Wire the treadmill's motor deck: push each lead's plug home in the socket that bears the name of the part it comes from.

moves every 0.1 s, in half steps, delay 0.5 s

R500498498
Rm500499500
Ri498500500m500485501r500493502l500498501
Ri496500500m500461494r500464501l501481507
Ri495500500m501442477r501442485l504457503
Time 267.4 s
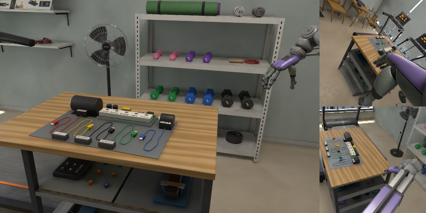C521 R626571499500600500402500482093t515490622i521603619m504605623r487605619l472601598e659524484

Rm502449466r503439464l509440482
Rm502470471r504461462l509452467
Rm501489484r503484472l507474470
Rm501497493l503492484
Rl502498495
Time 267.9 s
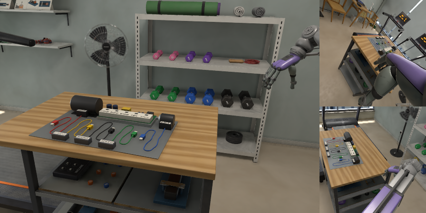C521 R627571499500600500402500482080t515490622i518603619m504566617r487571620l473582605e659524484

Rr500499498l501500498 B499498503
Rr500500498 B498492510
B497484520
Rr500500499 B495476530
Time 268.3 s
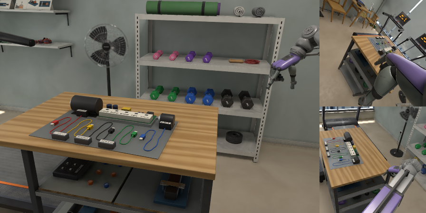C521 R627571499500600500402500482065t515490622i516603619m506537588r491532581l481533573e659524484

B494469540
B493462548
B492456556
B491450563
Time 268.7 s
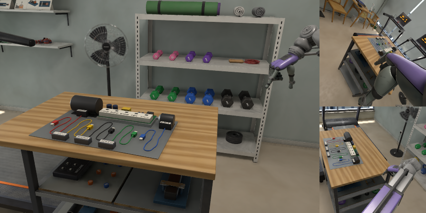C521 R622571500500600500402500479065t515490622i516603619m507536587r491532579l482532571e656524486

B491445569
B491442573
B490439577
B490438579
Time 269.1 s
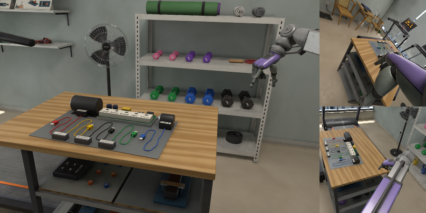C521 R604571504500600500406500465065t515490622i516603619m507536587r491532579l482533571e639524494

B490438578
R498500496 B490439577
B490441575
B491443572
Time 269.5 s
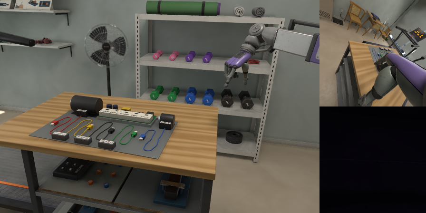C521 R574571504500600500416500445065t515490622i516603619m507536587r491532579l482533571e610524503

B491447567
B492452560
B492459553
B493465545
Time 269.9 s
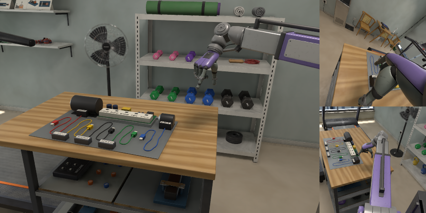C521 R543572498500600500431500427065t515490622i516603619m507536587r491532579l482533571e579524504

B495472535
B496480525
B497488516
hold
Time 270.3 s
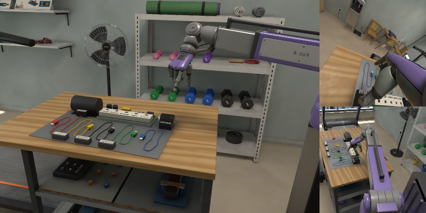C521 R520572487500600500446500416065t515490622i516603619m507536587r491532579l482533571e554524500

B500499501
B500499502
B500498503
B499497503
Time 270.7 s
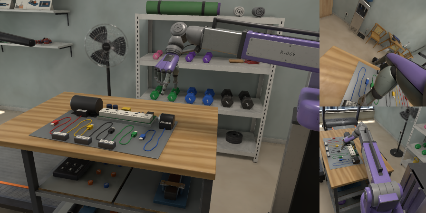C521 R510572481500600500453500412065t515490622i516603619m507536587r491532579l482533571e543524497

B499496504
B499495506
B499494507
B498494508
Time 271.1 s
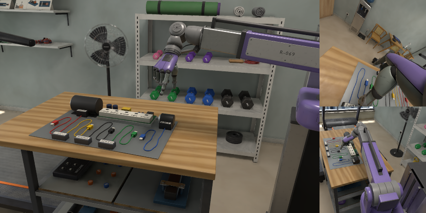C521 R510572480500600500454500411065t515490622i516603619m507536587r491532579l482533571e542524497

B498493509
B498492510
B499492511
B498492511
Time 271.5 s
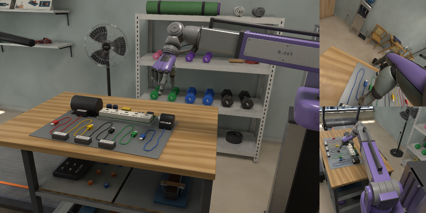C521 R508572479500600500455500410065t515490622i516603619m507536587r491532579l482533571e540524496

B498491512
B498490513
B498490513
B498490513
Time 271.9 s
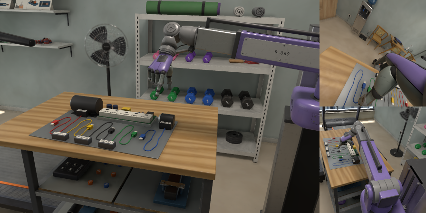C521 R504572477500600500458500409065t515490622i516603619m507536587r491532579l482533571e536524495

B498489513
B497489513
B497490513
B498490513
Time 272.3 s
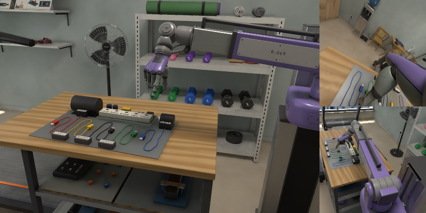C521 R501572473500600500462500408065t515490622i516603619m507536587r491532579l482533571e532524492

B498490513
B498490513
B498490512
B498491512
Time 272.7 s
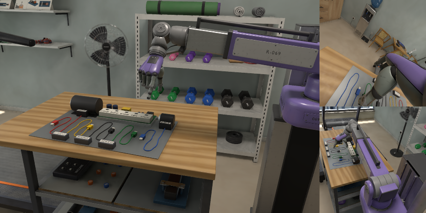C521 R496572470500600500465500406065t515490622i516603619m507536587r491532579l482533571e527524490

B498491511
B498492510
B498493510
B498493509
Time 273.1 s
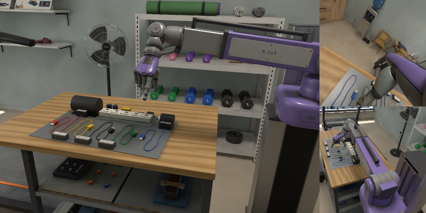C521 R493572466500600500469500405065t515490622i516603619m507536587r491532579l482533571e522524488

B499494508
B499495506
B499495505
B499496505
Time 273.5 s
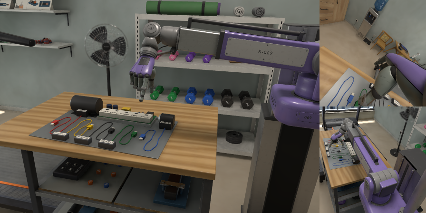C521 R490572463500600500472500404065t515490622i516603619m507536587r491532579l482533571e518524486

B499497504
B500498502
hold
hold
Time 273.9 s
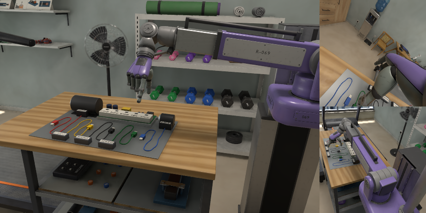C521 R488572461500600500474500403065t515490622i516603619m507536587r491532579l482533571e516524484

hold
hold
hold
hold
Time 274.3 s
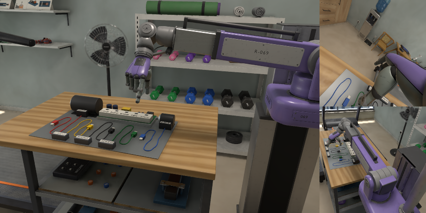C521 R487572460500600500475500403065t515490622i516603619m507536587r491532579l482533571e515524484

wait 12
R494504504504506502500t500502500i499499500
R485510511508516505500t500505500i499496501
R473518518515528509500t500509500i499493502
R460526527521540513500t500510500i500491503
R448532536529552516500t500511500
R439538542533560518500t500511500i500493502
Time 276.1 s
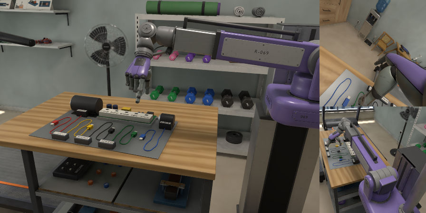C521 R487572461500600500475500403065t515490622i516603619m507536587r491532579l482533571e515524484

R435540543533564520500t500511500i500492501
R433542545536564522500t500509500i500490501
R435542543538564521500t500507500i500490501
R437542541538562521500t500505500i500491501
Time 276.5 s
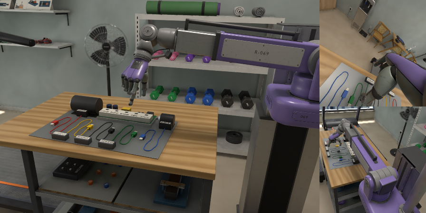C521 R479577466495599513452509413051t515500622i515595621m507536587r491532579l482533571e517526480

R442544534536562522500t500504500i500490500
R452548526536562522500t500504500i500490500
R467554514536562522500t500505500
R478558508535558520500t500507500i500494500
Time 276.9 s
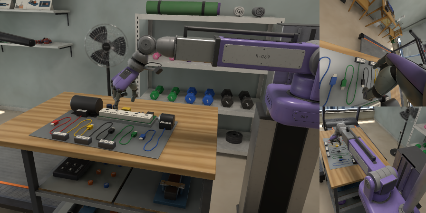C521 R466586477495592539417518447033t515512622i515585623m507536587r491532579l482533571e513535471

R490554501529546516500t500507500
R496548498521536513500t500498500i500496500
R500534498515522507500t500508497i501488498m500499498r500499497l501500498
R500520498508510503500t500501500i499500500m499500500r500500499l501500500
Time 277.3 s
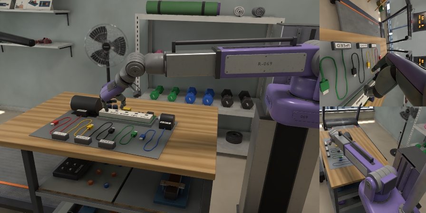C521 R455596485507580560401513494021t515518622i515572623m507536587r491532579l482533571e502550458

Rt500502500i500501500
Rt500500501i499506501m500500501l500500501
hold
Rt500502500
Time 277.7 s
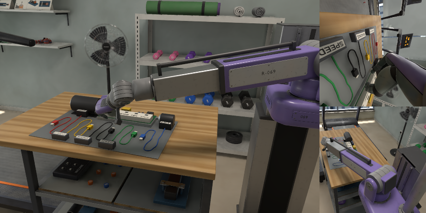C521 R453606486520570569404501526014t515522622i515567623m507536587r491532579l482533571e495564448

hold
hold
hold
hold
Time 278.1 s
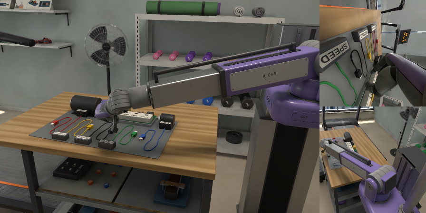C521 R453608486521568570404500529010t515526622i515568623m506536587r492532578l482532570e494566447

R504496498
hold
R502498500
hold
R500504500
R500514498
R498526500
R498536500
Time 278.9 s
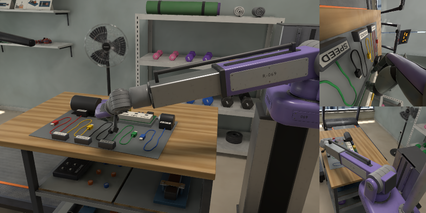C521 R453608485521568570404500529010t515527622i515568623m506536587r492532578l482532570e495566447

R498538500
R500534498500502500500
R500524500
R502514500
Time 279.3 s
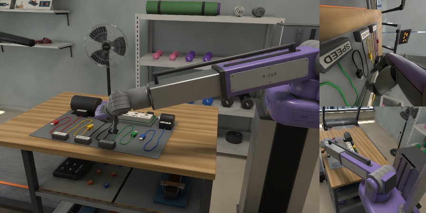C521 R453611485521568570404500529010t515527622i515568623m506536587r492532578l482532570e494568447

R502506500
hold
hold
Rt501501501i500497500
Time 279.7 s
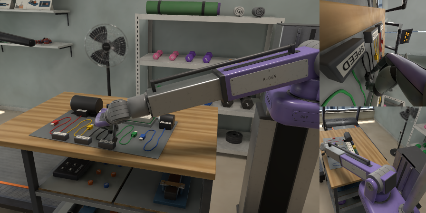C521 R452619486522568570404500530010t515527622i515568623m506536587r492532578l482532570e493575447

Rt501504500i501494499
Rt501505500
Rt501506500
Rt501505500i500501500
Rt501503500i499502501
Rt502505498i500502500
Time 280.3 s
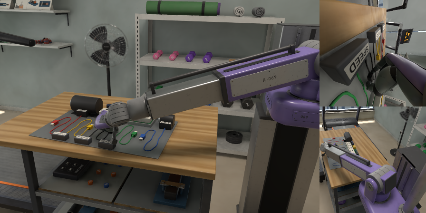C521 R452619485522568570404500530008t514528622i515566623m506536587r492532578l482532570e493576447

Rt503512496i501493499m500499497r500499496l501500497
Rt503517494i502486497m500498496l502499496
Rt502513496i501489498m500498496r500499496
Rt502509498i501494499m500498496r500499496l502500496
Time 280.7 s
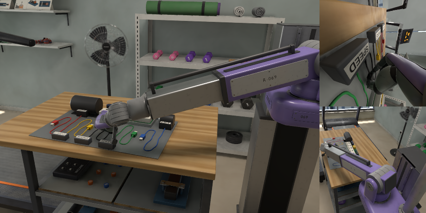C521 R452619485522568570404500530003t513532623i516563622m506536587r492532578l482532570e493576447

R502492500m500498496r500499496l501499496
R502484500498500500500m500499496r500499496l501499496
R502468502492500503500m500499496r500499496l501499496
R505454508484500505500m501499496r500499496
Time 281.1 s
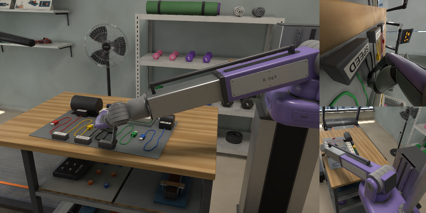C521 R452619486522568570404500530000t514535621i516563622m506535584r492531575l482532567e493576447

R509440517469500510500m501499496r500499496l501500498
R512430529455500513500m500500496r500499496l500501498
R517426543443500516500t501510496i501493498r500500496
R522428553437500521500t501512496i501491498m500500497l500501499
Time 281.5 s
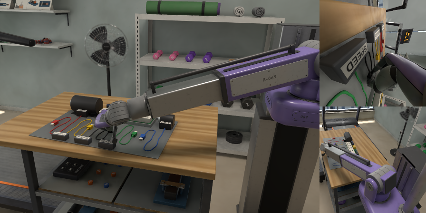C521 R452617486521569569404500530000t515535622i516563622m506533579r492530571l483530562e493572448

R524436560433500523500t501513495i501488497m500500497r500500497
R527450566431500521500t502514495i502485497l501500499
R529466576431500521500t502515494i502483496m500500498r500500497
R532482584431500521500t503517493i503482495
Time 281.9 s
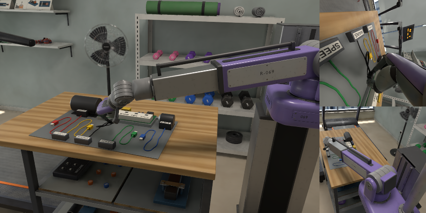C521 R454605489516586549404501530000t515535622i516563622m507532574r492528567l483531559e499554463

R532496584431500523500t503518493
R532510578431500523500
R527524562439500520500
R517534545447500516500
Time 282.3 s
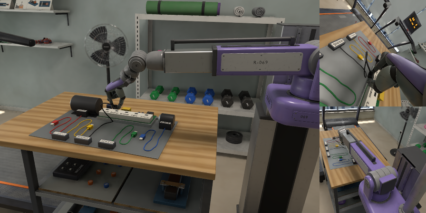C521 R458594501502600503404501529000t514536622i516564622m507532571r492528565l483531557e511542494

R510538525461500511500
R505536512476500508500
R504528502488500505500
R502516498t503516493i502485496
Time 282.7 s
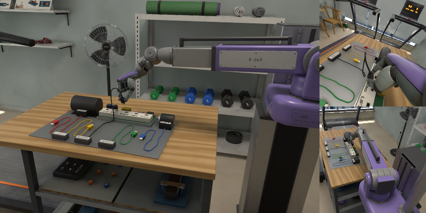C521 R464594516487589456404500529000t514536622i516563622m507532570r492529564l483531556e521550524

Rt502511496i501491498m500500499
Rt502508498i501494499
Ri501493499m500500501l500500501
Rr499501499l500500502
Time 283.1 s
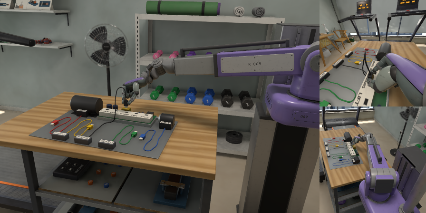C521 R465601520481574435404500528000t514536622i516563622m507532570r492529564l483531556e523562534

hold
hold
hold
R500500496
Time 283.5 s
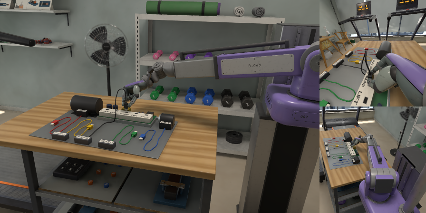C521 R465603520481573435404500528000t514536622i516565623m507532570r492529564l483531556e523563534

hold
hold
hold
R502504498496496500500
R504508500494494500500
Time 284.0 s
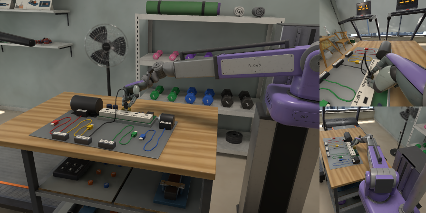C521 R465603520481573435404500528000t514535622i516564622m507532571r492529564l483531557e523563534

R502510500494496500500
R502508498
R502506498
R502506498500498500500
R500506498500494500500
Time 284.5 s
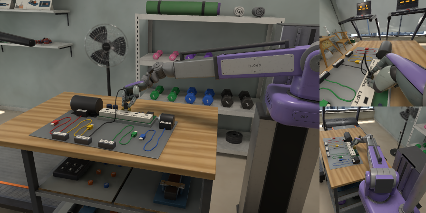C521 R465604520482572433404500527000t514535622i516564622m507532571r492529564l483531557e523565536

R500506498500492500500t501510496r500500499
R502506496502500500500t501512495i501491498
R504506496502510500500t500514494i501489497m500500499l501500500
R504504496500510500500t500514494i501486496
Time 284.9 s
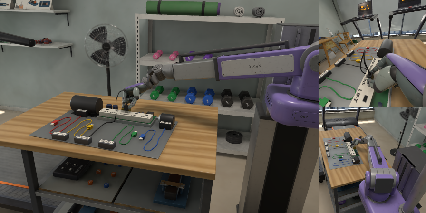C521 R466605520483571431403501525000t515535622i516564622m507532571r492529564l483531557e522567536

Rt500515494i502483495r500500498
Rt501516494i503481495
hold
Rt501520492i503478494
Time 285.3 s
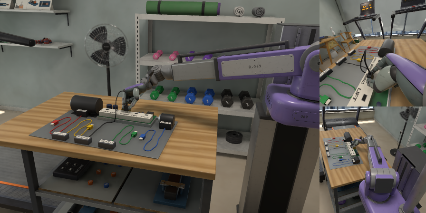C521 R466606520483571431403500524000t516536622i516564623m507532571r492529565l483531557e523567536

R502504496t503528485i505469488
R502506494t503529484i506467487
R502510494t503530484i506466486
R502514494i505467487
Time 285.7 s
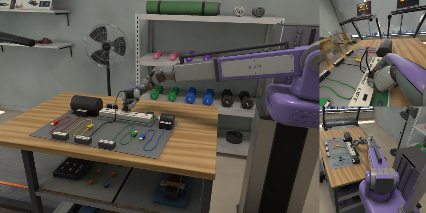C521 R466606520481570432404500527000t515537621i516564622m507532570r492529564l483531557e523568536

R502518494
R502520494
R502522494t503530484
R500520494
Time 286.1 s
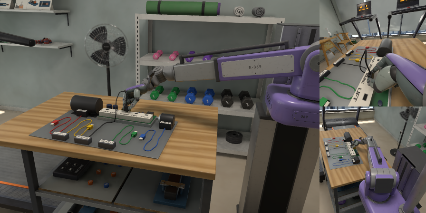C521 R466607520481570432404500527000t515537621i516564623m507532570r492529564l483531557e523568535

R501520492
R501520492
hold
R499518492
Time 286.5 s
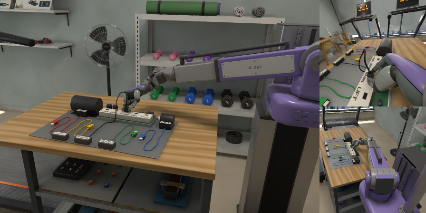C521 R466608520480570432404500528000t516538621i517564623m507532570r492529564l483531557e524570536

hold
hold
R500510494
R500504494
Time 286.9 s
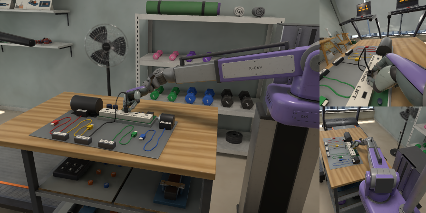C521 R466609520480570431404500528000t518539621i518565623m507532570r492529564l483531557e524570536

R500500494
R500496496
R500496496
R502494496
Rt504527487i504469489
Rt505530484i505466487
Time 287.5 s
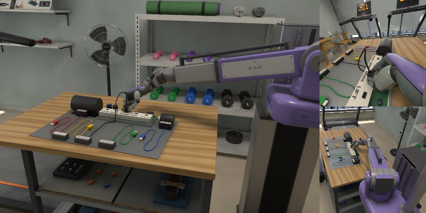C521 R466609520481570432404500527000t517539621i517565623m507532570r492529564l483531557e524570536

R502500496
R502504498
R502504498
hold
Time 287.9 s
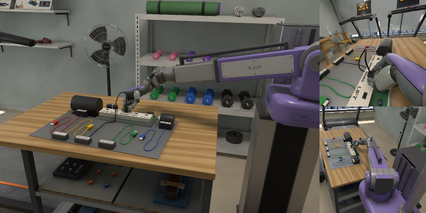C521 R466608520481571432404501527000t516538621i516565623m507532570r492529564l483531557e524569535

hold
Rt502516493i503482495r500500499
Rt499500500i500501500r500500501
Rt500499500r499500500
Rr500500499
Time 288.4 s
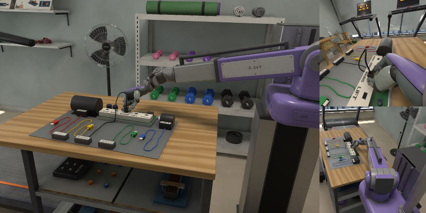C521 R466608520481570432404500527000t516538621i515564623m507532570r492529564l483531557e523569536

R500502498t500499500i500499500r500500499
Rt500499500i499500500
Rt500495500i500504500m500500501r500500501l500500501
Rt500490500i500505500m500500503r499500503l500500502
Rt499492500i500503500m500502511r499501510l500500509
Ri499500500m500501508l500500506
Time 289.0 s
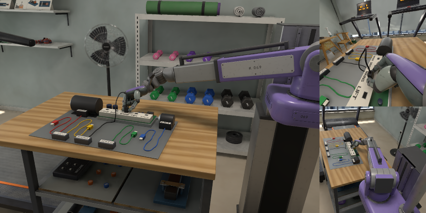C521 R466609520481570432404501527000t516536621i515567623m507532570r492529564l483531557e523570535

Ri500498500l500501509
R500498498i500497500m499501505r500502504
Rm499501505r500501503l500501506
R498498498r500501502l500501502
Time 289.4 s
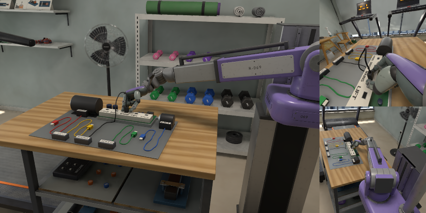C521 R466609520481571432404501527009t516528622i515571623m507532574r492529568l483531560e523570535

R498498498m500501503l500501502
R498498498m500501502l500501502
R498498498m500501502
Rm500502502
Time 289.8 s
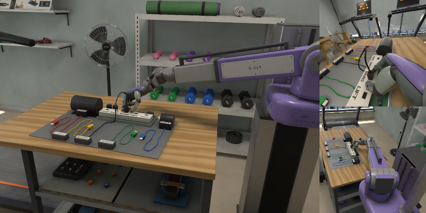C521 R466609520481571432404501527009t515527621i515568623m506534582r492531577l482531568e523570536

hold
hold
R502494502
R505488508
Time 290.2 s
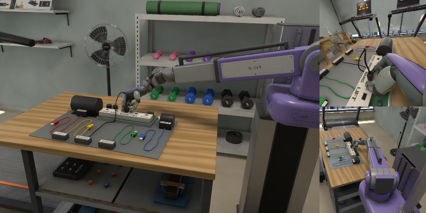C521 R465609520481571432404501527010t515527621i515568623m506535585r492531578l482532570e523570536

R505476514
R507460518502500500500
R507438516508500497500
R505420510514500495500
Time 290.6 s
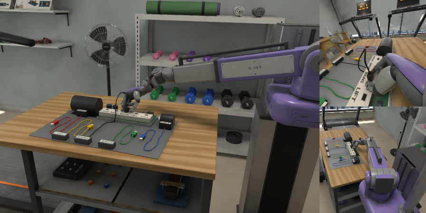C521 R465609520481571432404501527010t515527621i515568623m506536587r492531578l482532570e523569536

R496408498526500492500
R485408483539500489500
R467426464551500486500
R448448448557500484500
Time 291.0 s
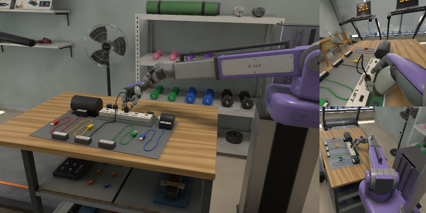C521 R466601524482572433404501527010t515527621i515568623m506537587r492531578l482532570e524562538

R429476433559500482500
R414496422561500482500
R410512418561500484500
R412522418561500484500
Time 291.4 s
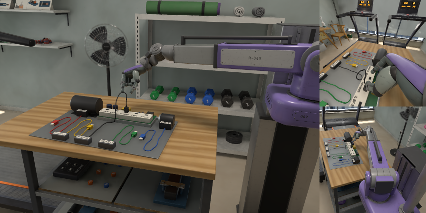C521 R463584522488588455404501528010t515527621i515568623m506537587r492531578l482532570e519540528

R418540424561500484500
R427558431561500484500
R442576440559498484500
R454584451557498484500
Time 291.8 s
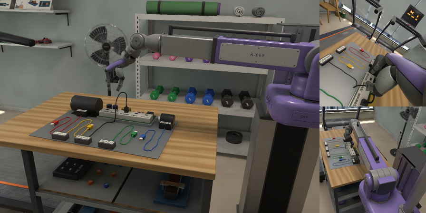C521 R447582509500600496404501528010t515527621i515568623m506537587r492531578l482532570e499532500

R470580466547500487500
R480568477535500491500
R493546488522500494500
R500528496510500497500
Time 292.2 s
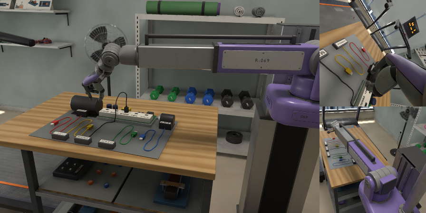C521 R432593497512592538404501529010t515527621i515568623m506537587r492531578l482532570e479544471

R502512498
hold
hold
hold
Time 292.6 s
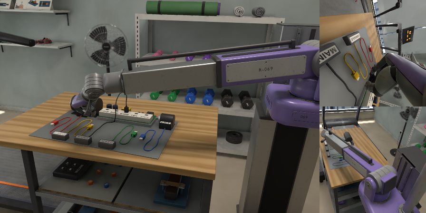C521 R427606493518577561404500529010t515527621i515568623m506537587r492531578l482532570e471561457

hold
R502498500
R502498502
hold
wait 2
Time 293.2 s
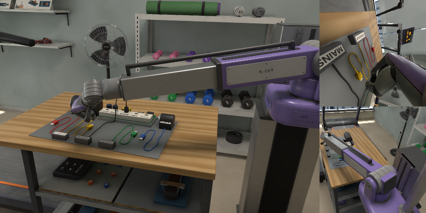C521 R427608492519577562404500529010t515527621i515568623m506537587r492531578l482532570e470563457

R504512500
R504528500
R502542500
R502546498500498500500
R502534498
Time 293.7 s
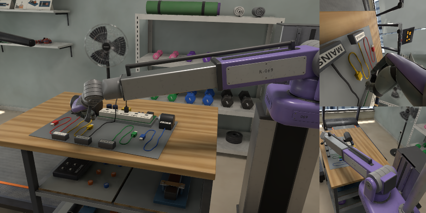C521 R427608493519577561404500529010t515527621i515568623m506537587r492531578l482532570e470563457

R502518500
hold
hold
Rt500500501
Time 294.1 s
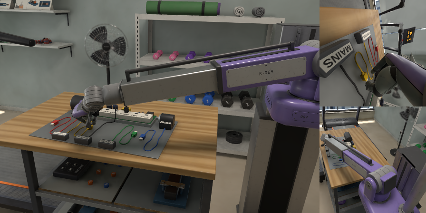C521 R428617493519577562404500528010t515527621i515568623m506537587r492531578l482532570e471570457

Rt501500501
Ri500497500
Rt501504500i501494499
R502500500t501505500
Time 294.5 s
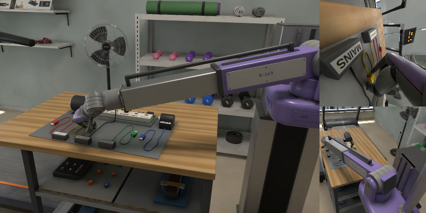C521 R428619493518577562404500528010t514527622i515568623m506537587r492531578l482532570e471573457

hold
Rt501505500i500501500
Rt501506500i499503501
Rt501506500
Rt502507499i500501500
Rt502507499i501497499
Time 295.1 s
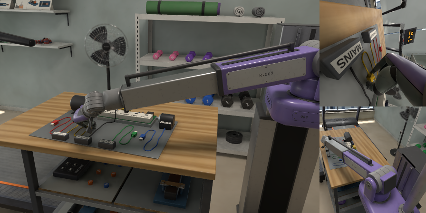C521 R428619493518577562404500528005t514530622i516562622m506537587r492531578l482532570e471573457

Rt502502499
Rt502505498i500498500
Rt503512496i501492499m500498496r500499496l501499498
Rt503514495i501490498l501499496
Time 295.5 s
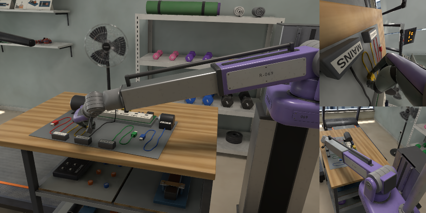C521 R428619493518577562404500528002t513533623i515565623m506537587r492531578l482532570e471573457

R502490500t503511496i501491498m500498496r500499496l502499496
R502482500t502512496i501489498m500498496r500499496l502499496
R508464501494500502500t502506498i501494499m500498496r500499496l501500496
R514448505486500505500t501506498m500499496r500499496l501499496
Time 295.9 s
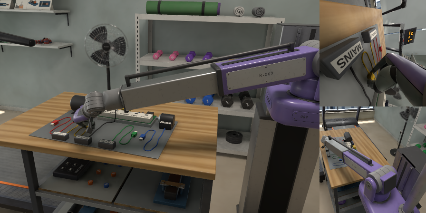C521 R428619493518577562404500528000t514535622i516565623m506536586r492531578l482532570e471573457

R531432512474500508500m500499496r500499496l501499496
R547424519463500511500m501499496r500499496l501500497
R566416525451500516500t501508497i501493498m501499496r500499496
R577418533445500516500t501510497i501491498m500499496r500499496l500501498
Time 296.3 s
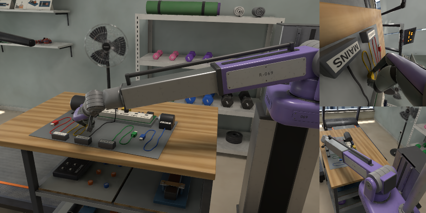C521 R428616493518578561404500528000t514536622i515565623m506533581r492530573l483531564e472569458

R587428536441500516500t501511496i501488498m500499496r500500496
R593442537439500516500t501513495i501487497m500500497l500500498
R601462539441502516500t502514494i502484496m500500497r500500497l500500499
R607478542439502516500t502516494i503483496m500501498r500500497
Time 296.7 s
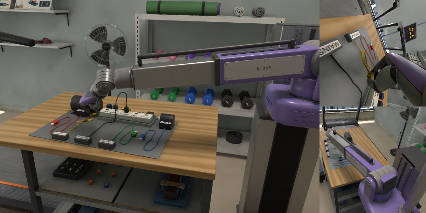C521 R437601496511592539404500528000t515536622i516565623m507532576r492529569l484530560e484551470

R611492542439500516500m500501498
R611500542439500516500
R605510539441500516500
R595518535441500516500
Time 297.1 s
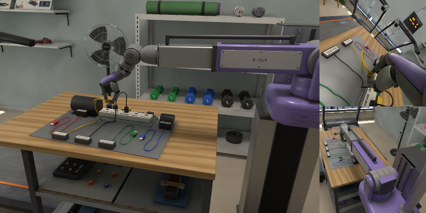C521 R456590502500600497404500528000t514537622i515564622m507532572r492528566l483531557e508539493

R574534529445500516500
R550548521455500513500
R525554510469498508500
R510552505478498506500
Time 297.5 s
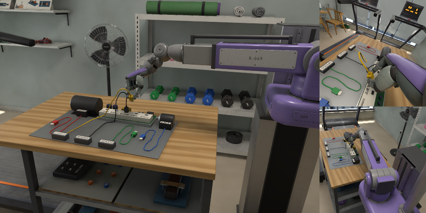C521 R478589510488589456404501528000t514537622i516564623m507533570r492528564l483531557e534544515

R502536500
R502518498t503513495i501487497
R502506498500500500500t503511496i501488497
Rt502506498i500494499
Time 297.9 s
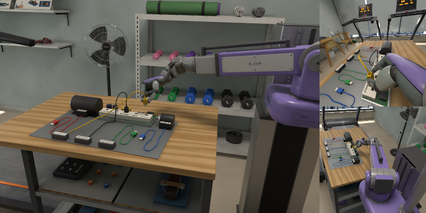C521 R489597514480568430404500528000t514537622i516564623m507533570r492528564l483531557e546560529

hold
Rm500500501r499501499l501500501
Rt500506498
hold
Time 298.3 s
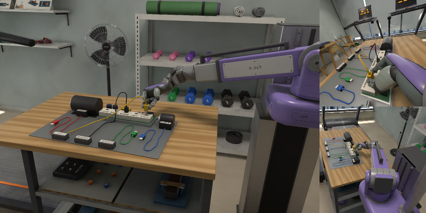C521 R489602514479564426404500527000t514536622i516564623m507533570r492528564l483531557e546566530

R500500496
hold
hold
hold
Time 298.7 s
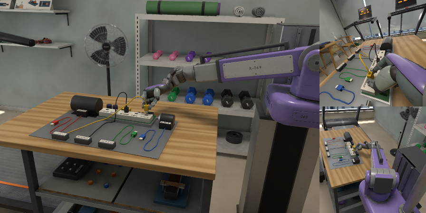C521 R489602514479564426404500527000t515536622i515565623m507533571r492529565l483531557e546566530

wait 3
R502504498492496503500
R504512498486494505500
R502512498490496505500
R502510496496498502500
R502506496
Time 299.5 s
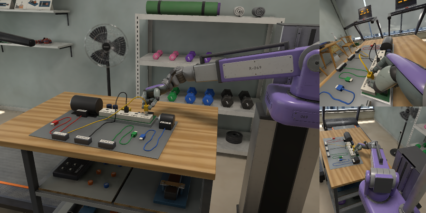C521 R489603514479564426404500527000t514536622i515564623m507533571r492529565l483531557e546566530

R500506498
R500504498500494500500
R500506498500490500500t499507498i501492499
R502506498500500500500t499509497i502490498
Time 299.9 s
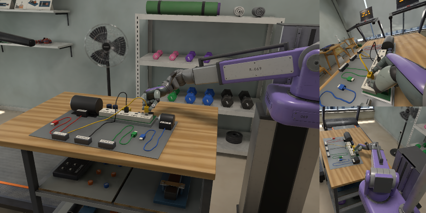C521 R489605513480559422403499524000t514536622i515564623m507533571r492529565l483531557e546571533

R504504496500510500500t499511496i502488497m500500499r500500498l500500501
R504502496502510498500t500513495i502487497
Rt500514494i501485496
Rt501516494i502483496l501500500
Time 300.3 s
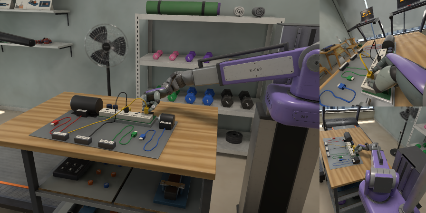C521 R489606513482559421402499522000t515536622i516565623m507533571r492529565l483531557e544572534

R500502496500500500500t501515494
hold
Rt501516494
hold
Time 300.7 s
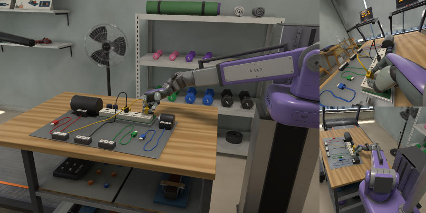C521 R490606513479559422403500526000t514536622i516564623m507533570r492529564l483531557e546572532

Rt502520491i503481494
R500502500t503529485i504472489l501500501
R498506500t504530485i504471488
R498510498t504532484i504468487
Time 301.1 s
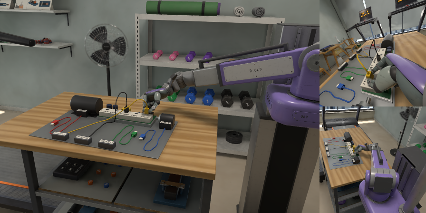C521 R489607513479559422403500526000t514536622i516563622m507533570r492529564l483531556e546572532

R500514496
R500518496
R500520496
R500522496
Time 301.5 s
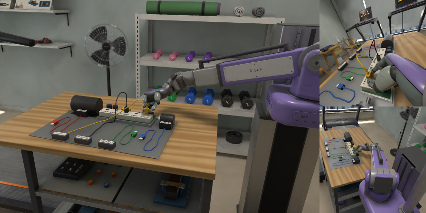C521 R489607513479559422403500526000t514536622i518562622m507533570r492529564l483531557e546573533

R500518496
R500518494t504532482i505468487
R500518494
hold
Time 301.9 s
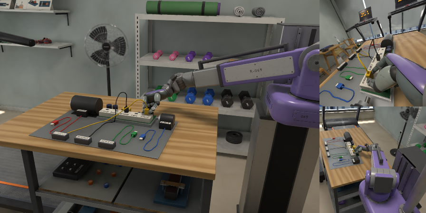C521 R489609514479559422403500526000t516537622i517563622m507533570r492529564l483531557e546575533

hold
R498508494
R498502496
R498498496
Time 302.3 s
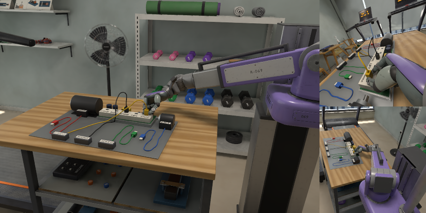C521 R490610514478558422403499526000t518538621i517564623m507533570r492529564l483531557e546576533

R500496496
R500496496
R500496496t503528486i505471490
Rt502521491i503479494l501500500
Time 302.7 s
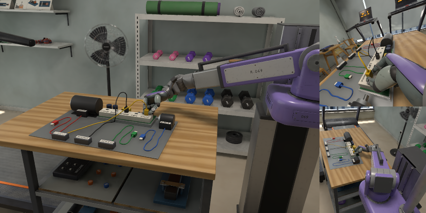C521 R490610514479559422403499526000t518538621i516564623m507533570r492529564l483531557e546575533

Rt503522491
R500500498t503525488i504475492
R500504498t504528486i505472491
Rt505531483i506469488
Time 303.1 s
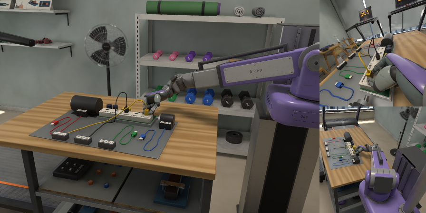C521 R490609514479559422403500526000t516538621i515564623m507533570r492529564l483531557e546574533

Rt504532482i506468487
Rt504532482
hold
Rt503525488i504475492l500500501
Rt501509497i501491498r500500499l500500501
Rt500499500i500501500r501500500l501500500
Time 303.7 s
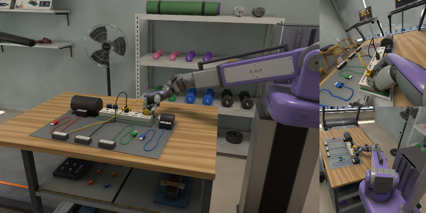C521 R490609514479559422403500526000t517538622i516564622m507533570r492529564l483531556e546575533

Rr500500499l501500500
R498502496t500499500r499500500
Ri500501500r499500500
Rt500498499i500503500
Rt500497499i500504500
Ri500504500
Ri500504500
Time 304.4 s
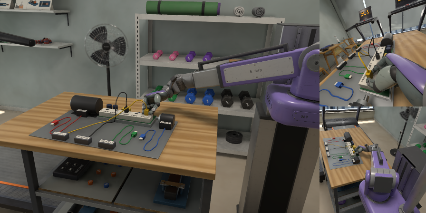C521 R489610514479559422403500526000t517535622i515566623m507533570r492529564l483530556e546575533

hold
Rt498495501i499503501m499504517r499503514l499502515
R500500498i499501501
Ri499500501
R498500500t498499500i499498500
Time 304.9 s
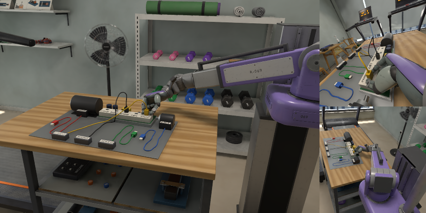C521 R489610514479559422403500526003t517532621i516568622m507533570r492529564l483530556e546575533

Rt499504499i500493499m500499498r500499498l501500499
R498500498m500498496r500499496l502499496
R498502498t499503499i500496499m500498496
Rt499502500i500501500m500498496r500499496l501499497
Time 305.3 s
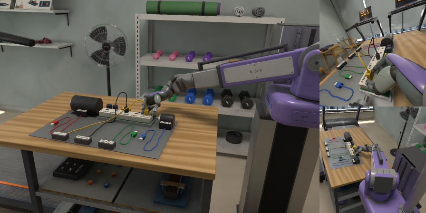C521 R489610514479559422403500526007t517530622i516569623m506536585r492531577l482532569e546575533

Rt498500501i499505501m500499497r500499496l500500498
Rt498501500i499504500m500500499r500499498l500501500
R500500498m500501501l500501502
R500498502i500502500m500501502r500500501
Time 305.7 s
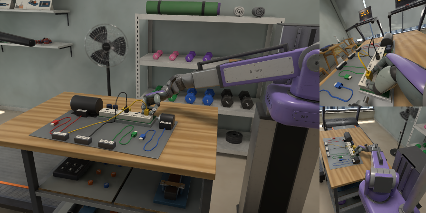C521 R489610514479559422403500526002t517532621i516564622m506535584r492531576l483531568e545575533

R503492508m500501502l500500503
R505480516t499504499i500497500m500500501l501500501
R507466520t500495500i500501500m500501503r500501503l500501502
R507446520508500499500t500494501l500501502
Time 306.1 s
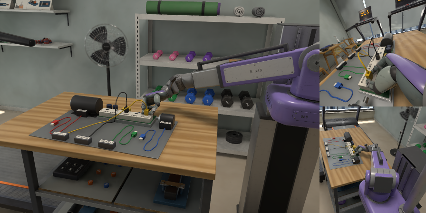C521 R489610514479559422403500526003t517532621i515566622m506534581r492530574l482531566e545575533

R505426514518500495500t500494501m500501503
R502408502531500490500l500501502
R497402486545500487500
R489416465559500484500
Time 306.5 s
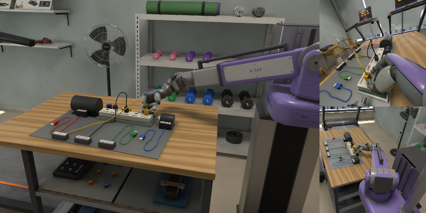C521 R490606517479559422403500526002t515533621i515566622m506535584r492530576l482531567e546572536

R482438441567500481500
R474466418571500481500
R467490400571500481500
R464510390571500481500
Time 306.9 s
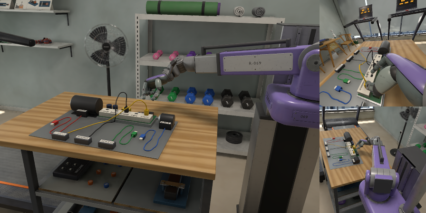C521 R490589519484576437403501526010t515527622i516568622m506536587r492531578l482533570e546550530

R464522390571500481500
R467542398573500479500
R472560410573500479500
R477576429569500481500
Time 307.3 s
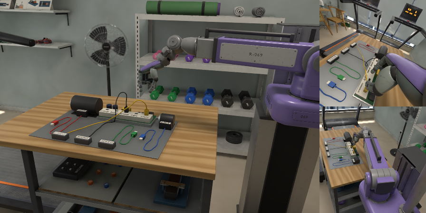C521 R485581505496598482404501527010t515527622i516568622m506536587r492531578l482533570e539533501

R482586445565500481500
R487580461553500484500
R494564474541500489500
R499544488526500494500
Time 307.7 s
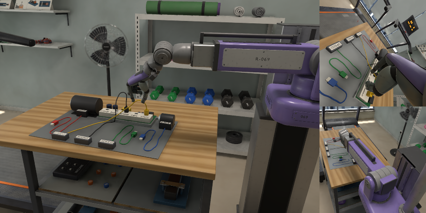C521 R479589486511594533404501528010t515527622i516568622m506536587r492531578l482533570e527540464

R500526496512500497500
hold
R502502500
hold
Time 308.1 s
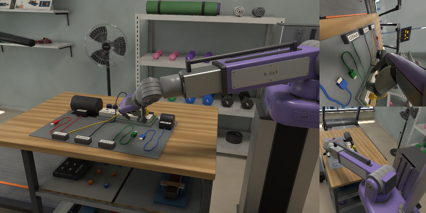C521 R476605478520572567404500528010t515527622i516568622m506536587r492531578l482533570e518561443

hold
hold
hold
R502498502
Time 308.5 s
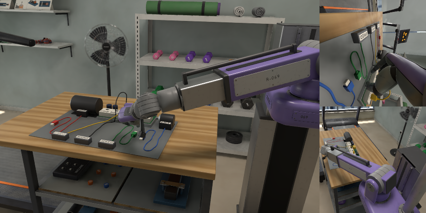C521 R476608478520568570404500528010t515527622i516568622m506536587r492531578l482533570e518565441

hold
hold
R500498500
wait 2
R502514500
R502530500
R500544500
R500548500
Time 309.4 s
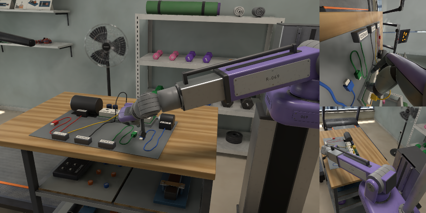C521 R476608478520568570404500528010t515527622i516568622m506536587r492531578l482533570e518565442

R502536500500502498500
R502520500
R500508498
hold
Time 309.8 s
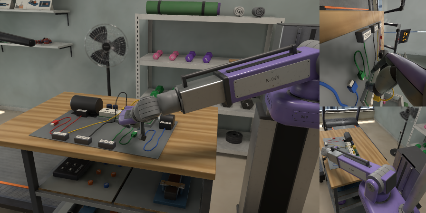C521 R476614479520568570404500528010t515527622i516568622m506536587r492531578l482533570e517570442

R502500500
hold
Rt501502500i499503500
Rt501505500i499500500
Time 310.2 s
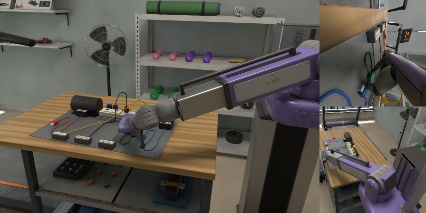C521 R476619479522568570404501529010t514527622i516568622m506536587r492531578l482533570e516575442

hold
Rt501505500
Rt501505500
Rt501505500i500499500
Rt501505500
Rt501505499i500499500
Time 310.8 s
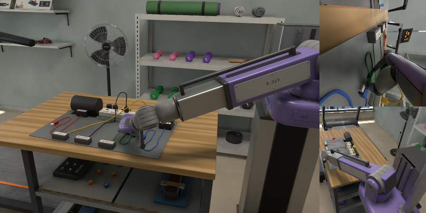C521 R477619479522568570404501529007t514530622i515569623m506536587r492531578l482533570e516575442

Rt501505499i500499500
Rt501505500
Rt501499500i500498500
Rt502504498i501497500
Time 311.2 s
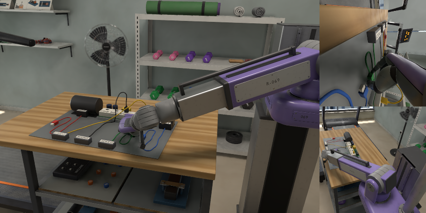C521 R477619479522568570404501529003t514534622i515568623m506536587r492531578l482533570e517575442

Rt503509496i502491499m500498496r500499496l501499497
Rt503515494i502486497
R502498500t502508497i501492499m500498496r500499496l502499496
R502492500t501506498i500496499m500498496r500499496l502500496
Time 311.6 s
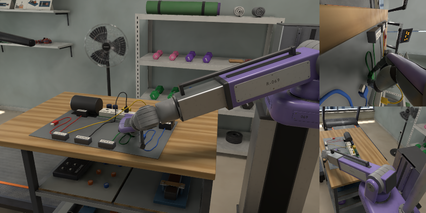C521 R476619479522568570404501529000t514537622i515568623m506536587r492531578l482533570e517575442

R500482500498500502500m500498496r500499496l501500496
R498464504494500502500m500499496r500499496l501499496
R493446511486500505500m500499496r500499496l501499496
R486428525474500508500i501495499m500499496r500499496l501500496
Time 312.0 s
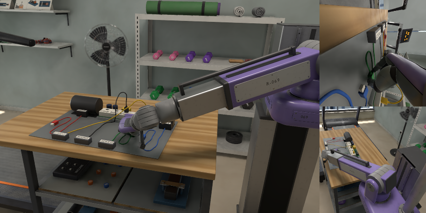C521 R477619479522568570404501529000t514538621i516566623m506535583r492530575l482532567e517575442

R477414540463500511500m500499496r500499496
R468408554451500514500t501508498i501492499m500499496r500500496
R462410563445500516500m500500496l500500499
R457418573443500518500t501509497i501491498r500500497
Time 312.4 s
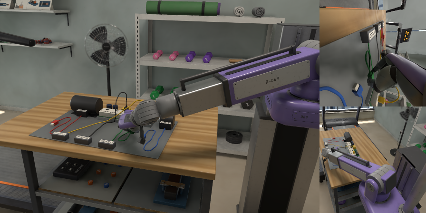C521 R476613480521572567404500529000t515537621i515566623m506533579r492529570l484531561e517568444

R452434580443500518500t501511496i501489498m500500497r500500497
R444454588441500518500t501513495i501488497
R441474594441500518500t502514494i502486497m500500498r500500497
R437490601441500518500t502516493i502484496
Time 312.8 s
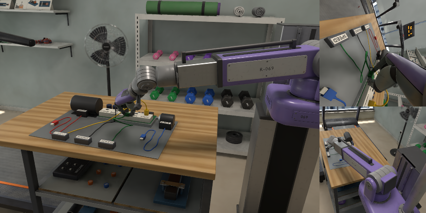C521 R469595489514591539404502529000t515538622i516567623m507532574r492529567l484531558e515545464

R437500603441502518500t503517493i503482496
R443516594441502520500
R455532575441500518500
R470550554447500518500
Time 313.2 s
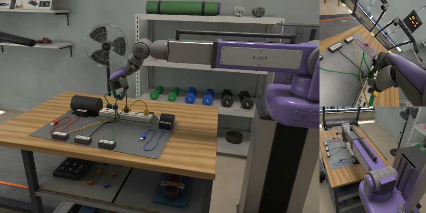C521 R457585505502600498404503528000t514538622i515566623m507532571r492528565l483531557e508535496

R484564531455502513500
R495568514467502510500
R500558502478500506500
R502538498490500503500
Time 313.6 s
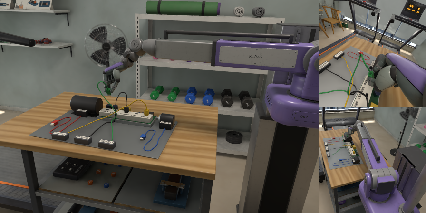C521 R444587523490589456404502527000t514539621i516566623m507532570r492528564l483531557e499542530

R502522498
Rt502511496i501488497m500500499l501500500
Rt502507498i500493499
Rm501500500
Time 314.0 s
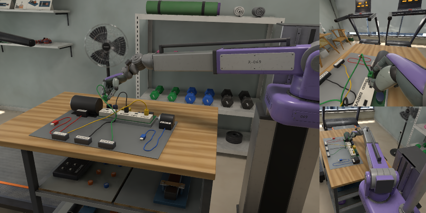C521 R441600527483574435404502527000t514539621i516566623m507532570r492528564l483531557e499560542

Rm500500501r499501499l500500501
hold
hold
R502498496
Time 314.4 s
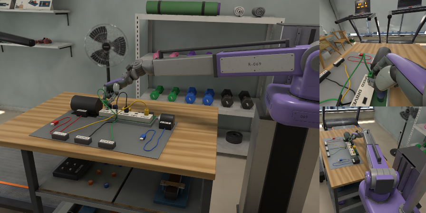C521 R441603527483573434404502527000t514538622i515566623m507532570r493528564l483531557e499563543

R502496494
hold
hold
hold
R506504498492498503500
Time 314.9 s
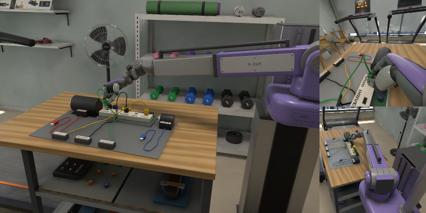C521 R441603527483574434404502527000t514537622i515566623m507532571r492529564l483531557e499563542

R510510497486496503500
R508510497488496503500
R504506498
R502506498
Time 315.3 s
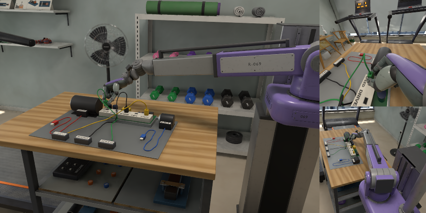C521 R441603527483574434404502527000t514537622i515566623m507532571r492529565l483531557e499563542

R502506498
R502504498500494500500
R502504498500490500500
R502504498502500500500t500510496i501491498
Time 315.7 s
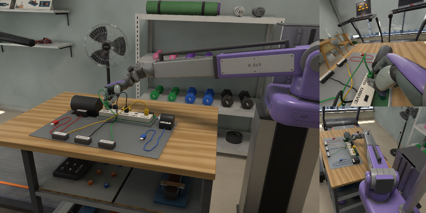C521 R442604527483568429403502525000t514537622i515566623m507532571r492529565l483531557e500567545

R504504496502510500500t500512495i501489498
R504504496500510500500t500514495i502487497
Rt500514494i502484496m500500499
Rt501515494i503482496r500500498
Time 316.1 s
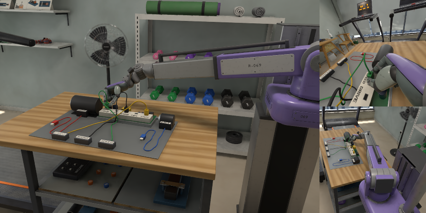C521 R443606527486568428402502521000t515537622i515566623m507532571r492529565l483531557e499568546

Rt501517493i503481495
Rt501520491i503478494
R500502496t503528485i505469489
R500506494t503530484i505468488
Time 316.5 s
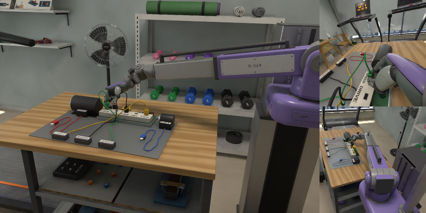C521 R443606527482568429404502526000t515539622i515566623m507533571r492529565l483531557e500569544

R502510494
R502514494i506468488
R502516494
R502520494
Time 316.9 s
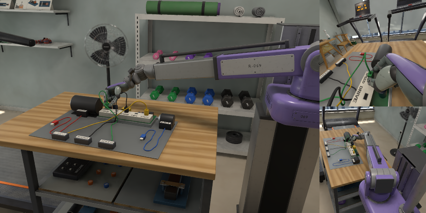C521 R443606527482568429404502527000t515539622i515566623m507533570r492529564l483531557e500569544

R502522494
R502520494
R502520494t504530483l501500500
R502522494
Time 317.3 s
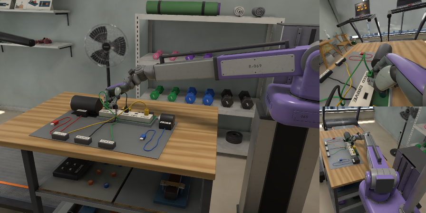C521 R443607527481568429404501527000t515539621i515566623m507533570r492529564l483531557e500570544

hold
hold
R500512494
R500504496
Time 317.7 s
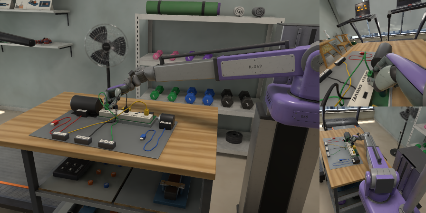C521 R443608527481568429404501527000t516540621i515566623m507533570r492529564l483531557e500571544

R500498496
R500494496
R500494496
R502494496t504527486i505471491
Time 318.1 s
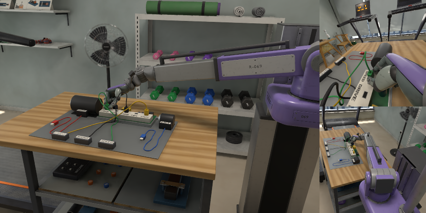C521 R443608527481569430404501526000t517540621i515566623m507533570r492529564l483531556e500571544

Rt505529484i506470489
Rt506530483i506467488
R500498498
R500502498
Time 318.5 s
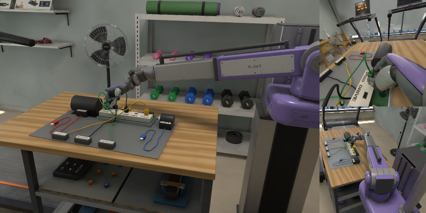C521 R443608527482568429404502527000t515540621i515566623m507533570r492529564l483531556e500570544

hold
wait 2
Rt504523489i504476493
Rt501508497i501492499r500500499
Rt500499500i500501500r500500499l499500500
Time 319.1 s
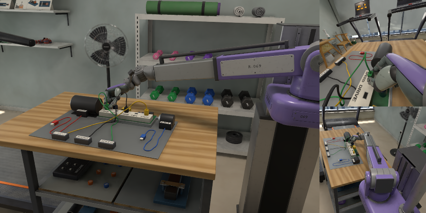C521 R443608527482568429404502527000t516540621i515566623m507533570r492529564l483531556e500570544

Rr499500500l499500500
Ri500501500r499500500l501500500
Rt500500499i500501500r500500501l501500500
Rt500498500i500503500r501500500
Rt500496500i500504500
Rt500496500
Rt500498500i500501500
Ri500498500
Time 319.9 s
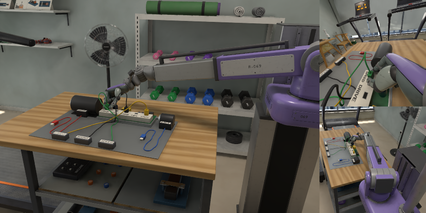C521 R443608527482568429404502527000t516537621i515568623m507533570r492529564l483531556e500571544

Rt500501500i500497500
Ri500497500r499500499
R500498498i500497500
R498498498i500497500
R498498498
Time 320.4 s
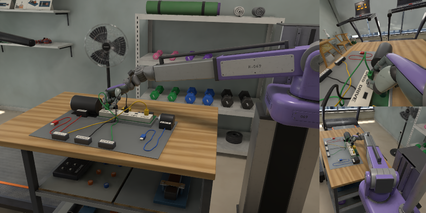C521 R443608527482568429404502526004t516533622i515572623m507533570r493529564l483531556e500570544

R498498498
R500494502r500501500
R503488508
R505478516
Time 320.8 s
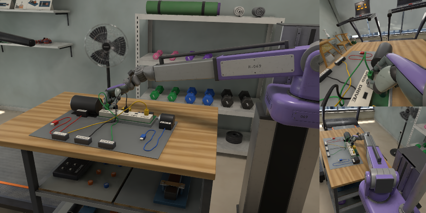C521 R442608527482568429404502527001t516534622i516568623m507532570r492528564l483531556e500571544

R508468522
R507452520
R505436512t500498500m500500504r500500503l500500502
R502420504t500494500i500501500m500501507l500500508
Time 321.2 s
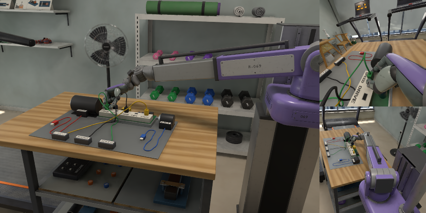C521 R442608527482568429404502527001t516533622i516566623m507532570r492529564l483531556e500570545

R502410500m500502512r499501510l500499509
R502408498l500501507
R502414496i499501500m500502506r499502505l500501504
R502436496m499502505r500501503l500501502
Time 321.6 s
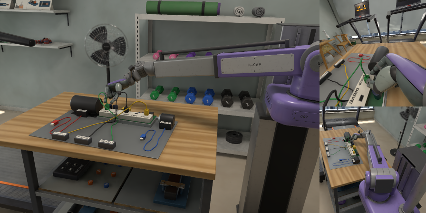C521 R443600532482568429404502527001t516534622i516566623m507532570r492529564l483531556e501562548

R502458496m499502504r500501503l500501502
R500478498l500501502
Rm500501502r500500502l500501505
hold
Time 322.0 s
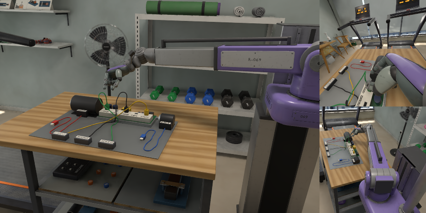C521 R443582532482569430404502527008t515528622i516567623m507534582r491530574l482531565e501546549

Rl500500502
Rl500500501
B497501503
B492504510
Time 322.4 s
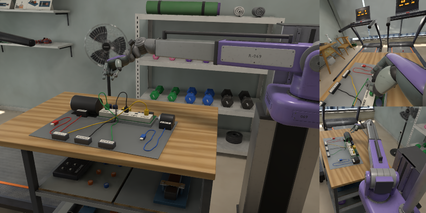C521 R443574532482569429404502527009t515528622i515568623m506536586r491531577l482532567e501541549

B486507517
B480509523
B474511529
B468513536
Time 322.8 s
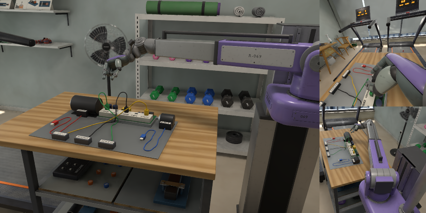C521 R443575532482568429404502526009t515528622i515568623m506537587r491531578l482532570e501541549

B463515543
B458517548
B454519553
B449521558
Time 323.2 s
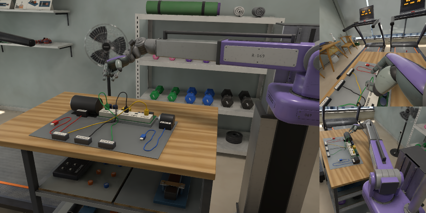C521 R445575525487568428402502519009t515528622i515568623m506537587r491531578l482532570e502541546

B445522562
B442522565
B439524570
B436525573
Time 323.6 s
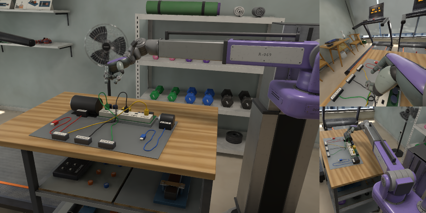C521 R451575512498568427400502505009t515528622i515568623m506537587r491531578l482532570e504541541

B435525574
B434525575
B433525576
B433526576
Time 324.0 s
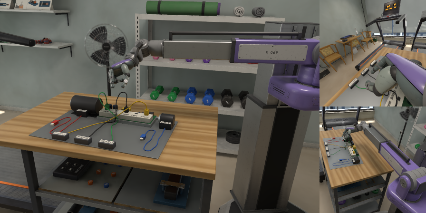C521 R462575497512568428401502485009t515528622i515568623m506537587r491531578l482532570e508541535

B434526575
B434525575
B436524573
B438524571
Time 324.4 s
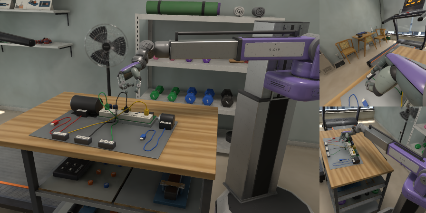C521 R478574481529568433407502463009t515528622i515568623m506537587r491531578l482532570e514541530

B441523567
B444522563
B448521559
B451520556
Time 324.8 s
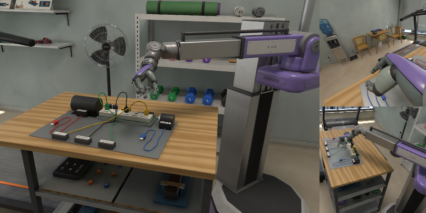C521 R497574471543568441418502443009t515528622i515568623m506537587r491531578l482532570e521541526

B457517549
B462516544
B468514537
B472512532
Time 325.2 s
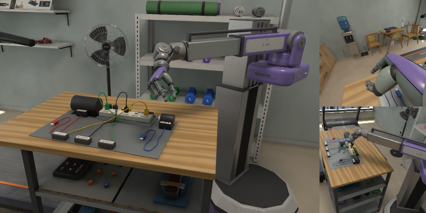C521 R516574465554568451431502427009t515528622i515568623m506537587r491531578l482532570e528541523

B478509526
B484507519
B490505512
B495502505
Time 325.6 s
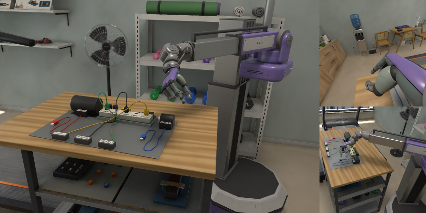C521 R529574463560568459442502419009t515528622i515568623m506537587r491531578l482532570e533541523

B496500501
B491499502
B484497503
B477496505
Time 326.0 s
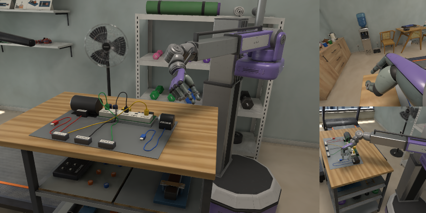C521 R535574463563568462447502415009t515528622i515568623m506537587r491531578l482532570e536541523

B470496506
B463495508
B457494509
B452493510
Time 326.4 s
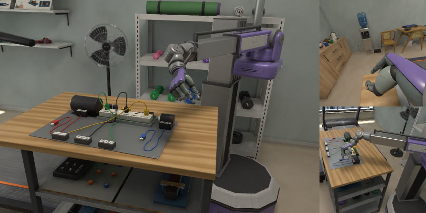C521 R533574463563568463447502415009t515528622i515568623m506537587r491531578l482532570e532541524

R502498502 B447492512
B443491513
B438491513
B435491513
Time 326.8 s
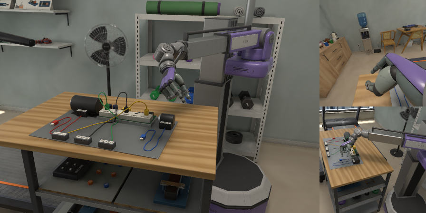C521 R522575467564568464449502414009t515528622i515568623m506537587r491531578l482532570e521541527

B433490514
B430489515
B430489515
B429489516
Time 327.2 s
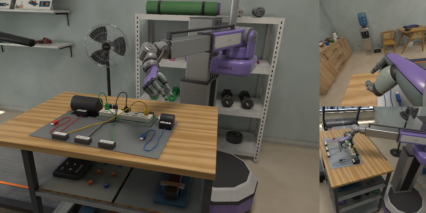C521 R505575472565568467453502412009t515528622i515568623m506537587r491531578l482532570e501541532

B431490515
B431490515
B433490515
B436490514
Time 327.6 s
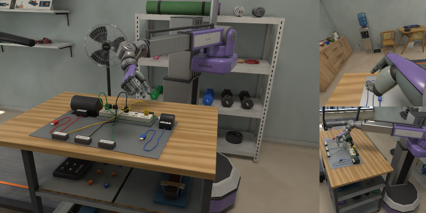C521 R483575477566568470457502410009t515528622i515568623m506537587r491531578l482532570e477541537

B439491513
B443492512
B447492511
B452493510
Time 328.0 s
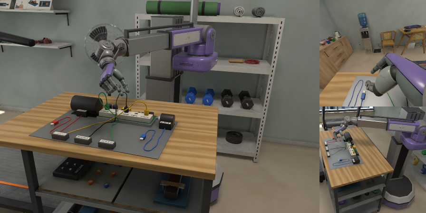C521 R462575482568568473461502408009t515528622i515568623m506537587r491531578l482532570e454541541

B458494509
B464495508
B470496507
B477497505
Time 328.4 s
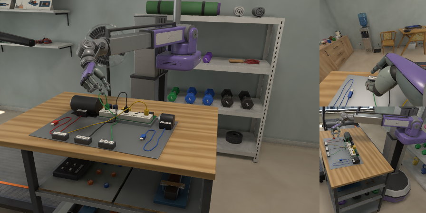C521 R445574484569568475465502407009t515528622i515568623m506537587r491531578l482532570e434541543

B485498503
B492498502
hold
hold
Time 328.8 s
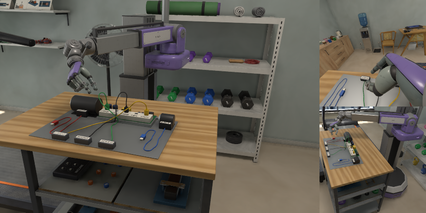C521 R433575486569568477467502406009t515528622i515568623m506537587r491531578l482532570e421541544

hold
hold
hold
hold
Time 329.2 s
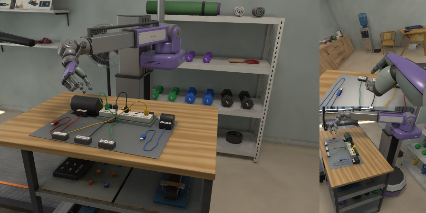C521 R430575486569568478468502405009t515528622i515568623m506537587r491531578l482532570e417541544

hold
R496498504496496506500
R487500509493490513500
R471502516488482523500
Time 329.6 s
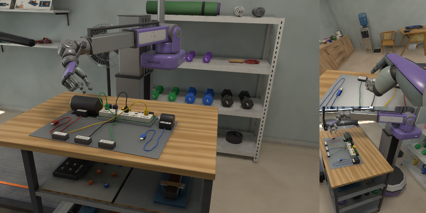C521 R430575486570568478468502405009t515528622i515568623m506537587r491531578l482532570e417541544

R458506523482476535500
R444508530477470544500
R438510534473464550500
R434512537474462552500
R436512537474462552500
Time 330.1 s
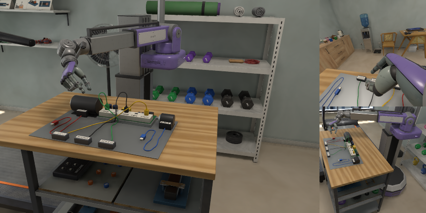C521 R428575487566572479472497404009t515528622i515568623m506537587r491531578l482532570e414541545

R434512537474462552500
R436512537474462554500
R440516534472462554500
R450520532472462552500
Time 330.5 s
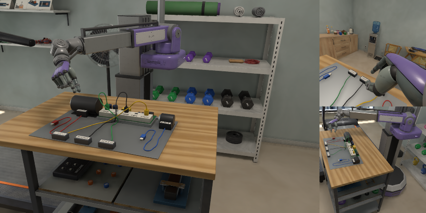C521 R414578493545587478500475403009t515528622i515568623m506537587r491531578l482532570e404542550

R462524525474462554500
R473528520474462554500
R485534515474460554500
R491538513474462552500
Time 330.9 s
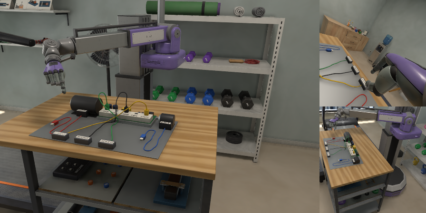C521 R399581500517593468538464415009t515528622i515568623m506537587r491531578l482532570e394544557

R493540511474464552500
R495544508475466548500
R496550506481470539500
R498552506486478529500
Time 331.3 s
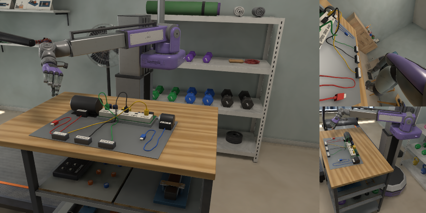C521 R390587504493587450572470438009t515528622i515568623m506537587r491531578l482532570e390549561

R500550504491488519500
R502542502497496510500
R502530502498498504500
R502518502
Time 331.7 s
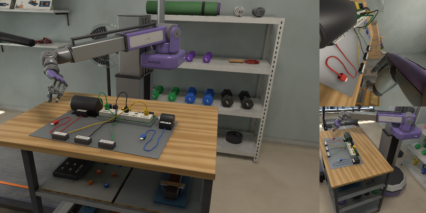C521 R388596505480570432593491464009t515528622i515568623m506537587r491531578l482532570e390559564

R502508502
hold
hold
R502512502
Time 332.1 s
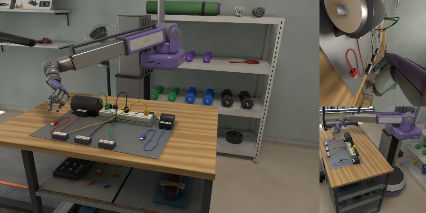C521 R388606506478564426596500472009t515528622i515568623m506537587r491531578l482532570e390567565

R502528502
R502542500
R502546502502498500500
R504536502
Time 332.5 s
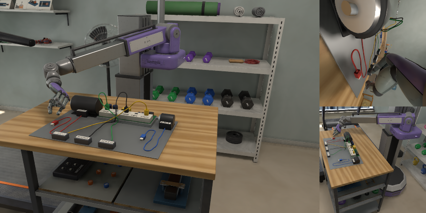C521 R388608506478563426596500472009t515528622i515568623m506537587r491531578l482532570e390568565

R502518502500500500500
R502506502
hold
Rt500499500
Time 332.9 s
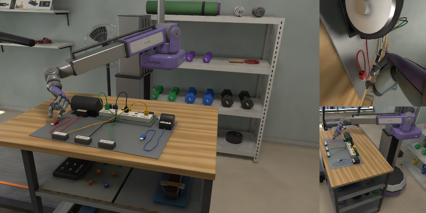C521 R388615506478563426596500472009t515528622i515568623m506537587r491531578l482532570e389576564

Rt500499501
Rt500500501i500497500
Rt500504500i501494499
Rt501505500
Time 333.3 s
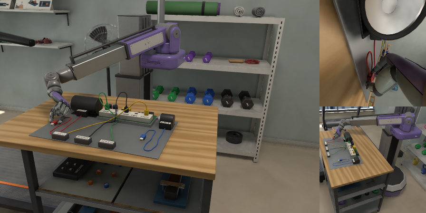C521 R388619506479564426596500472009t515528621i515568623m506537587r491531578l482532570e389578564

Rt501506500
Ri500501500
Rt501503499i500504501
Rt502509496i501496499m500499497r500500497l501500498
Rt502515494i501488497m500498496r500499496l502499496
Rt502514495i502486497m500498496r500499496
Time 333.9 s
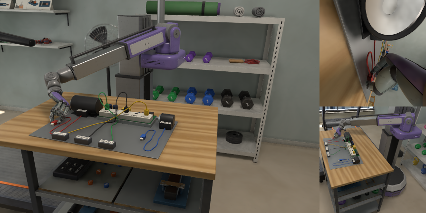C521 R388619506479564426596500472004t514531622i516562622m506537587r491531578l482532570e389578565

R502492500t501507498i501493499m501498496r500499496l502499496
R502486500t501505499i501495499m501498496r500499496l501499496
R502472502m500499496r500499496l501499496
R502460502m500499496r500499496l501500497
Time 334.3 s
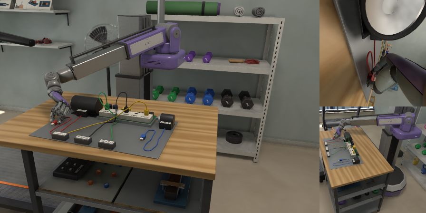C521 R388619506479564426596500472000t515535621i516564622m506536585r491531577l482532569e389578564

R504444502500502500500t500507498i500493499m500499496r500499496l501500497
R504434500500506498500m500499496r500499496
R508428501501518492500m500499496r500499496
R514428501503530488500t501506498i501493499m500500496r500500496l500501499
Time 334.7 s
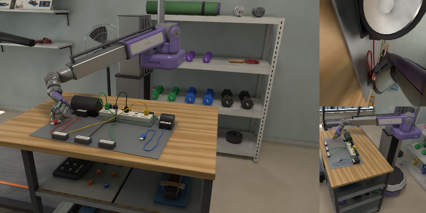C521 R388618506479564426596500472000t515535621i516564622m507534580r492530573l483530563e389576564

R524428502505544484500
R530428504507558479500
R534428504506564475500t501509497i501492498m500500498r500500497l500500499
R534430504506568475500t501511496i501491498
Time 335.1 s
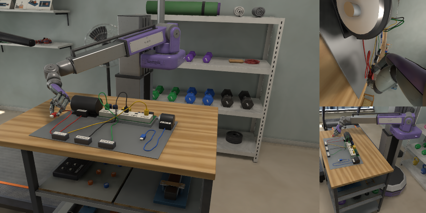C521 R388606506477564427595499469000t515535621i515564622m507533576r492529569l484530560e392565566

R538440505506566475500t502513495i502489497m500500498r500500497
R543450507506564477500t502514495i502487497
R547466507507560479500t502516494i502485496
R551476508507558479500i502484496
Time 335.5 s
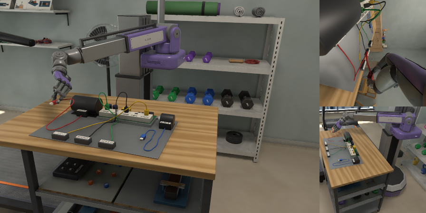C521 R392592507463572441577489438000t515535622i516563622m507533572r492529567l483531558e408551569

R553486510505554480500i503483496
R555492510501552480500
R557494512494552478500
R561496514488552475500
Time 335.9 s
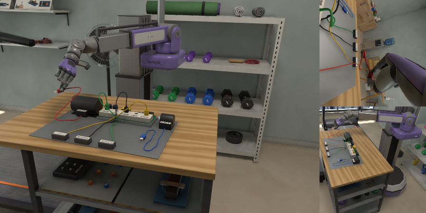C521 R399580509455582466538483409000t515536621i516564622m507533570r492529565l483531557e427540569

R563498518482552473500
R564498520476552474500t503517493i501486496r500500498
R564498520472552474500
R563498518468552474500
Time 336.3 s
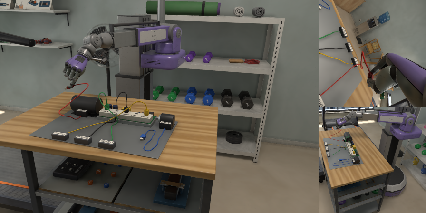C521 R410578511459590484497482402000t514535622i517562622m507533570r492529565l483531557e444536568

R564498520468552474500
R564498520468550474500
R564500522466552472500
R566502521464554472500
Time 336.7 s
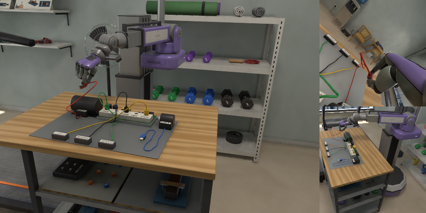C521 R423578515471594484457473414000t514535622i516562622m507533570r492529564l483531557e460538572

R568504521464558471500
R564510520464558471500
R551524516464558471500
R537540513464556471500
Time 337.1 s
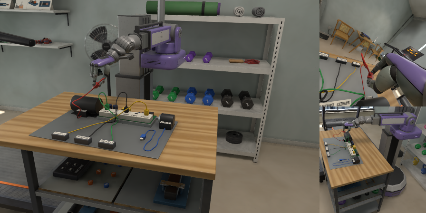C521 R437578519481594471424467444000t514535622i516562622m507533570r492528564l483531557e476540576

R521552509470548474500
R510562503476538478500
R504562502483526485500
R502558502491516493500
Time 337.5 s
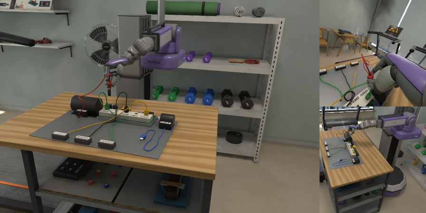C521 R450580522484587453404476488000t514535622i516562622m507533570r492528564l483531557e491543577

R502548502498508496500
R500540500500502498500
R500526500
R502514502t503512495i501492498
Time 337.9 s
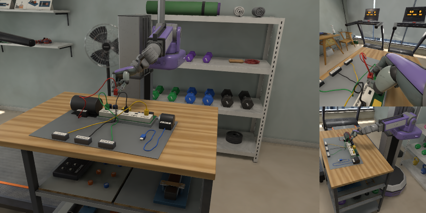C521 R454591523482578440403495523000t514535622i516562622m507533570r492528564l483531557e495553574

R502504502t502508497i500496499
hold
Rt501506499i501493499m500500501r499501499
Rl501500501
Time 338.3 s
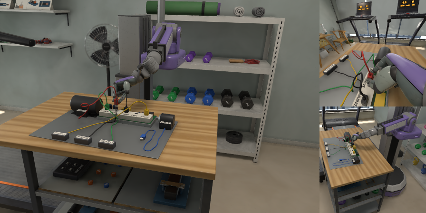C521 R453601523480577439404498528000t514535622i516562622m507533570r492528564l483531557e495560573

hold
hold
hold
R500500502
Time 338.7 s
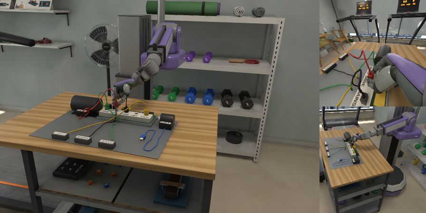C521 R454602523481577439404498528000t515536621i515565623m507533570r492528564l483531557e495561573

hold
hold
R500498500
hold
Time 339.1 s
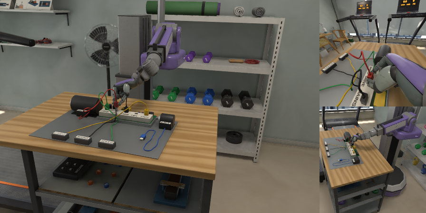C521 R454602523481577439404498528000t515535622i516563622m507533571r492529564l483531557e495560573

R502502500496498500500t501508497i500495499
R504508502488496503500
R504510504486496503500
R502510504
R500508502
R500506500
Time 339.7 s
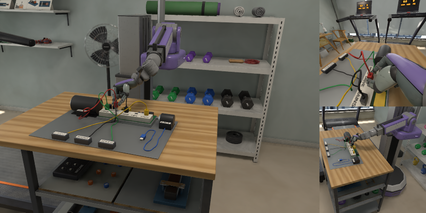C521 R453602523481577439404498528000t515535622i516563622m507533571r492529564l483531557e495561573

R502506500500496500500
R502506500500492500500
R500506502t500509497i501492499
R502506500500506500500t500511496i501490498m500500499
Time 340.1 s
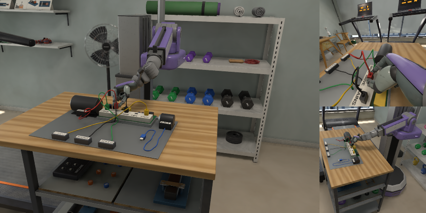C521 R454604524481572434403498526000t515535622i516564622m507533571r492529564l483531557e495564576

R504504500500512500500t500512495i502488497
R504504498t500514495i502487497
Rt501515494i503484496
Rt501516494i503483496
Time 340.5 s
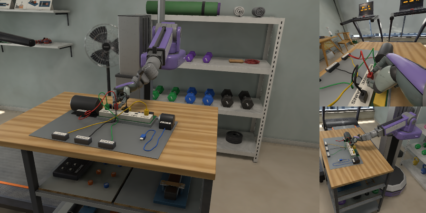C521 R454605523483572433403498523000t516535622i516564622m507533571r492529564l483531557e494565577

Rr500500498
hold
hold
R502502500t502525488i503476492r500500499
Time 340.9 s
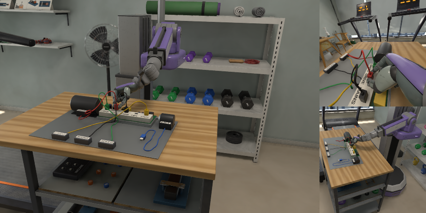C521 R454606523480572434404498527000t516536621i516564622m507533570r492529564l483531557e496566575

R502506500t503529485i504471489
R502510498t503532483i502468486
R502512498t502533483
R502518498
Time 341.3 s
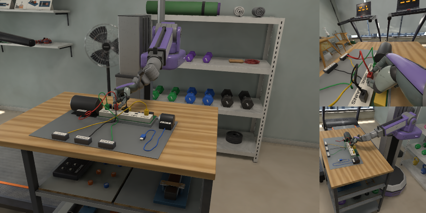C521 R454606524480572434404498527000t516535622i517563622m507533570r492529564l483531557e496566575

R504520498
R504518498
R502520498t503530484
R502520496
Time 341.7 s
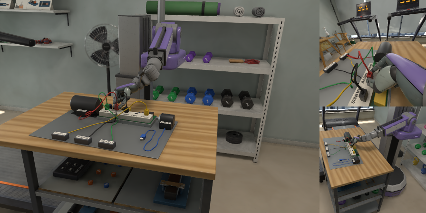C521 R454607524480572434404498528000t516537621i517563622m507533570r492529564l483531557e496567575

hold
hold
hold
R500510496
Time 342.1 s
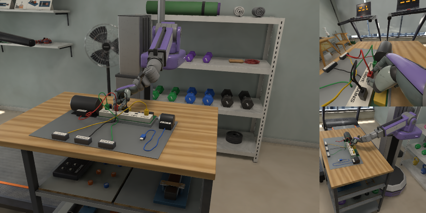C521 R454608524480572433404498527000t518538621i516564623m507533570r492529564l483531557e496568575

R500504498
R500498498
R500496498
R500496498
R500496500
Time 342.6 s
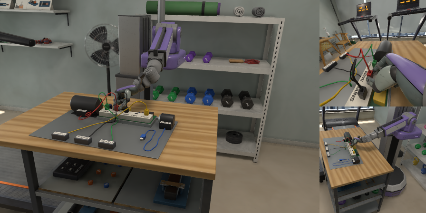C521 R454609524480572433404498527000t519538621i516564623m507533570r492529564l483531557e496568575

R500496500t503527486i506469488m500500499
Rt503530484i506466487
R502500500
R502504500
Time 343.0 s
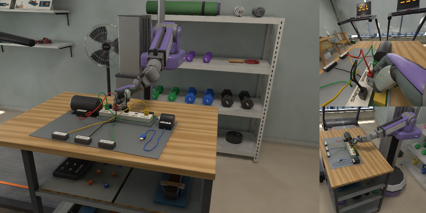C521 R454608523480572434404498527000t517538621i515564622m507533570r492529564l483531557e496567575

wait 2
Rt502524489i504474492l500501500
Rt500508497i501491498l501500500
R500502498t500499500i500501500r500500501l500499500
Rr500500501l500499500
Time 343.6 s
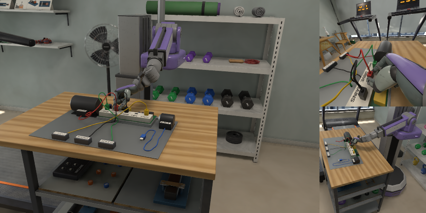C521 R454608524480572434404498527000t518538621i516564623m507533570r492529564l483531557e496568575

Rt500499500r499500500
Ri500501500r500500499
Rt500498499i500502500
Rt499492500i500505500m500500504r500500503l500501504
Rt498491500m500501505r499501506l500500505
Rt497494501i499502500m500502511l500501510
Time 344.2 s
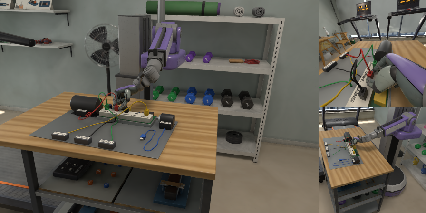C521 R454609523480572434404498527000t518535621i516566623m507533570r492529565l483530556e496568575

Ri499499500m500501506l500501506
Rt498498501i499497500m500500508r500501503
R500500502m499501506r500501503l500501502
Rr500501503l500501502
R498500502r500501503l500501502
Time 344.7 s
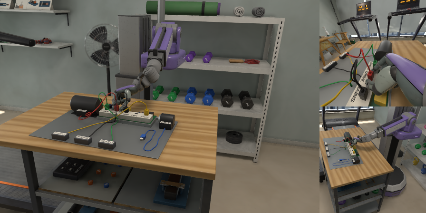C521 R454609523480572434404498527008t517529621i516571623m507533574r492529569l482530560e496568575

Rt499499500m500501502r499501504l500501502
R496500502m500501502r499501504l500501504
Rm500501502r500501504
Rm500501501
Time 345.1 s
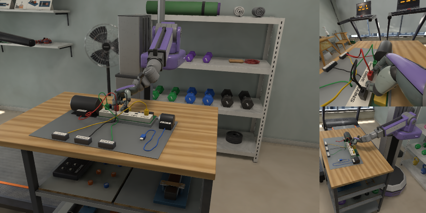C521 R454609523480572434404499527009t515527622i515568623m506534583r492531573l482531565e496568575

Rt499502500
Rr500500501
hold
R502496504t498502499r500499500
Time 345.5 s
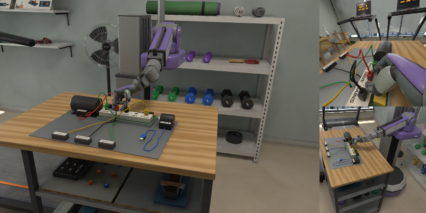C521 R453609524480572434404499527011t515525622i515568623m506535586r491532578l482532569e495568575

R503492508t498503499r500499499
R505484512t499501500
R507476516t501500500r500500498
R507466518502494504500
R505456516507488508500
R500448506515478511500
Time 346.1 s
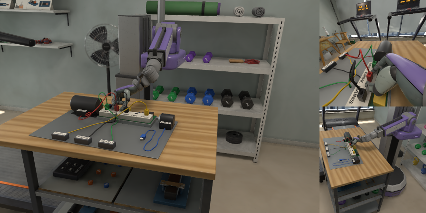C521 R453608524480572434404499527010t514527622i515568623m506536587r491531580l482533570e495567576

R499444492521468517500
R497442482526458520500
R496440476530450524500
R498440476532446526500
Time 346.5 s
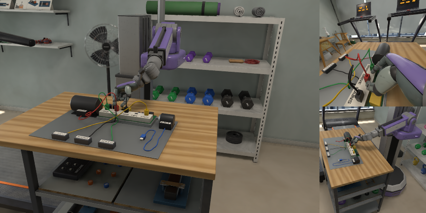C521 R454603527481573434403497525009t515527622i515568623m506536587r491531578l482533570e496562580

R503446480532446528500
R515458483532446528500
R525468484534444528500
R532482478534444528500
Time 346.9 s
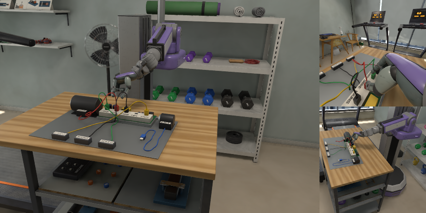C521 R454591526487581443402483498010t515527622i515568623m506536587r491531578l482533570e492551582

R536492465534446526500
R539500453534446526500
R540502445534444526500
R540504441532444526500
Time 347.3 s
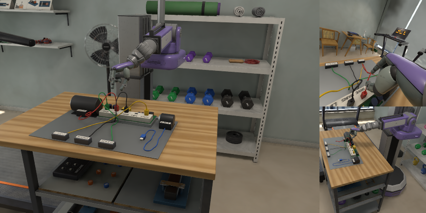C521 R456582522489591460416470455010t515527622i515568623m506536587r491531578l481533570e489542581

R540504441528442526500
R540504443520442527500
R538504445512442527500
R538506445506438526500
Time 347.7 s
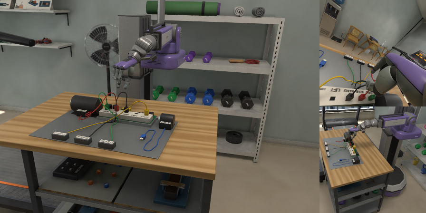C521 R463580514483596479447473419010t515527622i515568623m506536587r491531578l481533570e489538572

R538508447500438524500
R535506451494438523500
R533508454491440521500
R531512456491440521500
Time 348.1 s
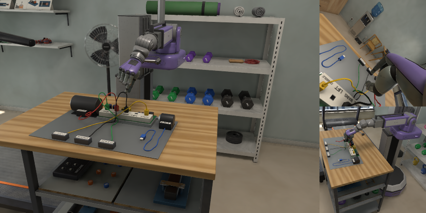C521 R471581502470594487490483402010t515527622i515568623m506536587r491531578l481533570e490537560

R529516460493440519500
R526524464493438519500
R522532468491438521500
R520546474491438521500
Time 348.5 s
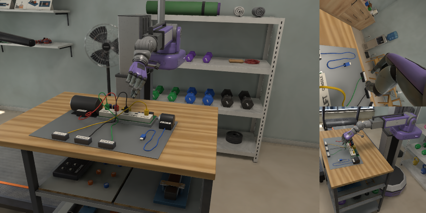C521 R478582490462588470537485408010t515527622i515568623m506536587r491531578l481533570e488540554

R515554481493442519500
R509562487495452514500
R508566493497464510500
R506560498498478506500
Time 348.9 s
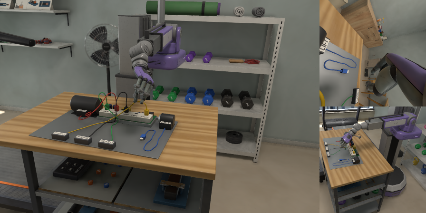C521 R483586481467580450574489434010t515527622i515568623m506536587r491531578l481533570e482545546

R504552500
R502540502500496502500
R502524502
R500510504
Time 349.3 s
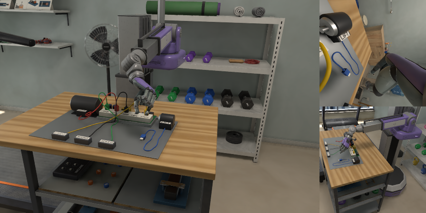C521 R486597476479573436594498467010t515527622i515568623m506536587r491531578l481533570e476556539

hold
hold
hold
R502512500
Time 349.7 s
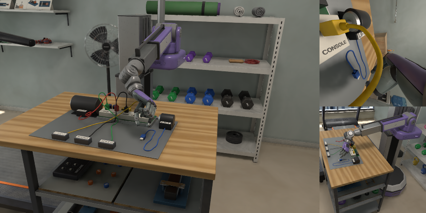C521 R487607476482572433597500474010t515527622i515568623m506536587r491531578l481533570e475564538

R502528502
R502542502
R502546502
R502536502
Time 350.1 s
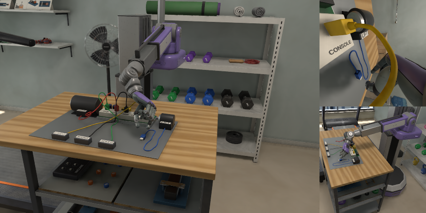C521 R487608476482573434596500474010t515527622i515568623m506536587r491531578l481533570e475564538

R502520502
R502508502
hold
hold
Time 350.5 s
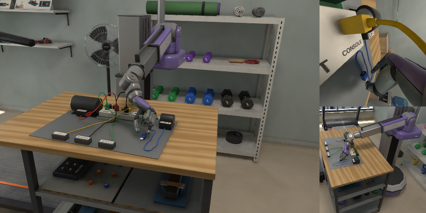C521 R487616476482573434596500474010t515527622i515568623m506536587r491531578l481533570e475571538

Rt501501500
Rt501504500i500497500
hold
Rt501505500i501496500
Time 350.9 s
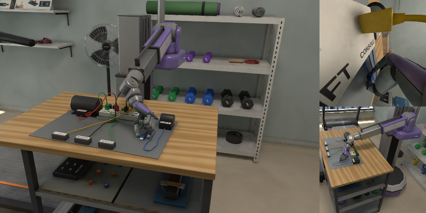C521 R487619476482573434597500474010t514527622i515568623m506536587r491531578l481533570e475574538

Rt501505500i501496499
Rt501505500i501495499
Rt501505500i500498500
Rt501503499i499504501
Rt502510496i500496499m500499498r500499497l501499499
Rt503515494i502488497m500498496r500499496l502499496
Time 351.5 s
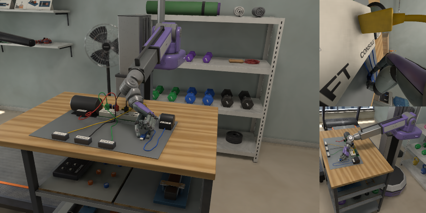C521 R487619476482573434596500474004t514531622i516564622m506536587r491531578l481533570e475574538

Rt502511496i501490498m500498496r500499496
R500494502t502505498i501495499m500498496r500499496l502499496
R500488502t501505499m500498496r500499496l501499496
R500476502m500499496r500499496l501499496
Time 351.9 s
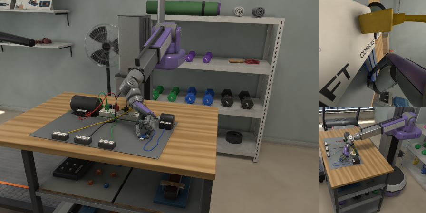C521 R487619476482573434596500474001t514534622i515565623m506536586r491531578l482532570e475574538

R502466502m500499496r500499496l501500496
R502456502500502498500m501499496r500499496l501500497
R502448500500504496500m501499496r500499496l501500497
R502442502502516494500m500499496r500499496l500500498
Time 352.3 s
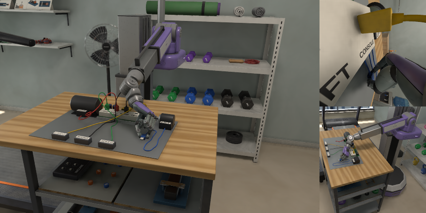C521 R487618476482573434597500474000t515535621i516564622m506534581r492530573l483531564e475573538

R502440502503528490500
R502440504505542484500m500500497r500500497
R502442506507554479500
R503444510506560477500t501507498i501494499m500501498
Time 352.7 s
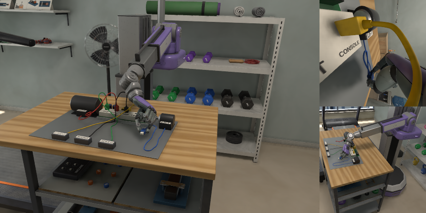C521 R487610476482573434596499472000t515535622i516564622m507532576r492529569l484531560e475566538

R501446510506560477500t501508497i501492498m500500498r500501498l501500500
R501450510505556480500t501510496i501490498m500500498r500500497l501500499
R501452510505554482500t501511495i501488497
R501456512507552481500t501513495i502486497r500500497
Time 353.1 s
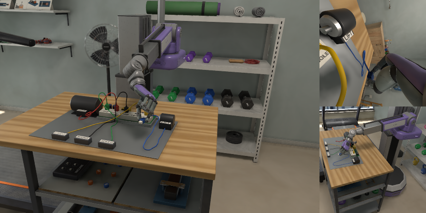C521 R487598477472578444584491446000t515535622i516564622m507532573r492528566l483531558e481555542

R497458514507554479500t502514495i503484496m500500499
R495462518507556479500
R494466525504560478500t502516494i502482495
R491476537500562476500t502517494i501483495
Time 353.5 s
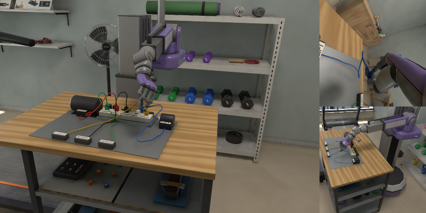C521 R486588480466586461552483417000t514536621i516564622m507532571r492528565l483531557e490546546

R487486545494562472500
R486494553486560471500
R484498559478558472500
R484500561470558472500
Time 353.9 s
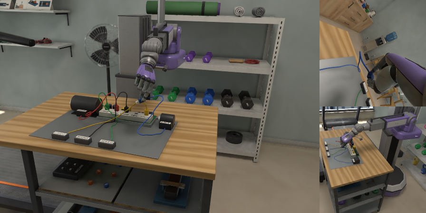C521 R485581484469593479512482402000t514535621i517563622m507532570r492528564l483531556e497537547

R484500563466558472500
R486502563466556472500
R486504561466556472500
R488506559466558472500
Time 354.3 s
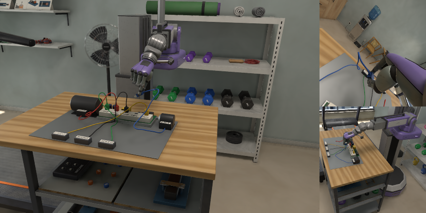C521 R482579494481596481465475410000t513536621i516563622m507532570r492528564l483531556e501537556

R488508557464558471500t504517493
R491520547464558471500
R495530536466558472500
R498542522468556472500
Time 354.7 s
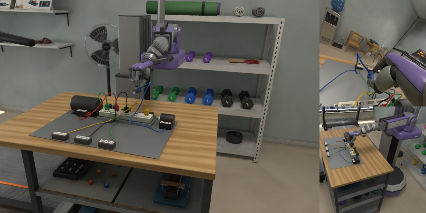C521 R479579506490592462427467440000t513536621i516563622m507532570r492528564l483531556e504541570

R501550512468554472500
R501556508472548476500
R502554504477540482500
R502548502485526487500
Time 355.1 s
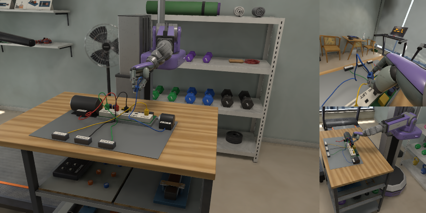C521 R477582516489581443404476484000t514536621i516563622m507532570r492528564l483531556e509547576

R500546502493516492500
R500538502498506496500
R502530500t503512496i501489497
R502520502t503510497i501491498
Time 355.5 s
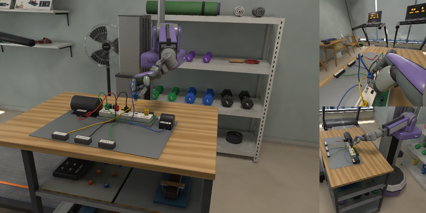C521 R477592517481570431402494521000t514536621i516563622m507532570r492528564l483531556e514556573

R500512502t503507498i501494499
R500504502t502507498i501493499m500500501r499501499
Rl500500502
hold
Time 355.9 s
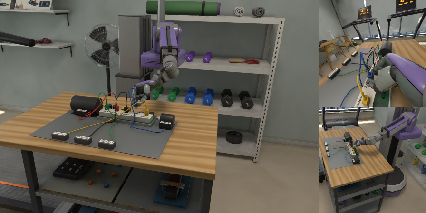C521 R477601517479568430404498528000t514536622i516563622m507532570r492528564l483531556e515563571

hold
R502506500498496502500
R504512500496492502500
R502512502
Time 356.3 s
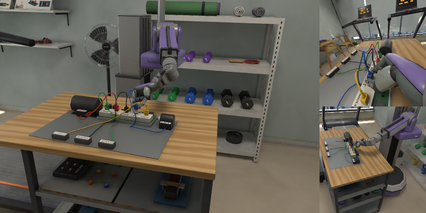C521 R477603517479569430404498528000t515535622i516563622m507532571r492529565l483531557e515565571

R502508502
R500506502
R500506500t500508497
R500506500500494500500
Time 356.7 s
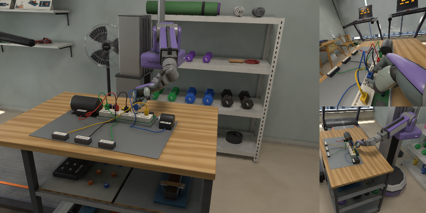C521 R477604517480568429403498525000t515535622i516563622m507532571r492529565l483531557e515566572

R502506500500490500500t499510496i501491498
R502508500500500500500t499511496i501489498l501500500
R504506500500510500500t500513495i502487497m500500499
R504506498500510500500t500514495i503485496r500500498
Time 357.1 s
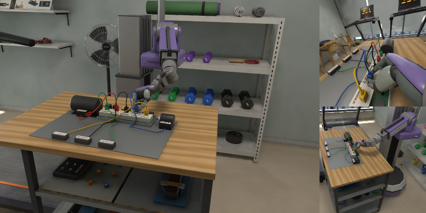C521 R477606517481567428403498524000t516535622i516563622m507532571r492529565l483531557e514568572

R502504498t500516494i503483496
Ri502482495
Rt500516494
Ri502483495
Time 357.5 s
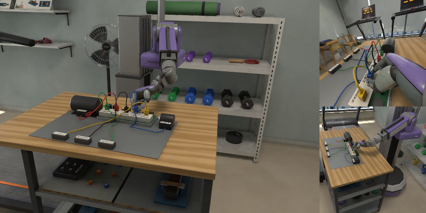C521 R478606517481567428403498524000t516536621i516563622m507532571r492529565l483531557e515568572

hold
Rt501520492i504479494
R500504498t503528486i505470488
R498506498t502529485i504468487
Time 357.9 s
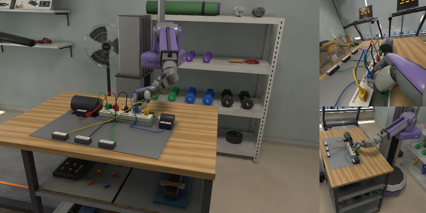C521 R478607517479567429403498526000t515536621i516563622m507532570r492529564l483531556e515569572

R498510498t503531484i504467486
R500516498
R500520498
R500522498502500500500
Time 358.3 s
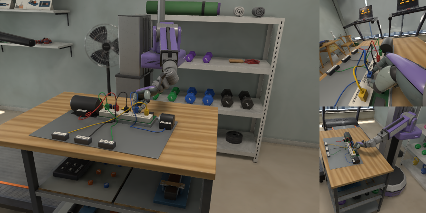C521 R478607517479567429403498526000t515536621i518563623m507532570r492529564l483531556e515569572

R502520496
R502518496t503532484i505468487
R502520496
R500520494
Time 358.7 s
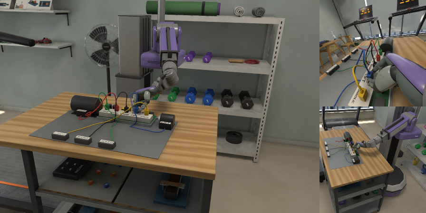C521 R477608517479567428403498526000t516536622i517562622m507532570r492529564l483531556e515570571

R500518494
hold
hold
R500510496
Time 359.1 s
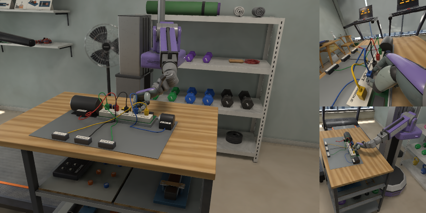C521 R478609517479567428403497526000t519538621i517564623m507532570r492529564l483531556e515571571

R500504498
R500500498
R500496498
R500496498
hold
Rt502528486i505470489
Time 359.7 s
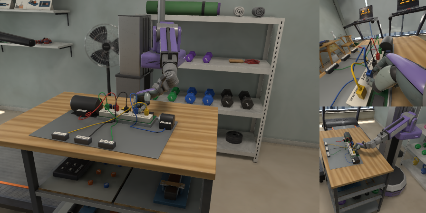C521 R478609517479567429403497526000t520538621i516564623m507532570r492529564l483531556e515571572

Rt503531483i506467487
R500502500
R500504500
R500504500
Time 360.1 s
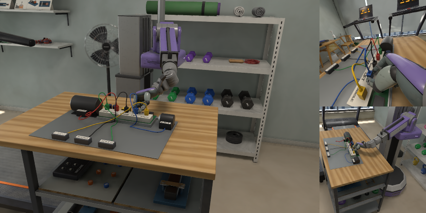C521 R478609517479567429403498526000t517537621i516564622m507532570r492529564l483531556e515570571

hold
hold
Rt501516493i502483495r500500499
Rt499500500i499500500r500500499
Rt500499500i500501500r499500500
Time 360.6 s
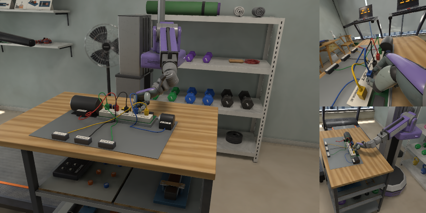C521 R478609517479567429403498526000t518537621i516564622m507532570r492529564l483531556e515571571

Rr499500500
Rt500500499i501500500r500500499
R500500500t500499500i500501500r500500499
Rt500495500i500504500m500500501r500500501l500500501
Rt498491500i499506500m500500503r500500503l500500505
Rt497492500i499506500m499502511r499502509l500499507
Rt497495500i499505500m500501507l500501509
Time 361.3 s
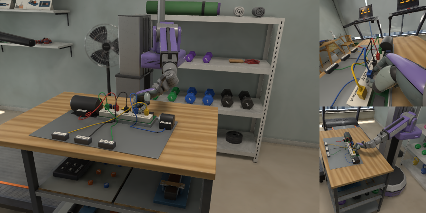C521 R478610517479567429403498526000t518535622i516566623m507532570r492529565l483531557e515571571

Rm499504513r499502509l499502510
Ri500499500
R500500500t498499501
R498500500i500498500
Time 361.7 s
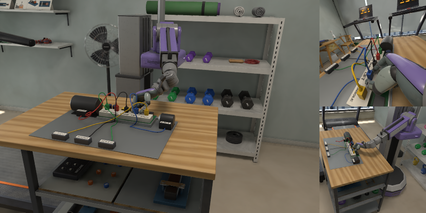C521 R478610517479567429403498526007t518529621i515570623m507533574r492529569l483530560e515571571

Ri500498500
R498502500i500498500
R498498504
R501494508t499510497i501492499m500499498r500500498l501500499
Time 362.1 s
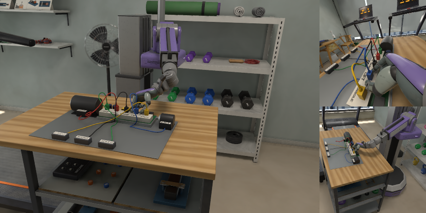C521 R477609517479567429403498526011t517528621i515572623m506536586r491531578l481532570e515571571

R503482516t500521492i503481495m500498496r500499496l502499496
R508466524t502525490i504476493m500498496
R508446524t501516494i501487496m500498496r500499496l502500496
R505424518t500501500i499502501m501498496r500499496l502500496
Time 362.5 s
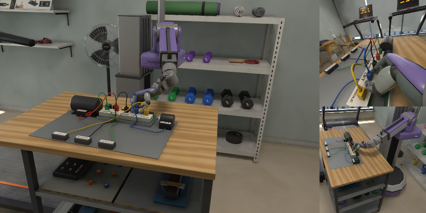C521 R477609517480567429403498526011t517527622i515569623m506537587r491531578l481532570e515571572

R503406510t498484505i497515503m500501503r500501503l499501505
R502396504t499484505i498513503m500501503r500501503l499501507
R502392500
R502394498m500501502r500501501l500501502
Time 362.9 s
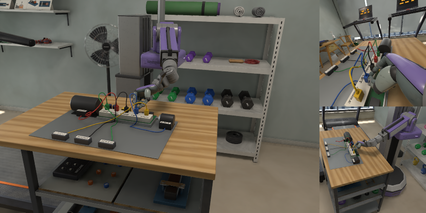C521 R478603521479567429403498526000t516543617i518554619m506535583r491530575l483531566e515565576

R500410500m500501502l500501501
R500438500
R500464500
R500486500
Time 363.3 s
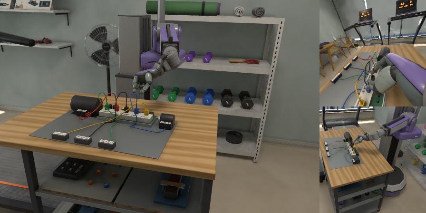C521 R478582522480568429403498526007t515529622i515567623m506535585r491531578l482532570e516548578

hold
R502498500
hold
hold
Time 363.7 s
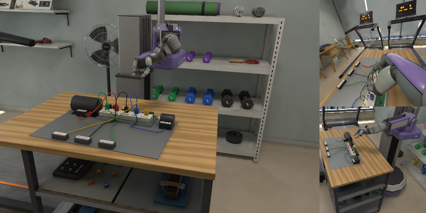C521 R478568522480568429403498526010t515527622i515568623m506536587r491532578l482532570e516537578

hold
hold
hold
hold
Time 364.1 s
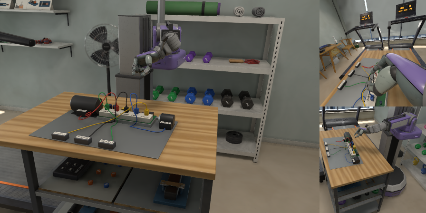C521 R478567522479567429403498526010t515527622i515568623m506536587r491532578l482532570e516536578

hold
hold
hold
hold
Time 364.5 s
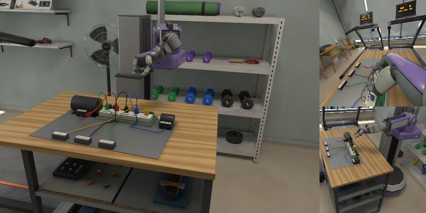C521 R478567522479567429403498526010t515527622i515568623m506536587r491532578l482532570e516536578

done
